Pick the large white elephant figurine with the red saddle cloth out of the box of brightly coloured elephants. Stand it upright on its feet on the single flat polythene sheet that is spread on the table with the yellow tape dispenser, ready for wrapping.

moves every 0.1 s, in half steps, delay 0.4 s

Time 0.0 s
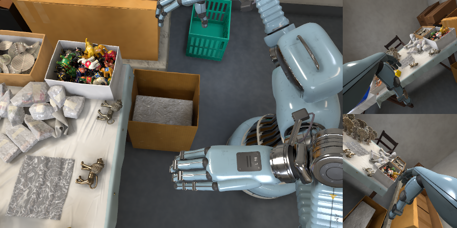C566 R515648392500600500400500504108t516523626i525655627m507655627r489656622l472656603e575643450 L525640279500600500600500495108t516477626i525345627m506345627r489344622l472344603e587653237

hold
Ri499500500m500498500
Ri497500500m499478502r500488503l500497502
Ri494500500m498444492r499453501l502470515
Ri493500500m500429471r500422477l507429508
Rm502443455r502428450l509415472
Rr502461454l504444448
Ri499500500r502488475l502480460
Rm500498495r501498493l500498481
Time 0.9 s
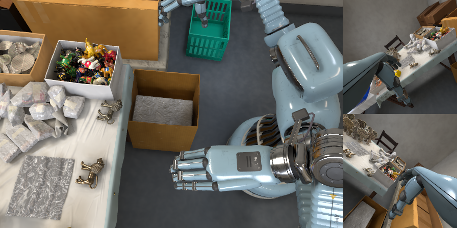C566 R515648392500600500400500504102t516523626i521655627m505626628r488636626l473646610e575643450 L525640279500600500600500495108t516477626i525345627m506345627r489344622l472344603e587653237

Rr500499497l501500493
Rr500500498
Rl501500498
Li499500500m500502500
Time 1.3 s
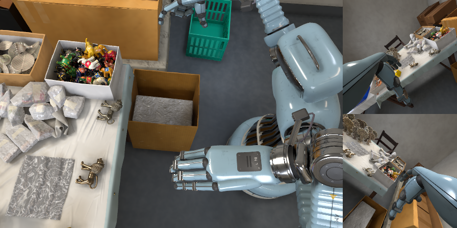C566 R515648392500600500400500504073t516523627i517655627m507570584r490564575l479561571e575643450 L525640279500600500600500495108t516477626i525345627m506345627r489344622l472344603e587653237

Rl501500499 Li497500500m499522502r500512503l500503502
Li494500500m499556492r499548501l502530515
Li493500500m500571471r500578477l507571508
Lm501557455r502572450l509585471
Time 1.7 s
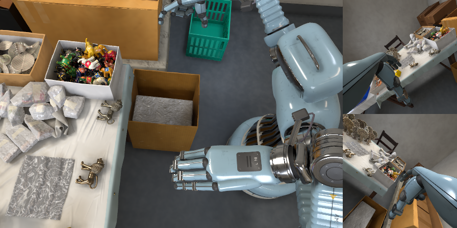C566 R515648392500600500400500504073t516523626i516655627m507569582r491563572l479561564e575643450 L525640279500600500600500495108t516477626i525345627m506345627r489344622l472344603e587653237

Lr502539454l504555448
Li499500500l502519460
Lt500501500m501502495r501501496l500502481
Lt500501499r500501497l501501493
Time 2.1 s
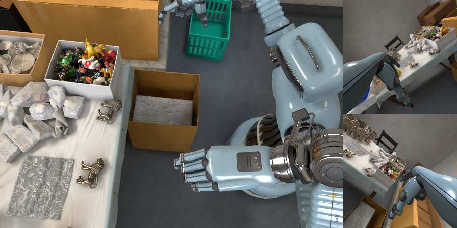C566 R515648392500600500400500504073t516523626i516655627m507569582r491563572l479561563e575643450 L525640279500600500600500495087t516477626i519345627m505403617r488398620l475382619e587653237

Lt500500499m500500499l501500495
Lt500499500
Rt500501500i500498500 Lt500499500i500502500l501500499
R482506497502498501500t500508501i500488500 Lt500493501i500512500r500500499
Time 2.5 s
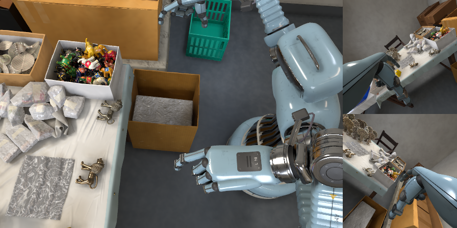C566 R515648392500600500400500504073t516523626i516655627m507569582r491563572l479561563e575643450 L525640279500600500600500495074t516478627i516345627m507431582r490436575l479439566e587653237

R453516491506494500500t500510502i500488500 Lt500491502i500512500
R425528485510490501500t500511500i500488500 L500500500t500490500i500512500
R411534483512486501500t500512500i500488500 Lt500487500i500512500
R405536484512486501500t500510500i500495500 Li500512500
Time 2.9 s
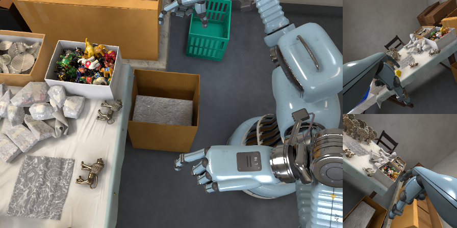C566 R514648392500600500400500504071t516524626i516653627m507569582r491563572l479561563e575643450 L525640279500600500600500495071t516476627i516347627m507431582r490437572l479439563e587653237

R401536483512486503500t500506500i500495500e461512470 Li500512500
R401536483513486504500t500504498i500497500 Lt500496498i500512500
R401536483513486504500t500504499 Lt500496499i500512500
R401536483513486504500t500501500 Lt500491500i500510500
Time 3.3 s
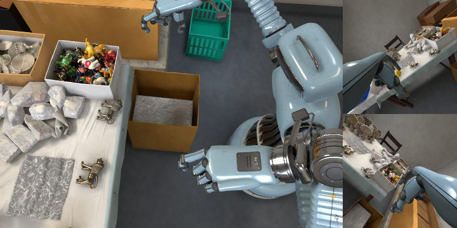C566 R497654389500600508400501496048t516538628i516636627m507569582r491563572l479561563e568645446 L525640279500600500600500495047t516461628i516365627m507431582r490437572l479439563e587653237

R401536483513486504500t500503501i500494501m500499498r500500499l501500498 Lt500488500i500505500
R403536483512486503500t500499500i500499500m500499500r499500500l501500500e459516447 Lt500489500i500503500
R401538483512486503500t500504500i500495500m500499498r500500498l501500499 Lt500488499
R405534482513486506500t500502500i500503500m500500501r500500501l500500501 Lt499500500i500502500
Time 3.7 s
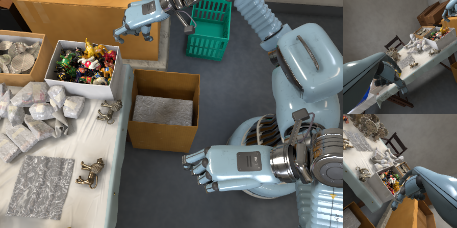C566 R475662386499598518401501485041t516543628i516633627m507569582r491563572l479561563e558648438 L525640279500600500600500495035t516457628i516380627m507431582r490437572l479439563e587653238

R411534483513486506500t500502500i500503500 Lt499500500i500503500m500501497r500500497l501500498
R421526486509488505500l501500500 Lt499495499i499500500m500501500r500499500l501500500
R431522487507490504500 Lt500495499i500499500
R455516491507494504500 Lt500495499r500500501
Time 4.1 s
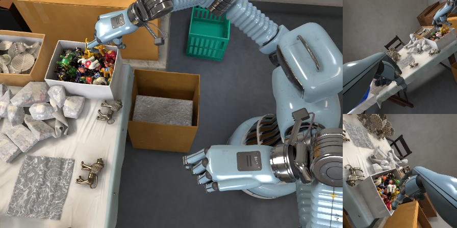C566 R453670382496596527403503475037t516545628i516628628m507569581r491563571l480561562e548652425 L525639279500600500600500495019t517443628i516384627m507430582r490437572l479439563e587653237

R480506497 Lt499500500i500501500m500501500
Lt499498500i500499500
L502498501i500499500
Li500499500
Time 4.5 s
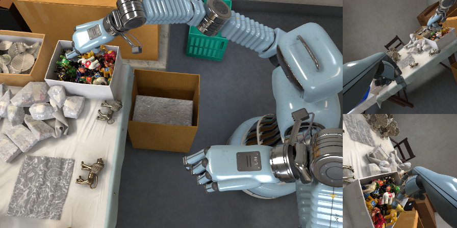C566 R437677380492594533406504467039t517546628i516632628m507569582r491563572l480561563e541657407 L525640279500600500600500495016t517440627i516385627m507430582r491437572l480439562e587653237

hold
hold
R502496499
hold
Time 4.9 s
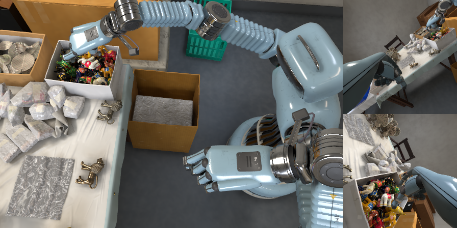C566 R436677380491594534406503467039t517546628i516632628m507569582r491563572l480561563e540658403 L525640278500600500600500495015t517438627i516384627m506430582r491437572l480439563e587653237

hold
hold
R496524513495500496500
R494546528491500493500
R493556531494500490500
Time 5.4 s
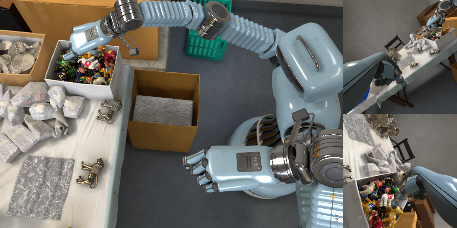C566 R436677380491594534406503467039t517546628i516632628m507569582r491563572l480561563e540658404 L525640278500600500600500495015t517438627i516384627m506430582r491437572l480439563e587653237

R498548522497500489500
R501538513499500487500
R499528510501500490500
R501516504 L502500501
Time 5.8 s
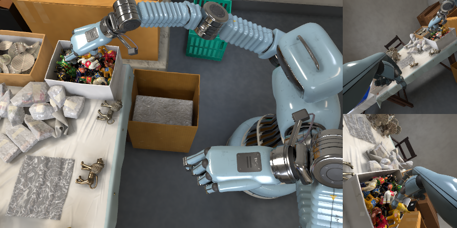C566 R435683383494595531406505467039t517546628i516632628m507569582r491563572l480561563e539660406 L525640278500600500600500495015t517438627i516384627m506430582r491437572l480439563e587653237

hold
hold
hold
hold
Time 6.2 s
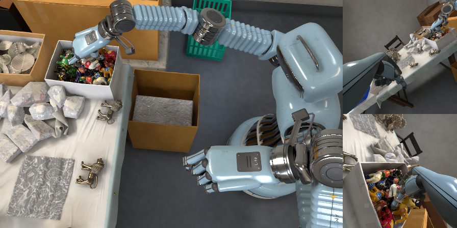C566 R435691386501595530407512466039t517546628i516632628m507569582r491563572l480561563e538664403 L525640278500600500600500495015t517438627i516384627m506430582r491437572l480439563e587653237

hold
hold
R501498502
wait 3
Rt500504500i500495500
hold
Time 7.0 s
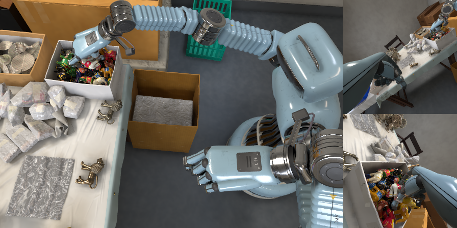C566 R435692386502595530407512467039t517546628i516632628m507569582r491563572l480561563e538664403 L525640278500600500600500495015t517438627i516384627m506430582r491437572l480439563e587653237

Rt500504500i500495500
Rt499504500i500495500
Rt499504500i500495500
Rt500504500i499500500
Rt500504500i500501500
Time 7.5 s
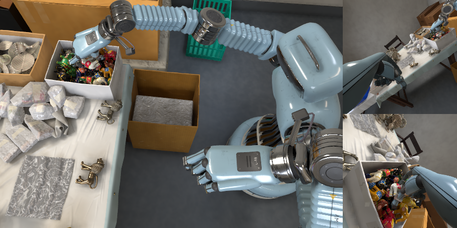C566 R435692386502595530407512467033t517549628i516628627m507569582r491563572l480561563e538664403 L525640279500600500600500495015t517438627i516384627m506430582r491437572l480439563e587653237

Rt499500500i500498500m500500499
Rt500502500i501491500m500499497r500500497l500500498
Rt500506500i501487499m500499496r500499496l501500496
Rt500508500i501487499m501499496
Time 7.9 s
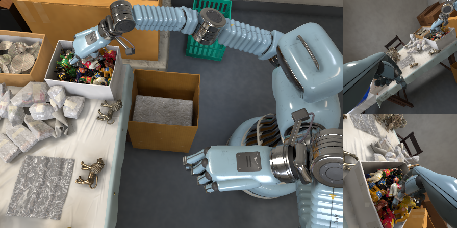C566 R435692386502595530407512467029t516552628i516625627m507569582r491563572l480561563e538664403 L525640279500600500600500495015t517438627i516384627m506430582r491437572l480439563e587653237

Rt500510499i501487499m501499496r499500496l501500496
Rt500510499i501488499m501499496r499500496l501500497
Rt500510499i501488499m500499496r500500496l500500497
R501500502i501487499m500499496r500500496l500500497
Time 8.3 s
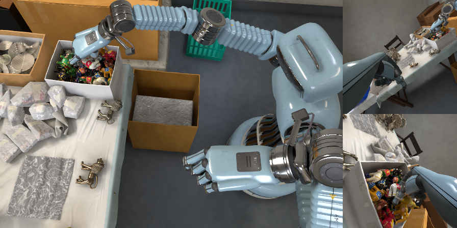C566 R435691386501595530407512467022t516555628i517619627m507569580r491562569l480561560e538664403 L525640279500600500600500495015t517438627i516384627m506430582r491437572l480439563e587653237

R502494501m500499496r500500496l500500497 L498500499502498501500
R504470495500500506500r499500496l500500497 L473504499509490498500
R508440486498500514500t499510499i501488499m501499496r499501497l500501497 L449508498518484497500
R507422475493500519500e515466529 L435510501523480498500
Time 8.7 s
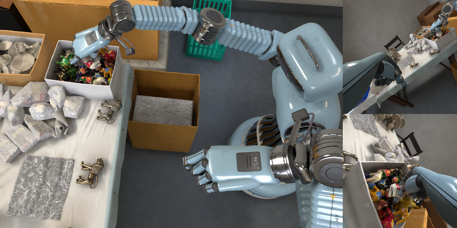C566 R435691386501595530407512467018t517559628i516617627m507570579r491562564l479561556e538664403 L525640279500600500600500495015t517438627i516384627m506430582r491437572l480439563e587653237

R505422460488498521500e512474522 L434512500525476499500
R504446441479496523500m500499496r500502499l501500499e506492531 L432514498526476497500
R502474428475496524500 L430514499526476497500
R502490428476496520500 L430514499523476498500
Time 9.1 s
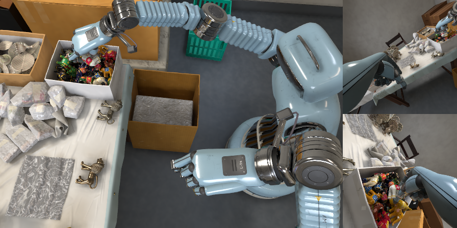C566 R436683384495596529406505467016t517560628i516615627m507570577r490562560l478562552e539662406 L518641279502600509600498504015t517438627i516384627m506430582r491437572l480439563e585653238

R502492432476494518500m501499496r499502499 L430512499523476498500
R502494434476494518500 L432512500525476499500
R501494436476494518500 L432514500525476499500
R501494436478494519500 L432514500526476497500
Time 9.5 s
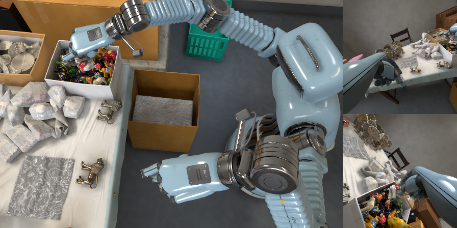C566 R435673370478596514408484465015t517561628i516615627m506570577r491563558l478562551e541659413 L502644279501596529598493521014t517438627i516384627m506430582r491437572l480439563e580653241

R503494437478496519500 L432514500526476497500
R501496436476496518500e491518489 L432514500525474499500
R502494434478496519500 L432514500525474499500
R501494436478496519500 L433514502525476499500
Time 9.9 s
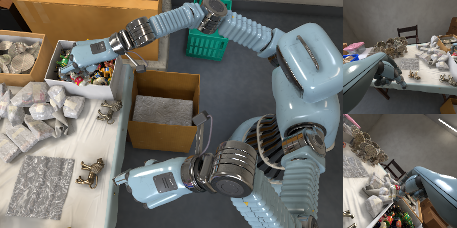C566 R435672354464593496413465466015t517561627i516615627m507570576r490565558l478562551e540663415 L486647280497589546592484536014t517438627i516384627m506430582r491437572l480439563e573652244

R501496436478494519500 L433514502523476498500
R501496436478496519500 L431514501523476498500
R501496436476496518500 L432514504525476499500
R501496436476496518500 L431518508526474497500
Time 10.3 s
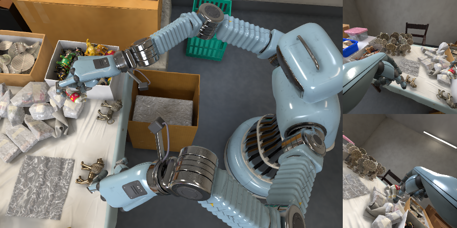C566 R434670339452585480420448471015t517561627i516615627m507570576r490565558l478562551e538668413 L471650280490578562584473548014t517438627i516384627m506430582r491437572l480439563e565652250

R499496437478496519500 L430520512523476498500
R500494440480496519500 L435526525521480500500
R500496442481498517500 L444532536517482499500
R500496448481498515500 L460532545
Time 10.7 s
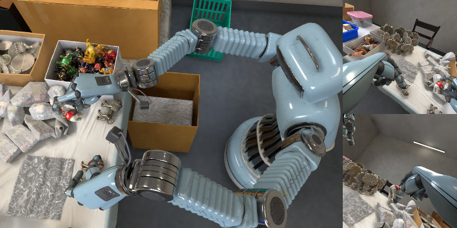C566 R434669324442573464429433478015t517561627i516615627m507570576r490565558l478562551e535678406 L455653281480566573573461556014t517438627i516384627m506430582r491437572l480439563e556653258

R500498456484498514500e510536436 L477528544
R501500473489498509500e507520460 L491516526
Re502508486 L499504510
hold
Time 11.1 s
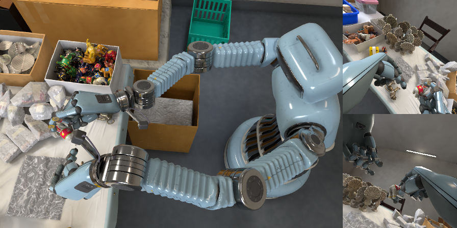C566 R433668311435561454437423486015t517561627i516615627m507570576r490565558l478562551e534690392 L442658286471556578565452559014t517438627i516384627m506430582r491437572l480439563e546654270

R501496502
hold
hold
L502496501
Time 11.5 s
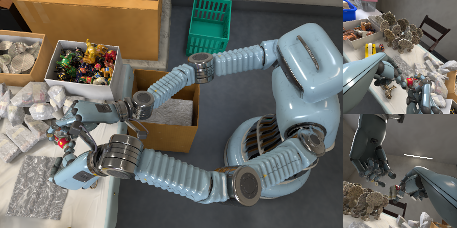C566 R433668304433553448443418492015t517561627i516615627m507570576r490565558l478562551e536695384 L439662292470555578564452559014t517438627i516384627m506430582r491437572l480439563e544656272

hold
L501496502
hold
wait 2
L501500513490498506500
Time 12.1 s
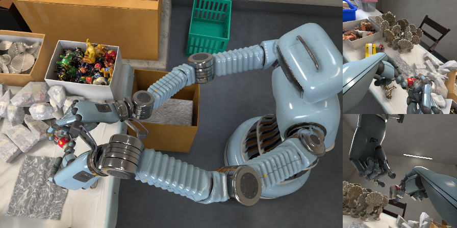C566 R433667305433553448443418492015t517561627i516615627m507570576r490565558l478562551e536695384 L439662292470555578564452559014t517438627i516384627m506430582r491437572l480439563e544656272

L497504524482498512500
L493512531483498510500e504502493
L491518531488498507500
L492516529
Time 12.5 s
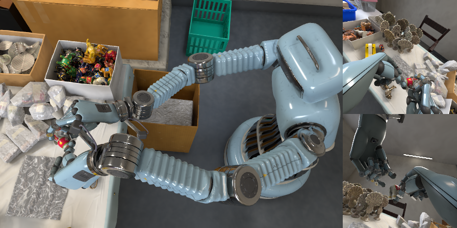C566 R433667305433553448443418492015t517561627i516615627m507570576r490565558l478562551e536695384 L439662292469556577565453560014t517438627i516384627m506430582r491437572l480439563e544656272

L493514519
L495506509
L500502506
hold
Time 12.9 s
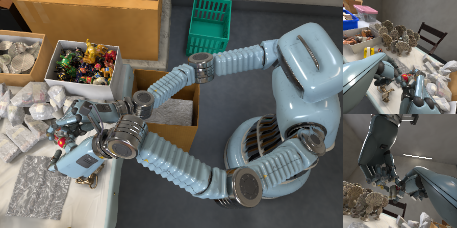C566 R433667305433552448443418492015t517561627i516615627m507570576r490565558l478562551e536695384 L437665299464562570566464566014t517438627i516384627m506430582r491437572l480439563e545656271

Lt499498499
Rt501508499m500499496 Lt499496499i500505500
Lt499495499
Lt499495499i500505500
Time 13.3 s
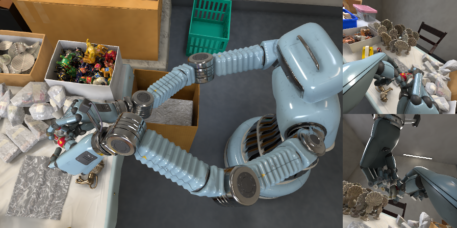C566 R433668305432552448443418492015t517561627i516615627m507570576r490565558l478562551e536695384 L436667300464562570566464566014t517438627i516384627m506430582r491437572l480439563e544657272

Lt499495502i500505500
Rm501499496 Lt499495500i501500500
Lt499495499i500499500
Lt499494498
hold
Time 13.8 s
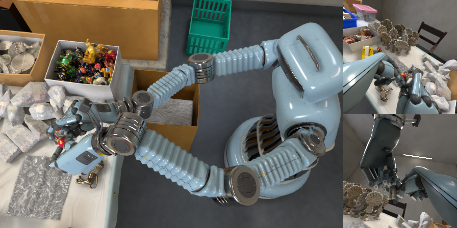C566 R433668305432552448443418492016t517560627i516614627m506570575r490565558l478562551e536696384 L436667300465562570566464566008t517434627i516389627m506430581r491437572l480439563e544657272

hold
hold
hold
Lt499498501i500501500
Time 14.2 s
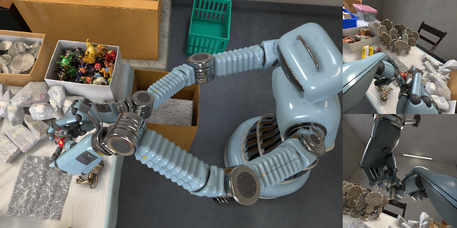C566 R433668305432552448443418492015t517560627i516614627m507570574r490565558l478562551e536696384 L436667300465562570566464566004t517430627i516388627m506430581r491437572l480439563e544657272

Lt499498500i501506500m501501498r500500498l500500499
Lt499495499i501510499m501501496r500501496l501500496
Lt499492498i502512498m501501496
Lt499492498r500500496l501500496
Lt499491497i502511498r500500496l501500497
Lm500501496r499500496l501500497
Lm501501496r499500496l500500497
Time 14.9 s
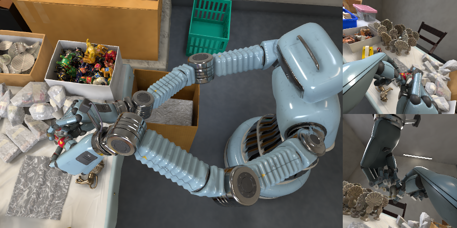C566 R433668305432552448443418492015t517560627i516614627m507570574r490565558l478562551e536696384 L436667300464562570566464566001t518428627i516390628m507431582r491437570l479439561e544657272

Rt499507500i501491499 Lm501501496r499500496l500500497
Rt500502500i501497500m500500499
Rt500499500i500501500m500500499l500500501 Lm501501496r500499497l500499497
Rt500497500i500503500m500500499l500500501
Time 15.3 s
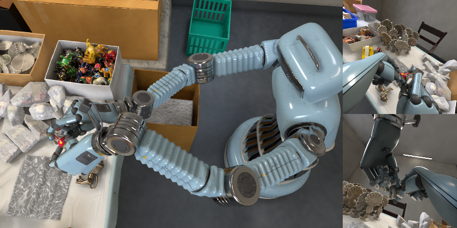C566 R433668305432552448443418492015t517560627i516614627m507570574r490565558l478562551e536695384 L436667300464562570566464566000t518427627i517391627m507433581r491438565l480439556e544657272

Rt501495500i500505500m500500499l501500500
Rt500486500i500516500m501500502r501497504l501500502 Lm501501496r499498498l501500499
Rt500485500i500513500m501500503r500499504l502499506
Rt499485499r500499509l501499504
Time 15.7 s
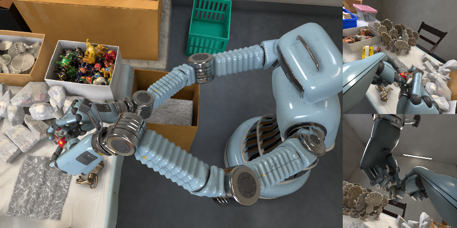C566 R433668305432552448443418492017t517559627i516615628m506570575r490565558l478562551e536695384 L436667300465562570566464566000t518427627i517391627m506435580r491438561l479438553e544657272

Rm500500503r500500506l502498505 Lt498491496i501511498r500498499l500500499
Rr500500503l501499505 Lt498495498i500506499
Rt499497500m500500502r500500503l501500505 Lt498497499i500504500
Rt498498500m500500502l501500502
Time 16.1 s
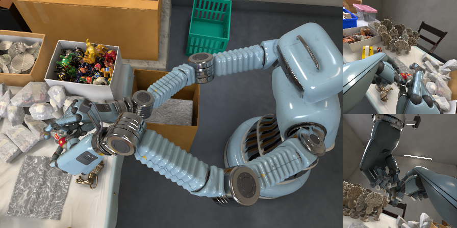C566 R433667305432552448443418492035t517548628i516629628m507569577r491563561l479562554e536695383 L436667300465562570566464566000t518426627i517392627m506435580r490437559l478438551e544657272

Rt499500500m500500502r500500503l501500502 Lt498497499i501505499
Rt499503500r500500503 Lr499500501l501500501
Rt500504500m500500502 Lr500500502
Rt500505500 Lr500501502l501500502
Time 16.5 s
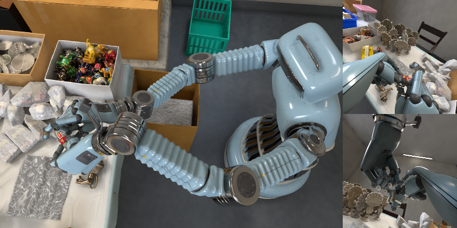C566 R433667305433552448443418492043t517541627i516630628m507569579r491563568l479560561e536695384 L436667301465562570566464566000t519424626i517395627m506435580r491435558l478438551e544657272

Rt500505500 Lr500501502
Rt500505500m501499501 Lr500501502l501501502
Rt501504500 Lt497498500i500503500r500500503l501501502
Rt501504500 Lm501500497l501501502
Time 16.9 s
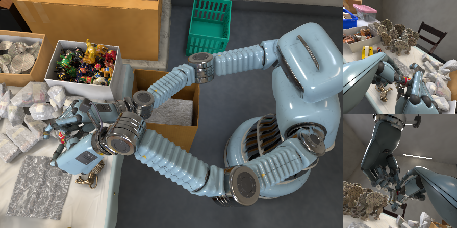C566 R433668305433553448443418492043t515541627i516630628m507569581r491563571l479560563e536695384 L436667300464562570566464566000t519423626i517397627m506435580r490435559l478438552e544657272

Rm500499500 Lm501500497r500500503l501500502
Rt500504500 Lm501500497l501500502
hold
Lm501500497
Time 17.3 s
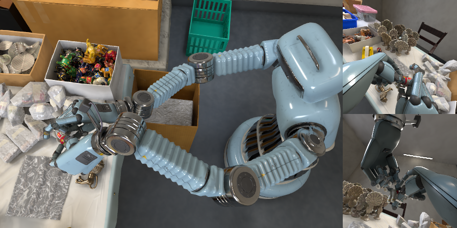C566 R433668305433553448443418492039t515544628i516630628m507569582r491563571l479560563e536695384 L436667300464562570566464566000t519423626i517396627m506435580r491436561l479438554e544657272

Rm500499499 Lr500500501
hold
R504492501t501503500 Lm501500496
R521478514m500498499
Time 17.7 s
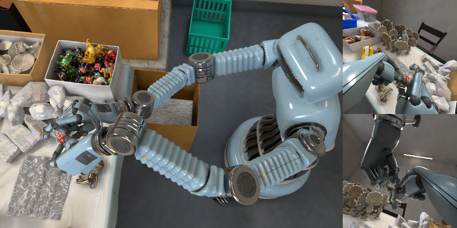C566 R433668305433553448443418491038t516546628i516630628m507569582r491563571l479560563e536695384 L436667300464562570566464566000t518422626i517396627m507433580r491436564l479439557e544657272

R539464530t501503500m500499500
R552458550
R556462566 L499500498498500501500t498498499
R552472573t499500500 L481508480493500504500t498497499i500503500m501501496r499500499
R538484558 L473514472492500506500t497503500i500504500m500499502r500501507l501500506
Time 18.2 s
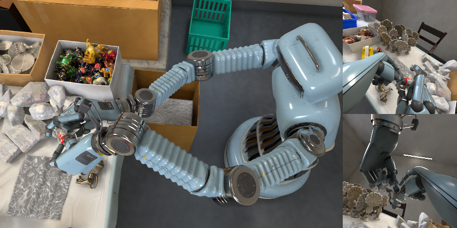C566 R436665307432552448443418492036t517547628i516630628m507569582r491563571l479560563e535695387 L436667300464562570566464566000t519422626i517397627m507432580r491436565l479439557e544657272

R515496527t499499500 L484510483t497498500i500504501
R505496505502500501500 Li500504501r500500505
Rm500500499 Lt498499500i501505500
L500498500t498498499i500506499
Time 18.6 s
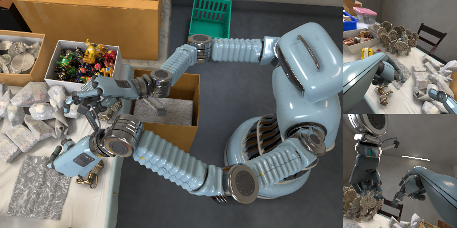C566 R447658321432552448443418492035t517548628i516630628m507569582r491563571l479560563e535695405 L433668298464564568567468567000t519421626i517398627m507432580r491436565l479439557e543658273

Lt498494498i500506499
R500500500 Lt498496499i500502499m500501500l501500499
L502498501i501502499m500501497r500500497l501500497
Lt499497499m500501496r500501496l501500496
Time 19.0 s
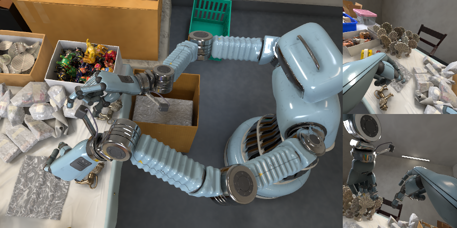C566 R448658323432553449443418491036t517547628i516630628m507569582r491563571l479560563e536695409 L432669297463564567568469567000t518422627i518401628m506431581r491437571l479439563e543659273

Li501502500r500500496
Lm499501496r499500497l500500497
Lm499501496r499499497
Lm500501496l500500498
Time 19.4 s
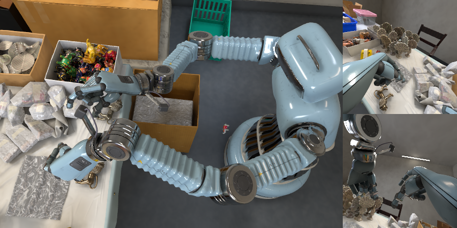C566 R448658322432553449443418491036t516547628i516630628m507569582r491563571l479560563e536695409 L432669297463564567568469567000t518420626i518403627m506430580r491437570l480439561e543659273

Lm500501496r500499498l501500499
hold
hold
hold
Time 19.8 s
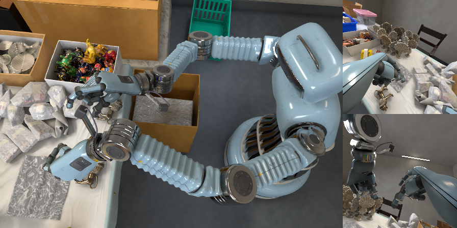C566 R448658322432553449443418491036t516547628i516630628m507569582r491563571l479560563e536695409 L432669297463564567568469567000t518419626i519404627m505430578r490437566l479439558e543659273

hold
Lt499499499
hold
hold
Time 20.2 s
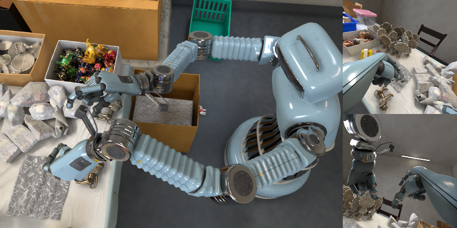C566 R448658322432553449443418491036t516547628i516630628m507569582r491563571l479560563e536695409 L432669297463564567568469567000t518419626i519404627m505430577r491437564l479439557e543659273

Li501501500m500501497
hold
Lt499505501i500502500m500499505r500500507l501501506
Lt499507501
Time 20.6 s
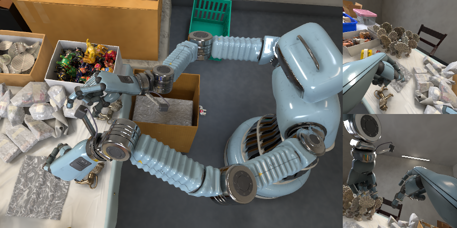C566 R448658323432553449443418491036t516547628i516630628m507569582r491563571l479560563e536695409 L432669297463564567568469567000t518418625i519404627m505431577r491437564l479439557e543659273

Li500502500
hold
Lm500500501
Lt500498500i500498500m499500501
R515494513502500492500 L519494497498504499500t499505502i499482500m500500501
R538490529506500479500 L547486488494510498500t499518502i498470500
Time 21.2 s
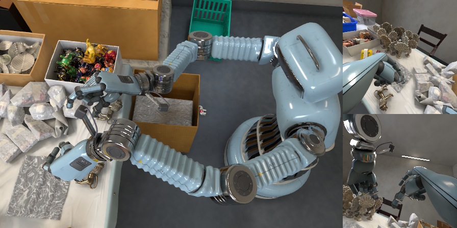C566 R448658323432553449443418491036t516547628i516630628m507569582r491563571l479560563e536695409 L432669297463564567568469567000t517424626i520405627m505430581r491437571l479440562e543659273

R555484542510500472500 L574478479491514495500t500518502
R559488548512500466500 L592476476489518495500t500512500i498487499
R561490550512500464500 L596476475489522495500m501500500
R561488548512498464500e527428553 L599476472490522493500e563490439
R561488548512498464500 L599476474488522492500t500502498
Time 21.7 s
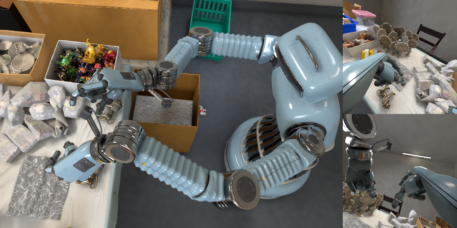C566 R450658325435556449439421491036t516547628i516630628m507569582r491563571l479560563e536691414 L435669296464565567569469566000t517428628i519394628m505430582r491437571l479440563e545659268

R561488550514500464500 L599476474488522492500t500503499
R559488550515500463500 L599476474488522492500t500502500m501501499
R559488550513500462500 L599474474488522492500i499500500
R561488550512500464500 L596474475490522493500
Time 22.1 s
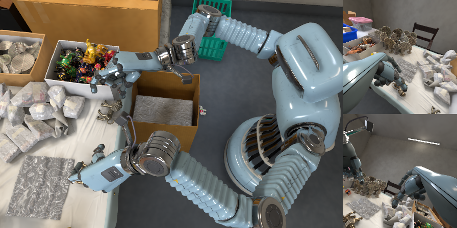C566 R465656336454576455420442485036t516547628i516630628m507569582r491563571l479560563e541678427 L457663290477572566577473557025t516445628i517375627m506430582r491437571l479440563e558657253

R559490550512500464500 L589478477490520493500
R557490549512500464500 L578480480491518495500
R557490549512500464500 L567482483491516495500
R559490550512500464500 L547488488
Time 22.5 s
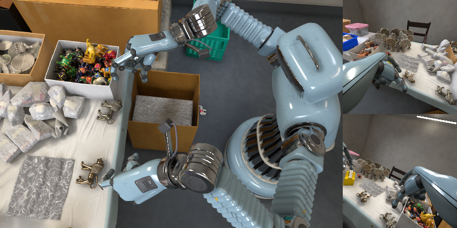C566 R480655348477590463407468480036t516547628i516630628m507569582r491563571l479560563e547666434 L479659284489579561584474548028t517447628i517375627m507431582r491437571l479440563e571657243

R559490550512500464500 L522494496499506498500
R554492546512500466500
R547494540511500470500e516470500
R534494528506500477500e516474502
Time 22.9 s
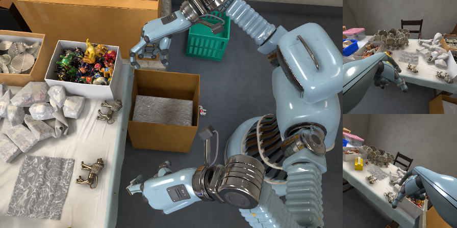C566 R494654359502596471402495479036t516547628i516630628m507569582r491563571l479560563e551659436 L497655279499583555589475538028t517447628i516375627m507431582r491437571l479440563e580658238

R515496514e508484500
L500500500
hold
hold
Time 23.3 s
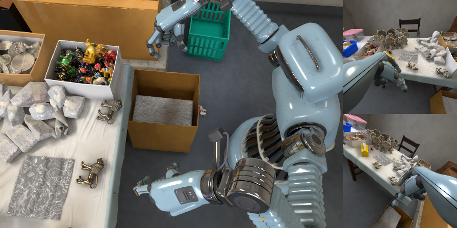C566 R507652369526594479405521479036t516547628i516630628m507569582r491563571l479560563e554653437 L500654278502584555590474536028t517447628i516375627m507431582r491437571l479440563e581658237

hold
hold
R501500498
hold
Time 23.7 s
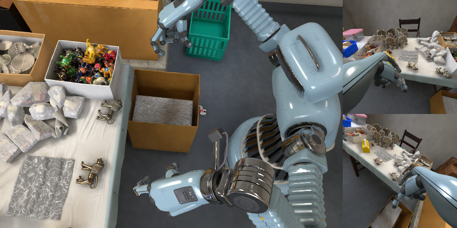C566 R509652371530593480406526479036t516547628i516631628m507569582r491563571l479560563e556651438 L500654278502584555590474536028t517447628i516375627m507431582r491437571l479440563e581658237

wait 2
R498508501e486518492 L498508499e491510502
R494524500501500498500e463548483 L496524501499500498500e472538503
R492542500e453568476 L494540500e456564502
R498542499e455570477 L498542499e454574502
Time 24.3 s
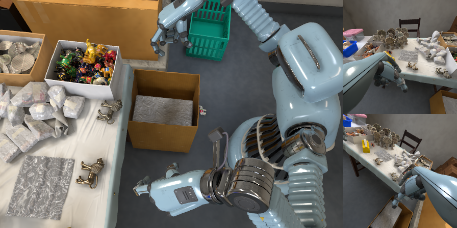C566 R509652371530593480406526479036t516547628i516631628m507569582r491563571l479560563e556651437 L500654278502584555590474536028t517447628i516375627m507431582r491437571l479440563e581658237

R506530500e464556482 L504530501e455568504
R508512500499500502500e482528489 L508512500e460548508
R508498500 L508498500499500502500e473524507
Le489510503
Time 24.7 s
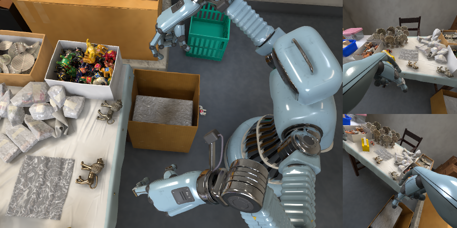C566 R508656371531593480406527479036t516547628i516631628m507569582r491563571l479560563e549660435 L499658278502584554589474536028t517447628i516375627m507431582r491437571l479440563e576665238

R502498501 L502500501500500500500
hold
hold
R500522521499502502500t500498500i500502500e516510533 L502498501
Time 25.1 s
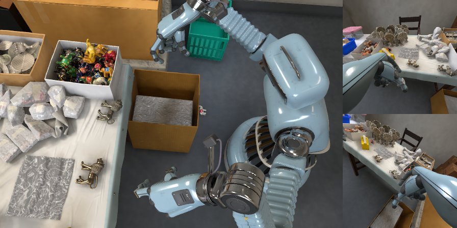C566 R509661371530593479406526480036t516547628i516631628m507569582r491563571l479560563e544668432 L499663278502584555589474537028t517447628i516375627m507431582r491437571l479440563e568676239

R500548546498506501500
R501566563496508499500
R503578565497508497500
R505584564499506496500
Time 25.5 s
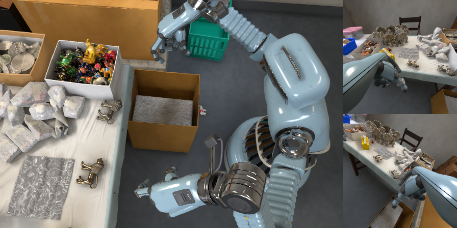C566 R509661371530593480406526480036t516547628i516631628m507569582r491563571l479560563e545668432 L500664278501584555589474537028t517447628i516375627m507431582r491437571l479440563e568676239

R507586562502506494500
R510586561504508493500
R510586559505508491500
R509586558505508491500
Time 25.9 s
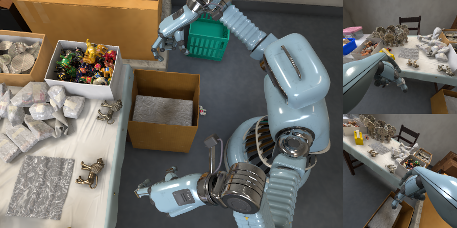C566 R509675382529593476405525484039t517546628i516632628m507569582r491563571l479560563e551678447 L500664278502584555589474537028t517447628i516375627m507431582r491437571l479440563e568676239

R508586560506508493500
R510584561508508494500
R510584561508510494500
R509584563508512494500
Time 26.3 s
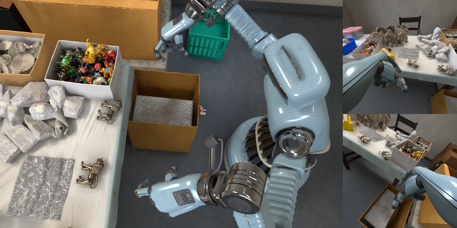C566 R511694396532592476405530490039t517546628i516632628m507569582r491563571l479560563e563689461 L500663278502584555589474537028t517447628i516375627m507431582r491437571l479440563e568676239

R511580563510510494500
R512568555509510496500
R511558549509510496500
R510556546507508496500e537474502
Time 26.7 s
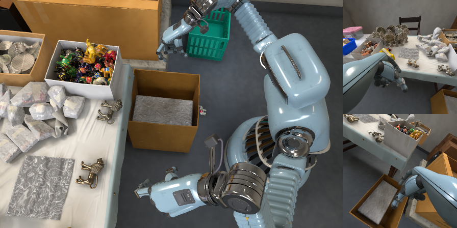C566 R513713409535591478406535498039t517546628i516632628m507569582r491563571l479560563e579692470 L500663278502584555589474537028t517447628i516375627m507431582r491437571l479440563e568676239

R513562551509508496500e526526509
R516572563511510497500
R522576569513512497500
R527578568514512496500
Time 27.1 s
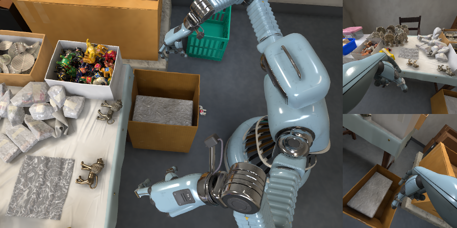C566 R515729422537591481408538507039t517546628i516632628m507569582r491563571l479560563e593685473 L500663278502584555589474537028t517447628i516375627m507431582r491437571l479440563e568676239

R529578566514510494500
R532578565514510494500
R537578562514508496500
R542580559514506496500
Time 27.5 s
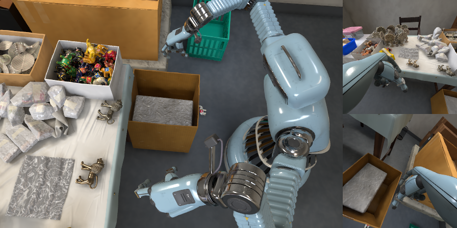C566 R518744435537592486410539516039t517546628i516632628m507569582r491563571l479560563e600696476 L500664278502584555589474537028t517447628i516375627m507431582r491437571l479440563e568676239

R545582554512506495500
R549582549510506494500
R553582542506506493500
R556582537504504493500
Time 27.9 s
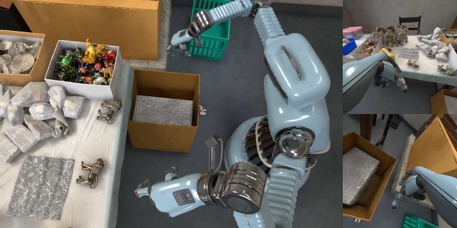C566 R524758448540591491412541526039t517546628i516632628m507569582r491563571l479560563e608707477 L500663278502584555589474537028t517447628i516375627m507431582r491437571l479440563e568676239

R558582529504504495500
R560584523501504496500
R562586515499504496500
R562586509499504498500
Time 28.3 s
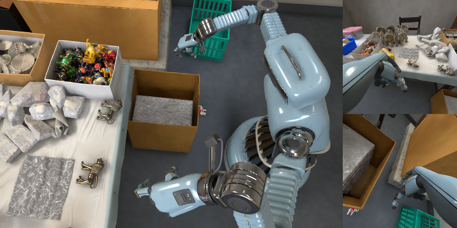C566 R536779461543590496416542533039t517546628i516632628m507569582r491563571l479560563e619715476 L500663278502584555589474537028t517447628i516375627m507431582r491437571l479440563e568676239

R560584502498504501500
R559586496496504501500
R557588489495506503500
R552590483496508507500
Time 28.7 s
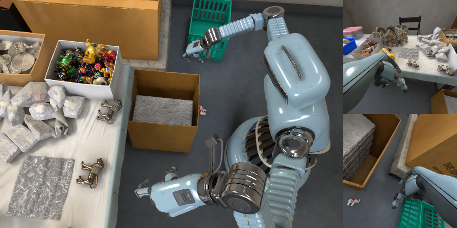C566 R549797466547588495418545536039t517546628i516632628m507569582r491563571l479560563e631722473 L500663278502584555589474537028t517447628i516375627m507431582r491437571l479440563e568676239

R546592477497508512500
R539592471498508514500
R533590465501510517500
R526590459503512519500
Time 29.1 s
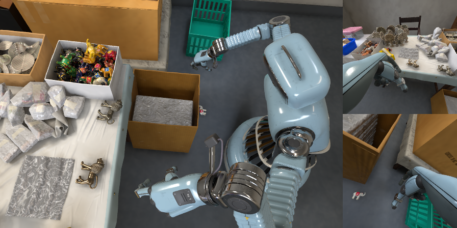C566 R562817465546588491419546537039t517546628i516632628m507569582r491563571l479560563e641731467 L500664278502584555589474537028t517447628i516375627m507431582r491437571l479440563e568676239

R522590450507512521500
R519588445511512520500
R518578443512512516500
R518570443513512512500
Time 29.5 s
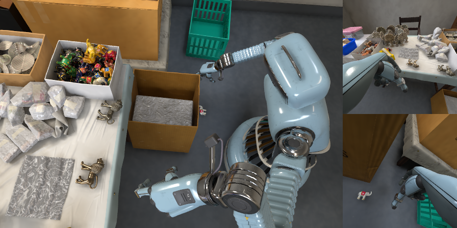C566 R570837459536592487418538542039t517546628i516632628m507569582r491563571l479560563e652744453 L500663278502584555589474537028t517447628i516375627m507431582r491437571l479440563e568676239

R519558445515510506500e496540389
R518546451512506501500e491524423
R510526472508504500500e492512456
R503508490e496504484
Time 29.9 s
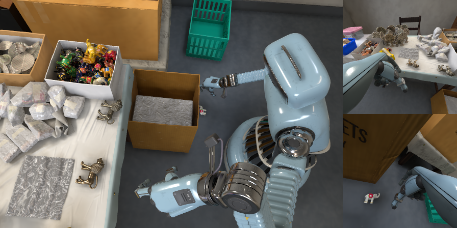C566 R574857448522597490418524551039t517546628i516632628m507569582r491563571l479560563e658761427 L500664278502584555589474537028t517447628i516375627m507431582r491437571l479440563e568676239

Re500502500
hold
hold
hold
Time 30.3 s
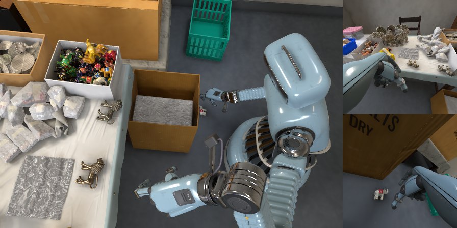C566 R578867438519598497420517557039t517546628i516632628m507569582r491563571l479560563e657767408 L500664278502584555589474537028t517447628i516375627m507431582r491437571l479440563e568676239

hold
Re499498512
Re499492541
R499500502e496488565
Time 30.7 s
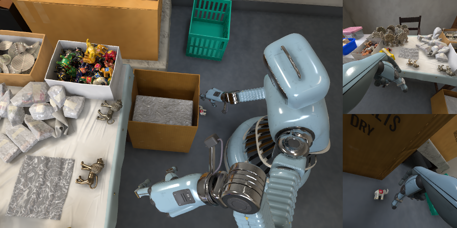C566 R578867438519598498420517557039t517546628i516632628m507569582r491563571l479560563e657767408 L500663278502584555589474537028t517447628i516375627m507431582r491437571l479440563e568676239

Re490486574
Re482484578
Re474482578
R500500500e466482578
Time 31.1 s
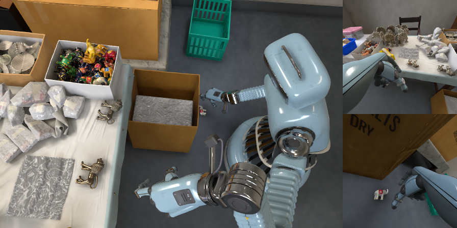C566 R578867438519598498420517557039t517546628i516632628m507569582r491563571l479560563e657766412 L500663278502584555589474537028t517447628i516375627m507431582r491437571l479440563e568676239

Re458482576
R501500498498500499500e451482571
R500498500e458484553
Re478492525
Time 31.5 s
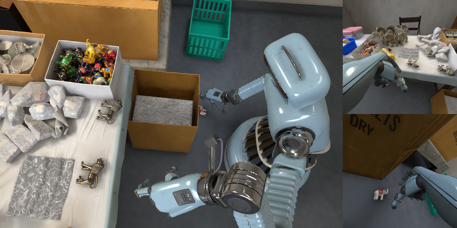C566 R578867438519598498420517558039t517546628i516632628m507569582r491563571l479560563e653763429 L500663278502584555589474537028t517447628i516375627m507431582r491437571l479440563e568676239

R500500500
hold
hold
R494524500503498505500
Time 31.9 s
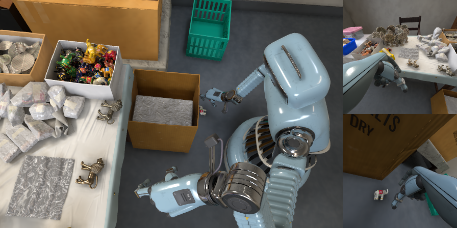C566 R578867438519598498420517558039t517546628i516632628m507569582r491563571l479560563e644759443 L500663278502584555589474537028t517447628i516375627m507431582r491437571l479440563e568676239

R487548501506496510500
R486560498506496510500
R484558498506496510500e462540456
R487552496506496510500
R488542497504496507500
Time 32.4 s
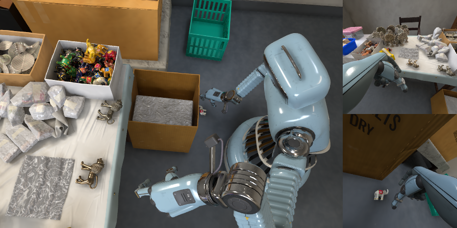C566 R577869438518598498419515557039t517546628i516632628m507569582r491563571l479560563e642761442 L500663278502584555589474537028t517447628i516375627m507431582r491437571l479440563e568676239

R494524498
hold
hold
hold
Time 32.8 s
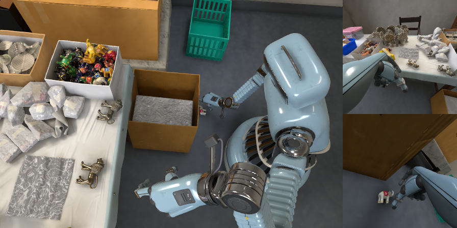C566 R573882438510599503417507555039t517546628i516632628m507569582r491563571l479560563e635769432 L500664278502584555589474537028t517447628i516375627m507431582r491437571l479440563e568676239

R501524502
R503548505501500498500
R503552503
R504544501
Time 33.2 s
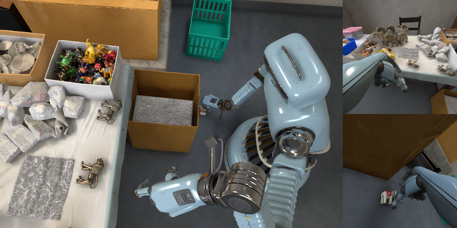C566 R573885438509600504416505554039t517546628i516632628m507569582r491563571l479560563e632771429 L500663278502584555589474537028t517447628i516375627m507431582r491437571l479440563e568676239

R504538499499500498500
R504526501
R501510504
hold
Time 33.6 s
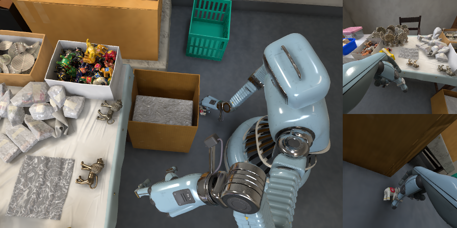C566 R573893439509599504416506554039t517546628i516632628m507569582r491563571l479560563e624775423 L500664278502584555589474537028t517447628i516375627m507431582r491437571l479440563e568676239

hold
hold
R500500500t499505500i500496500
hold
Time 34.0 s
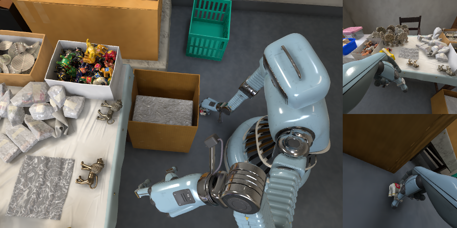C566 R574899439510599503416507554039t517546628i516632628m507569582r491563571l479560563e613778414 L500664278502584555589474537028t517447628i516375627m507431582r491437571l479440563e568676239

Rt500505500i500495500
Rt500505500i500495500
Rt500505500i500495500
Rt500505500i500495500
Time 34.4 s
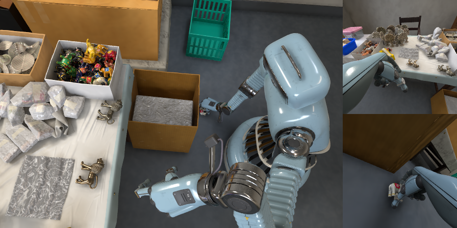C566 R574899439510599504416507554035t516548628i516630628m507569582r491563571l479560563e613778414 L500664278502584555589474537028t517447628i516375627m507431582r491437571l479440563e568676239

Rt499504500i500495500
Rt499504500i500495500
Rt499504500i500495500
Ri500495500
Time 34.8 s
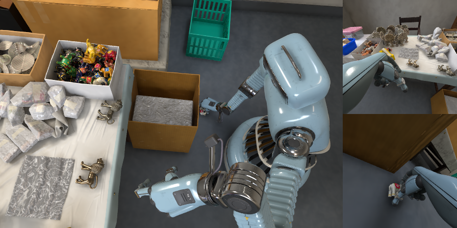C566 R574899439510599504416507554027t517553628i516624628m507569582r491563571l479560563e613778414 L500664278502584555589474537028t517447628i516375627m507431582r491437571l479440563e568676239

Rt499500500i500499500
Rt500503500i501495500m500499497r500500498l501501497
Rt500507500i501491499m500499496r500499496l501500496
Rt500509499i501489498m500499496
Rt500509499i501489498m500499496r499500496l501500496
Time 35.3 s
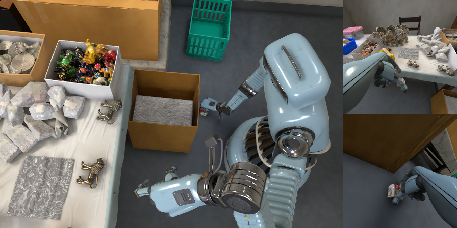C566 R574899439510599504416507554022t517556628i516618628m507570581r491563571l479560563e613778414 L500664278502584555589474537028t517447628i516375627m507431582r491437571l479440563e568676239

Rt500509499i501490499m501499496r499500496
R500500500t500510499i501489499m501499496r500500496l501500497
Rm501499496r500500496l500500497
Rr500500496l500500497
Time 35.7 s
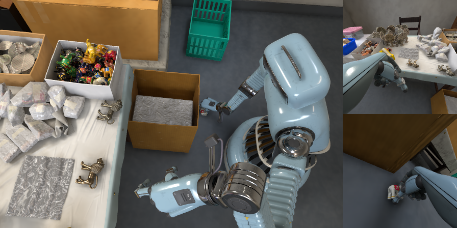C566 R574899439510599504416507554018t517558628i517615627m507570580r491562568l480560560e613778414 L500664278502584555589474537028t517447628i516375627m507431582r491437571l479440563e568676239

R503500497
R508492494499500498500m500499496r499501497l500501497
R504474501e579484551
R497460512499500498500
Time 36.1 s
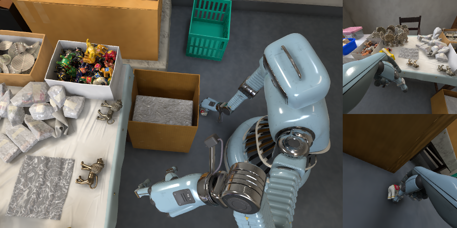C566 R574899439510599504416507554016t518560628i516615627m507570578r491562563l479561555e613778414 L500664278502584555589474537028t517447628i516375627m507431582r491437571l479440563e568676239

R497452512499500498500t498508500m501499496r500502499l501501498
R502452507497500497500
R505454505497500497500
R501460502497498497500t499507499m500499496r499502499
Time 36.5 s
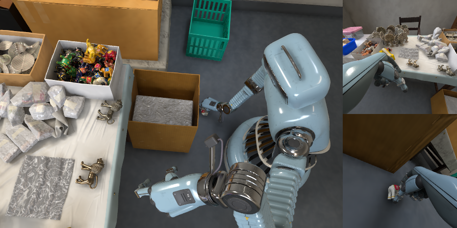C566 R575895439512599503417509554016t518560627i516615627m507570577r490562559l478562552e621777419 L500663278502584555589474537028t517447628i516375627m507431582r491437571l479440563e568676239

R500478500
R501494498
hold
hold
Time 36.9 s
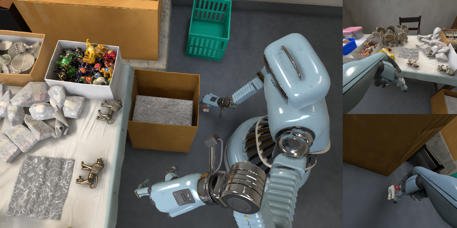C566 R575885440515599501417513554015t517561628i516615627m507570576r491564558l479563551e636771427 L500664278502584555589474537028t517447628i516375627m507431582r491437571l479440563e568676239

R495472517500496506500 Lt499493499i500505500
R490442535501492513500 Lt499491499
R487422548501492519500 L502498501t499496499i500505500
R485412554500494521500 Li500501501m500501500
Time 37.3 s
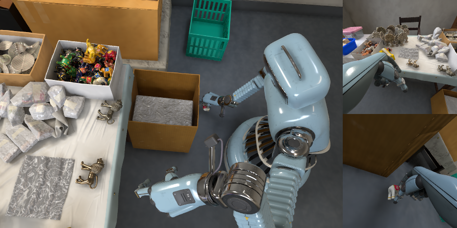C566 R575884440516599500417513554016t517560628i516615627m506569575r490565557l479563550e638770429 L500664278502584555589474537028t517447628i516375627m507431582r491437571l479440563e568676239

R481408555500496521500 Lt499498500i500504500m500502498r499500499l501500499
R477406552502498521500e530452542 Lt499497500i500503500m500501500r499500500l501500500
R472406548502500521500e525454538 Lm500501499r500500499l501500499
R466406547500502523500e521458531 Lm500501500r500500501l501500500
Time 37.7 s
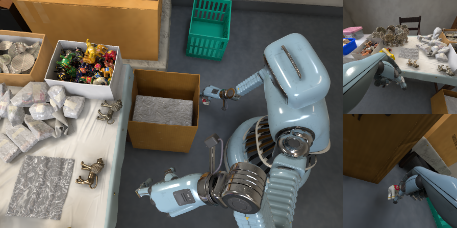C566 R573873446508600501414506550016t517560628i516615627m506569575r490565557l479563550e644764436 L500663278502584555589474537020t517441627i516380627m507430581r491437571l479440563e568676239

R463406544502502523500e518462526 Li500503500m500501499r500500499l501500499
R460404539502502523500 Lm501502496r500500497l500499497
R457406534502500523500 Li500499500m500501500r500500501l500500501
R454406531502500523500 Li500498500
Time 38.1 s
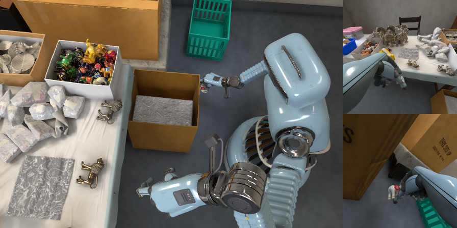C566 R566850459490600503413490548016t517560628i516615627m506569575r490565557l479563550e652753445 L500664278502584555589474537017t517440628i516383627m507430581r491437571l480440562e568676239

R454406524502500523500m501499496e503474519 Lm500501501l501500502
R451406518502498523500
R451406513502496523500
R450406509501496525500e497488512
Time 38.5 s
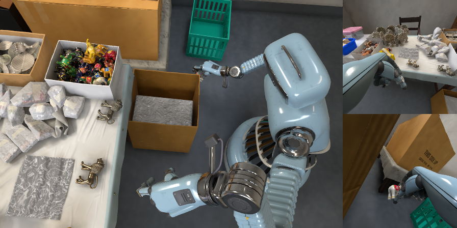C566 R558832467476597503416477549016t517560628i516615627m506569575r490565557l479563550e655745450 L500664278502584555589474537015t517440628i516385627m507430581r491437570l479439561e568676239

R450408501503494526500e495490511
R448408494504494524500
R447408487501492525500
R449410482503492526500e486504506
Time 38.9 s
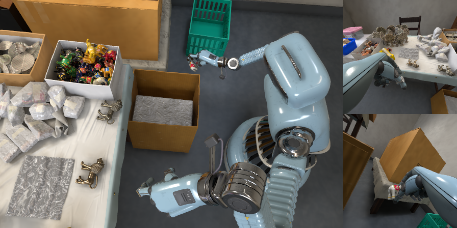C566 R545808471457590504421461547016t517560628i516615627m507569575r490565557l479563550e656740454 L500663278502584555589474537016t517440628i516384627m507430581r491437572l479439563e568676239

R449412475503492526500e479508507
R447414468503490528500e478514504
R449418459503488528500e474518503
R449422451503488526500
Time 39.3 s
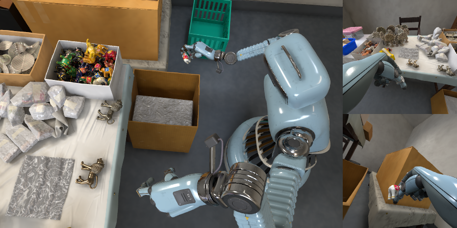C566 R533788469441581503427446542016t517560628i516615627m507569575r490565557l479563550e654738456 L500663278502584555589474537016t517440628i516384627m507430581r491437572l479439563e568676239

R452426443503488526500
R453430439501488527500
R456434434501488525500
R458436428501488525500
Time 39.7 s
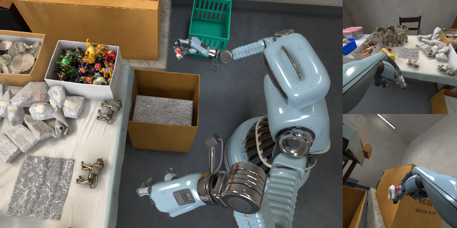C566 R520769461426568499436431535016t517560628i516614627m507569575r490565557l479563550e649740458 L500664278502584555589474537016t517440628i516384627m507430581r491437572l479439563e568676239

R461438423501488525500e448532492
R464440421500488523500
R467442418500488523500
R469444417498488522500
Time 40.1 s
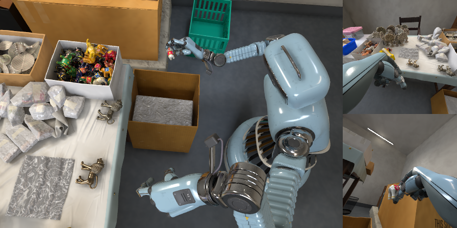C566 R511755449416554494446421530016t517560628i516614627m507569575r490565557l479563550e641748457 L500663278502584555589474537016t517440628i516384627m507430581r491437572l479439563e568676239

R474442416498488522500
R478442415496490522500
R482442414496490522500
R484440415497490520500
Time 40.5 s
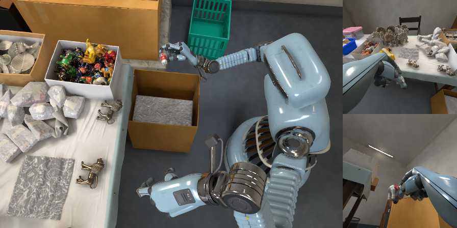C566 R502741431409538487459412525016t517560628i516614627m507569575r490565557l479563550e629756453 L500663278502584555589474537016t517440628i516384627m507430581r491437572l479439563e568676239

R486440415495490519500
R489440414493488519500 L497500503
R491440412493488517500 L476500512504498501500e490496507
R491440412492490514500 L455498521505496504500e477496514
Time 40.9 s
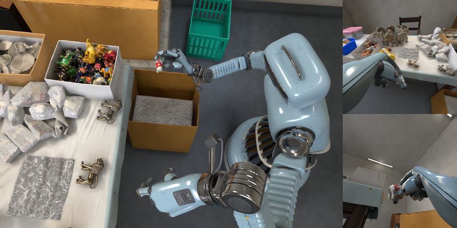C566 R496726409405520478474407525016t517560628i516614627m507569575r490565557l479563550e615764446 L500664278502584555589474537016t517440628i516384627m507430581r491437572l479439563e568676239

R491440412492490514500 L441498527505496505500
R491442412492490512500 L435498532506496508500
R485446411492492508500 L433500533506494508500
R480448409491492504500 L435498532506494508500
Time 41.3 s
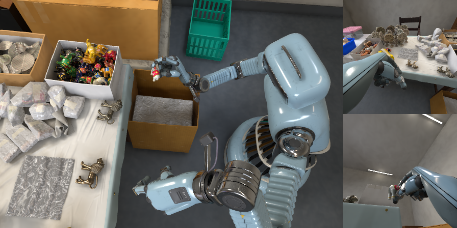C566 R493712389405506470485405528016t517560628i516614627m507569574r490565557l479563550e601770435 L496664280501583556589474537016t517440628i516384627m507430581r491437572l479439563e567676240

R471454409494492498500 L435498532508494508500
R461460410495492495500 L433500531508494508500
R448464413498492491500e430472433 L433500531506494508500
R438470416501494488500e415452462 L433498531506494508500
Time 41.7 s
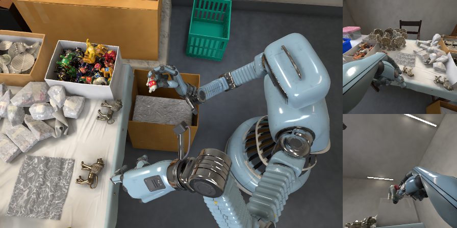C566 R490699369407497464490406534016t517560628i516614627m507569574r490565557l479563550e586772420 L481663287495581559589477539016t517440628i516384627m507430581r491437572l479439563e558676246

R430476424502496484500e414440472 L435500534506496508500
R422478430503498482500e416432472 L436502534506496508500
R414480436503498480500e420426474 L438510537507494506500
R407482445504500478500e428422469 L443516540507494506500
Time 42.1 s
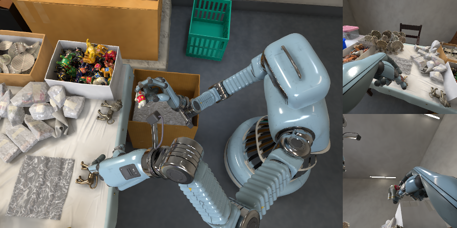C566 R480690348409500459484408536016t517560628i516614627m507569574r490565557l479563550e572768402 L466663294489577563589479541016t517440628i516384627m507430581r491437572l479439563e549677254

R411480454502500478500e438420470 L460524541
R417478464502498480500e447420473 L475532539
R424480475500498484500e458428478 L483534537501498502500
R436484482498498485500e464434486 L491532533
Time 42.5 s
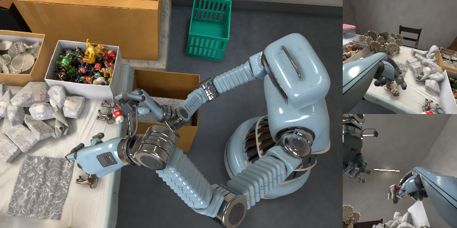C566 R462686333410512458472410534016t517560628i516614627m507569574r490565557l479563550e553754395 L451665302484574566588480543016t517440628i516384627m507430581r491437572l479439563e541677263

R464492494499500489500e478458496 L497518518
R489496503 L500504506
R498500506
hold
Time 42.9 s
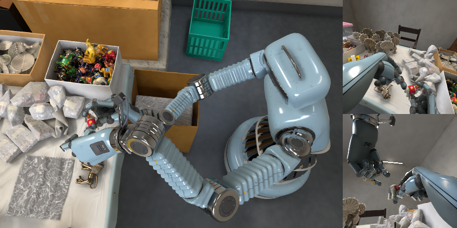C566 R445682324413524457460414533016t517560628i516614627m507569574r490565557l479563550e541736388 L446672311482572567588481544016t517440628i516384627m507430581r491437572l479439563e538681267

hold
hold
R501498502
R501498504
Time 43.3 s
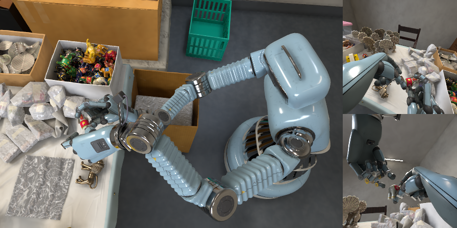C566 R442681324414526457458416534016t517560628i516614627m507569574r490565557l479563550e538731387 L445673312481572567588481544016t517440628i516384627m507430581r491437572l479439563e537683267

hold
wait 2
L498510514498504499500
L495524526496508499500
L494528528496506499500
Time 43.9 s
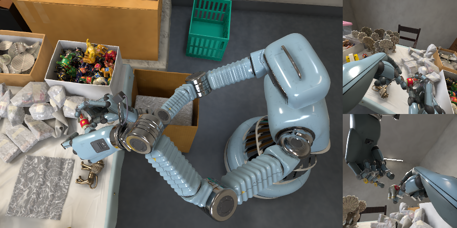C566 R442681324414527457458416534016t517560628i516614627m507569574r490565557l479563550e538731388 L445673312482572567588481544016t517440628i516384627m507430581r491437572l479439563e537683267

L497524524
L498518520
Rt498508499m501499496 L498514514
L500506506
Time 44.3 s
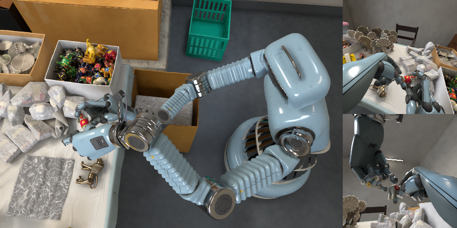C566 R442682324414527457458416534016t517560628i516614627m507569574r490565557l479563550e538731388 L444677315484573566589482541016t517440628i516384627m507430581r491437572l479439563e536684268

hold
Lt499498499
hold
Lt499495499i500505500
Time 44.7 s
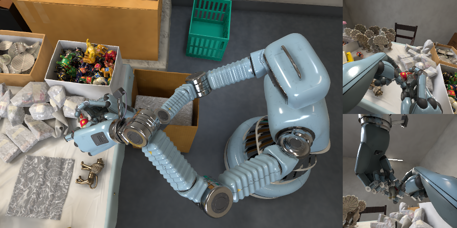C566 R442682325414527457458416534016t516560627i516614627m507569574r490565557l479563550e538731388 L444681319485574566589482541016t517440628i516384627m507430581r491437572l479439563e535686270

Lt499495499
Lt499495499i500505500
Lt499495499i500505500
Lt499495502i500505500
Lt499495500i500505500
Lt499495500i500499500
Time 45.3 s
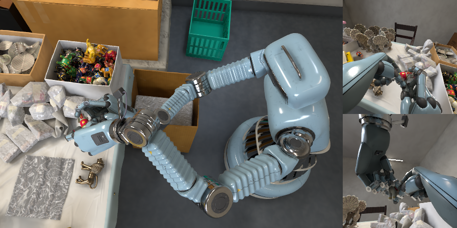C566 R442682324414526457458416533016t516560627i516614627m507569574r490565557l479563550e538731388 L444681319485574566589482541011t517437627i516388627m507430581r491437572l479439563e535686270

Lt499493498i500499500
L499502502t500493499
Lt500495499
hold
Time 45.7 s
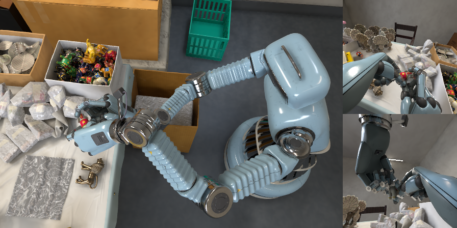C566 R442682325414526457458416534016t516559627i516614627m507569574r490565557l479563550e538731388 L444680319485574566589482541005t517433628i516391628m506432582r491437572l479439563e535686270

hold
Lt499497500
Li501505499m501501498r500500498l501500499
Lt499494499i501509498m501501496r500501496l501500496
Lt499492498i502512498
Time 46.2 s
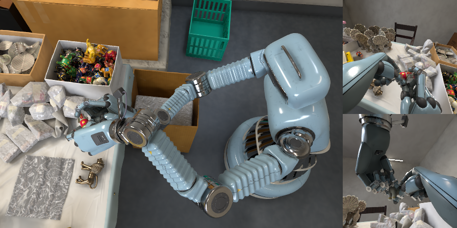C566 R442682324414526457458416533016t516559627i516614627m507569574r490565557l479563550e538731388 L444681319485574566589481541003t517429627i516390628m507431582r491437572l479439563e535686270

Li501510498m500501496r500500496l501500496
Lt499492497i501510498r500500496l501500497
Lt499489496i501513498m501501496r499500496l501500497
Li502513498m501501496r499500496l500500497
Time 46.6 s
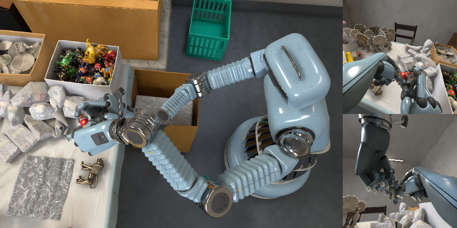C566 R442682325414526457458416533016t516559627i516614627m507569574r490565557l479563550e538731388 L444681319485574566589481541000t518428627i516393627m507432582r491438569l480439560e535686270

Lm501501496r499500496l500500497
Rt500506500i501492499m501499497 Lr500500496l500500497
Rt500502500i500497500m500500499l500499500 Lm501501496r500499497l500499497
Rt500499500i500501500l500500501
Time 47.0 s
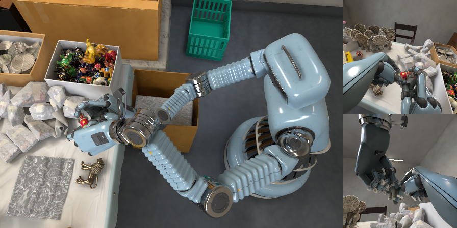C566 R442682325414526457458416533016t516559627i517614627m507569574r490565557l479563550e538731388 L444681319485574566589481541000t517427627i516393627m506434581r491438565l480439556e535686270

Rt500497500i500503500m500500499l500501500 Lr499498498l500499498
Rt500495500i500505500l501500500
hold
Rl501500500 Lm501501496r500498499
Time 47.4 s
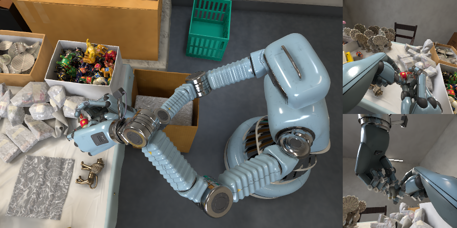C566 R442682325414526457458416533017t516559628i517615628m506569574r490565557l478562551e538731388 L444681319485574566589481541000t517427627i516393627m506435580r491438560l478438552e535686270

Rt500497500
Rt500497500r501500500l500500499
Rt500497500m500500499
Rt500497500
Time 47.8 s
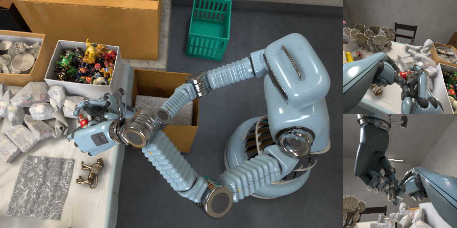C566 R442681325414526457458416533022t516556628i517619628m506569575r490565557l478563551e538731388 L444681319485574566589481541000t518427627i516393627m506435580r490437558l478438551e535686270

hold
R503500497
hold
Rm501500499
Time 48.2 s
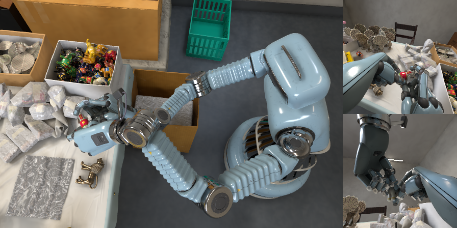C566 R442681325414526457458416534024t516554628i517620628m506569575r491565557l478563550e538731388 L444681319485574566589481541000t518427627i516393627m506436580r491435558l478438551e535686270

Rl499500500
hold
Rt501497500
hold
Rt501491500i500508500m500500501r500499502l501500502
R502500499t500485500i500512500m500501503r501496505l501498507
R502502499t500485499m501501503r500500506l502497507
R499504502t500490499m501501503r500500505l501500505
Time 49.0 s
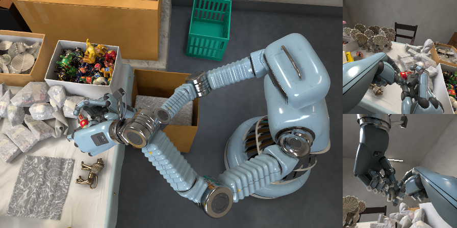C566 R442681325413526457458416534024t516554628i517620628m506569575r491565557l477563550e538731388 L444681319485574566589481541000t518427627i516393627m506436580r491435558l478438551e535686270

R499502504r499503506l501502504 Lt499493497i502510498
R499502504t500506501m500499503r499500507l501501503 Lt498495498i501507499
R499502504t500508501r499499506
Rl501500501 Lm502501496
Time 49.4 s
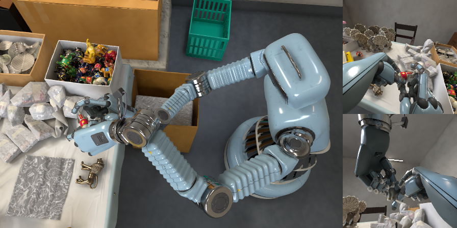C566 R442681324414526457458416533043t516541628i517630628m506569577r492562562l478560556e538731388 L444681319485574566589482541000t518427627i516393627m506436580r491435558l478438551e535686270

Rl501500501
R501498502t499502500l501500501
hold
Rl501499501
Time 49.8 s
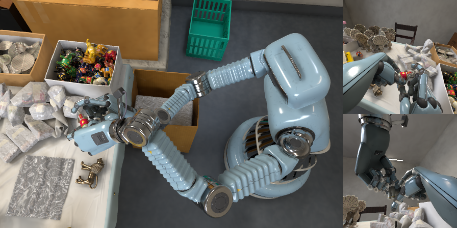C566 R442682325414526457458416534042t517542628i517631628m507569581r491563570l479561561e539732388 L444681319485574566589482541000t518427627i516393628m506436580r491435558l478438551e535686270

hold
hold
hold
hold
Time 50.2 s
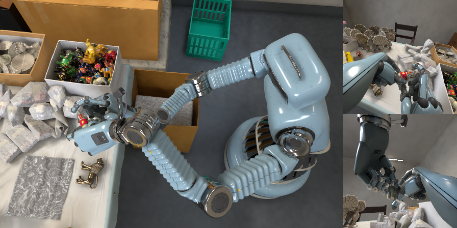C566 R441682325414527457458416534039t516545628i517631628m507569581r491563572l479561562e539732388 L444681319485574566589482541000t518427627i516393628m506437580r491435558l478438551e535686270

R502498499
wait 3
R527490516
R553482532
R568474548
R572468555e509522557 L499498498
R567466556e507512558 L488500476501492502500
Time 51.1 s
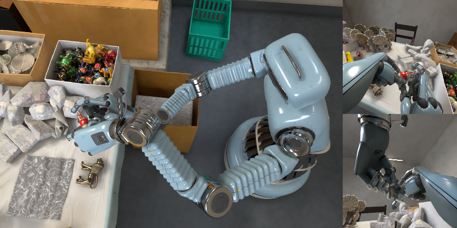C566 R442682325414527457457416534039t516545628i517631628m507569581r491563572l479561562e539732388 L444681319485574566589482541000t518427627i516393628m506437580r491435558l478438551e535686270

R562466553e507508550 L474502451501484504500
R554470546e507506541 L463504432501480504500
R543476539e505502533 L456506421503476505500
R525486523 L453506416504474507500t497494497i501509498m501501495
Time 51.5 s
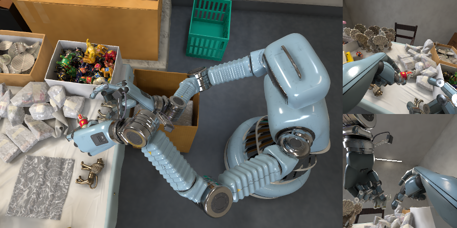C566 R455677334414527457458416534039t516545628i517632628m507569581r491563572l479561562e541738398 L443681319485574566589482541000t518427627i516393628m506437580r491435558l478438551e535686270

L453508416502474507500t497493497i502510498
R502498501 L452514418502474507500t497492497i502511498
L453522424502474509500t498491497i502512497
L454540433502476507500t498490497i502513497
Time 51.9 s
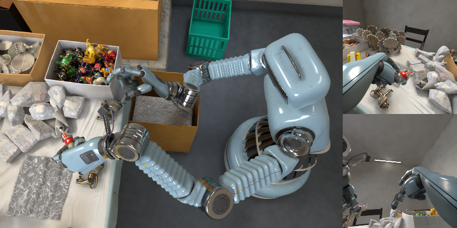C566 R467670345414527457458416533039t516545628i517632628m507569581r491563572l479561562e542739407 L434682303471572563582484555000t518427627i516393628m506437580r491435558l478438551e536686269

L457558444501482504500i502514497
L466568466499490504500
L476570483
L485560494499498502500
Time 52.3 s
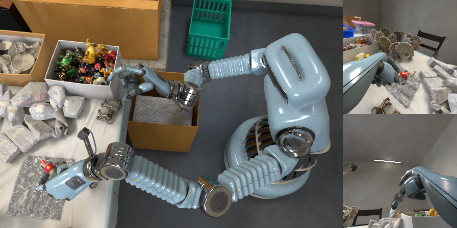C566 R468670346414527457458416534039t516545628i517632628m507569581r491563572l479561562e542739408 L422686285456569558571486569000t518427627i516394627m506437580r491435558l478438551e535687270

L490544497t498492497i502509498
L494528498t497494498i501506499
L498520499
L500514500i501507499
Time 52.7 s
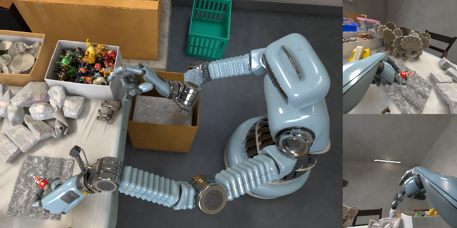C566 R468670346414527457458416534039t516545628i517632628m507569581r491563572l479561562e542739408 L415702278452568555567487574000t518428627i516394627m506437580r491435558l478438551e533693272

L500508500
L499502502
L502500501
L502500501
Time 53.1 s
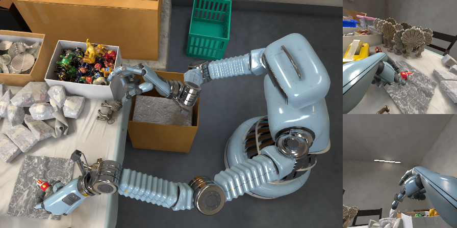C566 R468670346414526457458416534039t516545628i517632628m507569581r491563572l479561562e542739408 L414708277451568555566488574000t517428627i516394627m506437580r491435558l478438551e533697272

hold
hold
Lt499497499i501504500m501501497
Lt499500500i500500501m500501500
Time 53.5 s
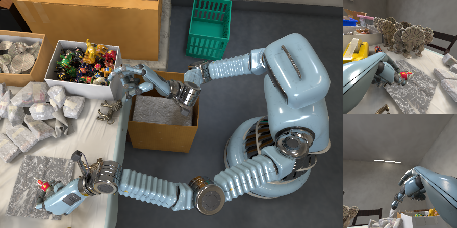C566 R468670346414526457458416534039t516545628i517632628m507569581r491563572l479561562e543739408 L414709277451568555566488574000t517428627i516394627m506437580r491435558l478438551e533698272

Lt500502500i500498500m500500499
Lt500504501i500496500m500500499
Lt499508500i500490499m501498500r500500502l500500502
Lt498514500i500486499r500504505l500500504
Lt498514500i500491500m501496501r500501508l501501507
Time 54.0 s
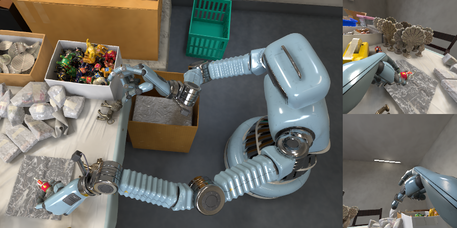C566 R468670346414526457458416534039t516545628i517632628m507569581r491563572l479561562e543739408 L414709277451568555566488574000t518429628i516393628m506437581r491435558l478438551e533698272

Lt499505499i500497500m501498500r500500505l501501504
Lt499497498m501498500r500500503l502502505
Lr500500503l502501504
Lm500499500
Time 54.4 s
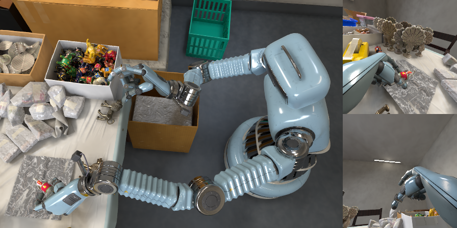C566 R468670346414526457458416534039t516545628i517632628m507569581r491563572l479561562e543739408 L414709277451568555566488574013t517438629i516383627m506436581r491437560l478438553e533698272

Lr500500503l501500502
Lr500500503l501499502
hold
Lr499499502
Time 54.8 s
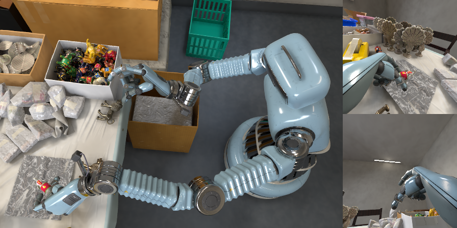C566 R468670346414526457458416534039t516545628i517632628m507569581r491563572l479561562e543739408 L414709277451568555566488574022t517443628i516379627m507431581r491438567l479440560e533698272

hold
L508488492
L523468477e514486471
L538446469e523478456
L549430472
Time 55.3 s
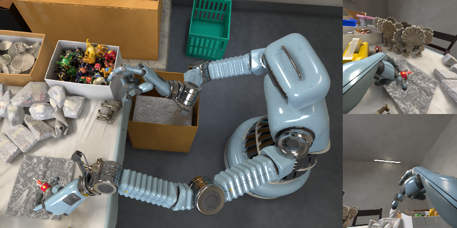C566 R468670346414526457458416534039t516545628i517632628m507569581r491563572l479561562e543739408 L414709277451568555566488574021t517442628i516379627m507430581r491437571l480439563e533698272

L553428482
L552428492
L548434499
L542442499
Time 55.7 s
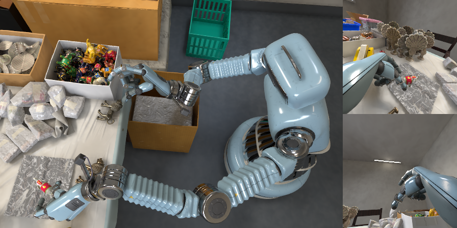C566 R468670345414526457458416534039t516545628i517632628m507569581r491563572l479561562e542739408 L419701273451568555566488574021t517442628i516379627m507430581r490437571l479439563e536696266

L529460500
L515482500
hold
hold
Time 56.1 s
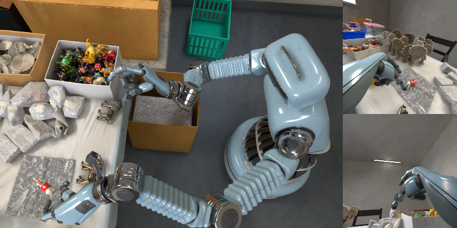C566 R468670346414526457458416534039t516545628i517632628m507569581r491563572l479561562e542739408 L430686270451568555566488574021t517442628i516379627m507430581r490437571l479439563e542691259

L499498502
hold
hold
hold
hold
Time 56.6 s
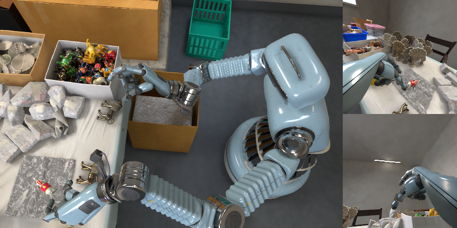C566 R468670346414526457458416534039t516545628i517632628m507569581r491563572l479561562e542739408 L433683270451568555566488574021t517442628i516379627m507430581r490437571l479439563e543689257

hold
hold
hold
hold
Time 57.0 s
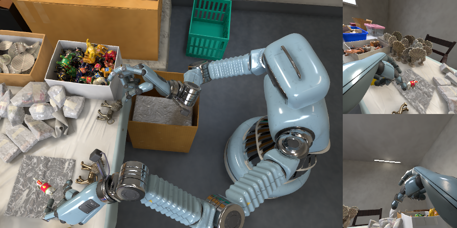C566 R468670346414526457458416534039t516545628i517632628m507569581r491563572l479561562e542739408 L433683271451568555566488574021t517442628i516379627m507430581r490437571l479439563e543689257

hold
hold
hold
hold
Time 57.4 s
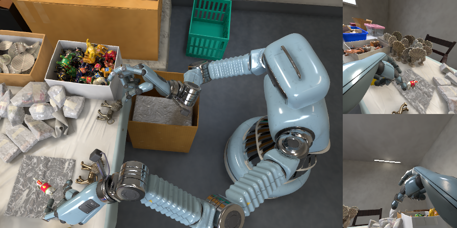C566 R468670346414526457458416534039t516545628i517632628m507569581r491563572l479561562e542739408 L433683271451568555566488574021t517442628i516379627m507430581r490437571l479439563e543689257

hold
hold
hold
hold
hold
hold
hold
L502498501
done
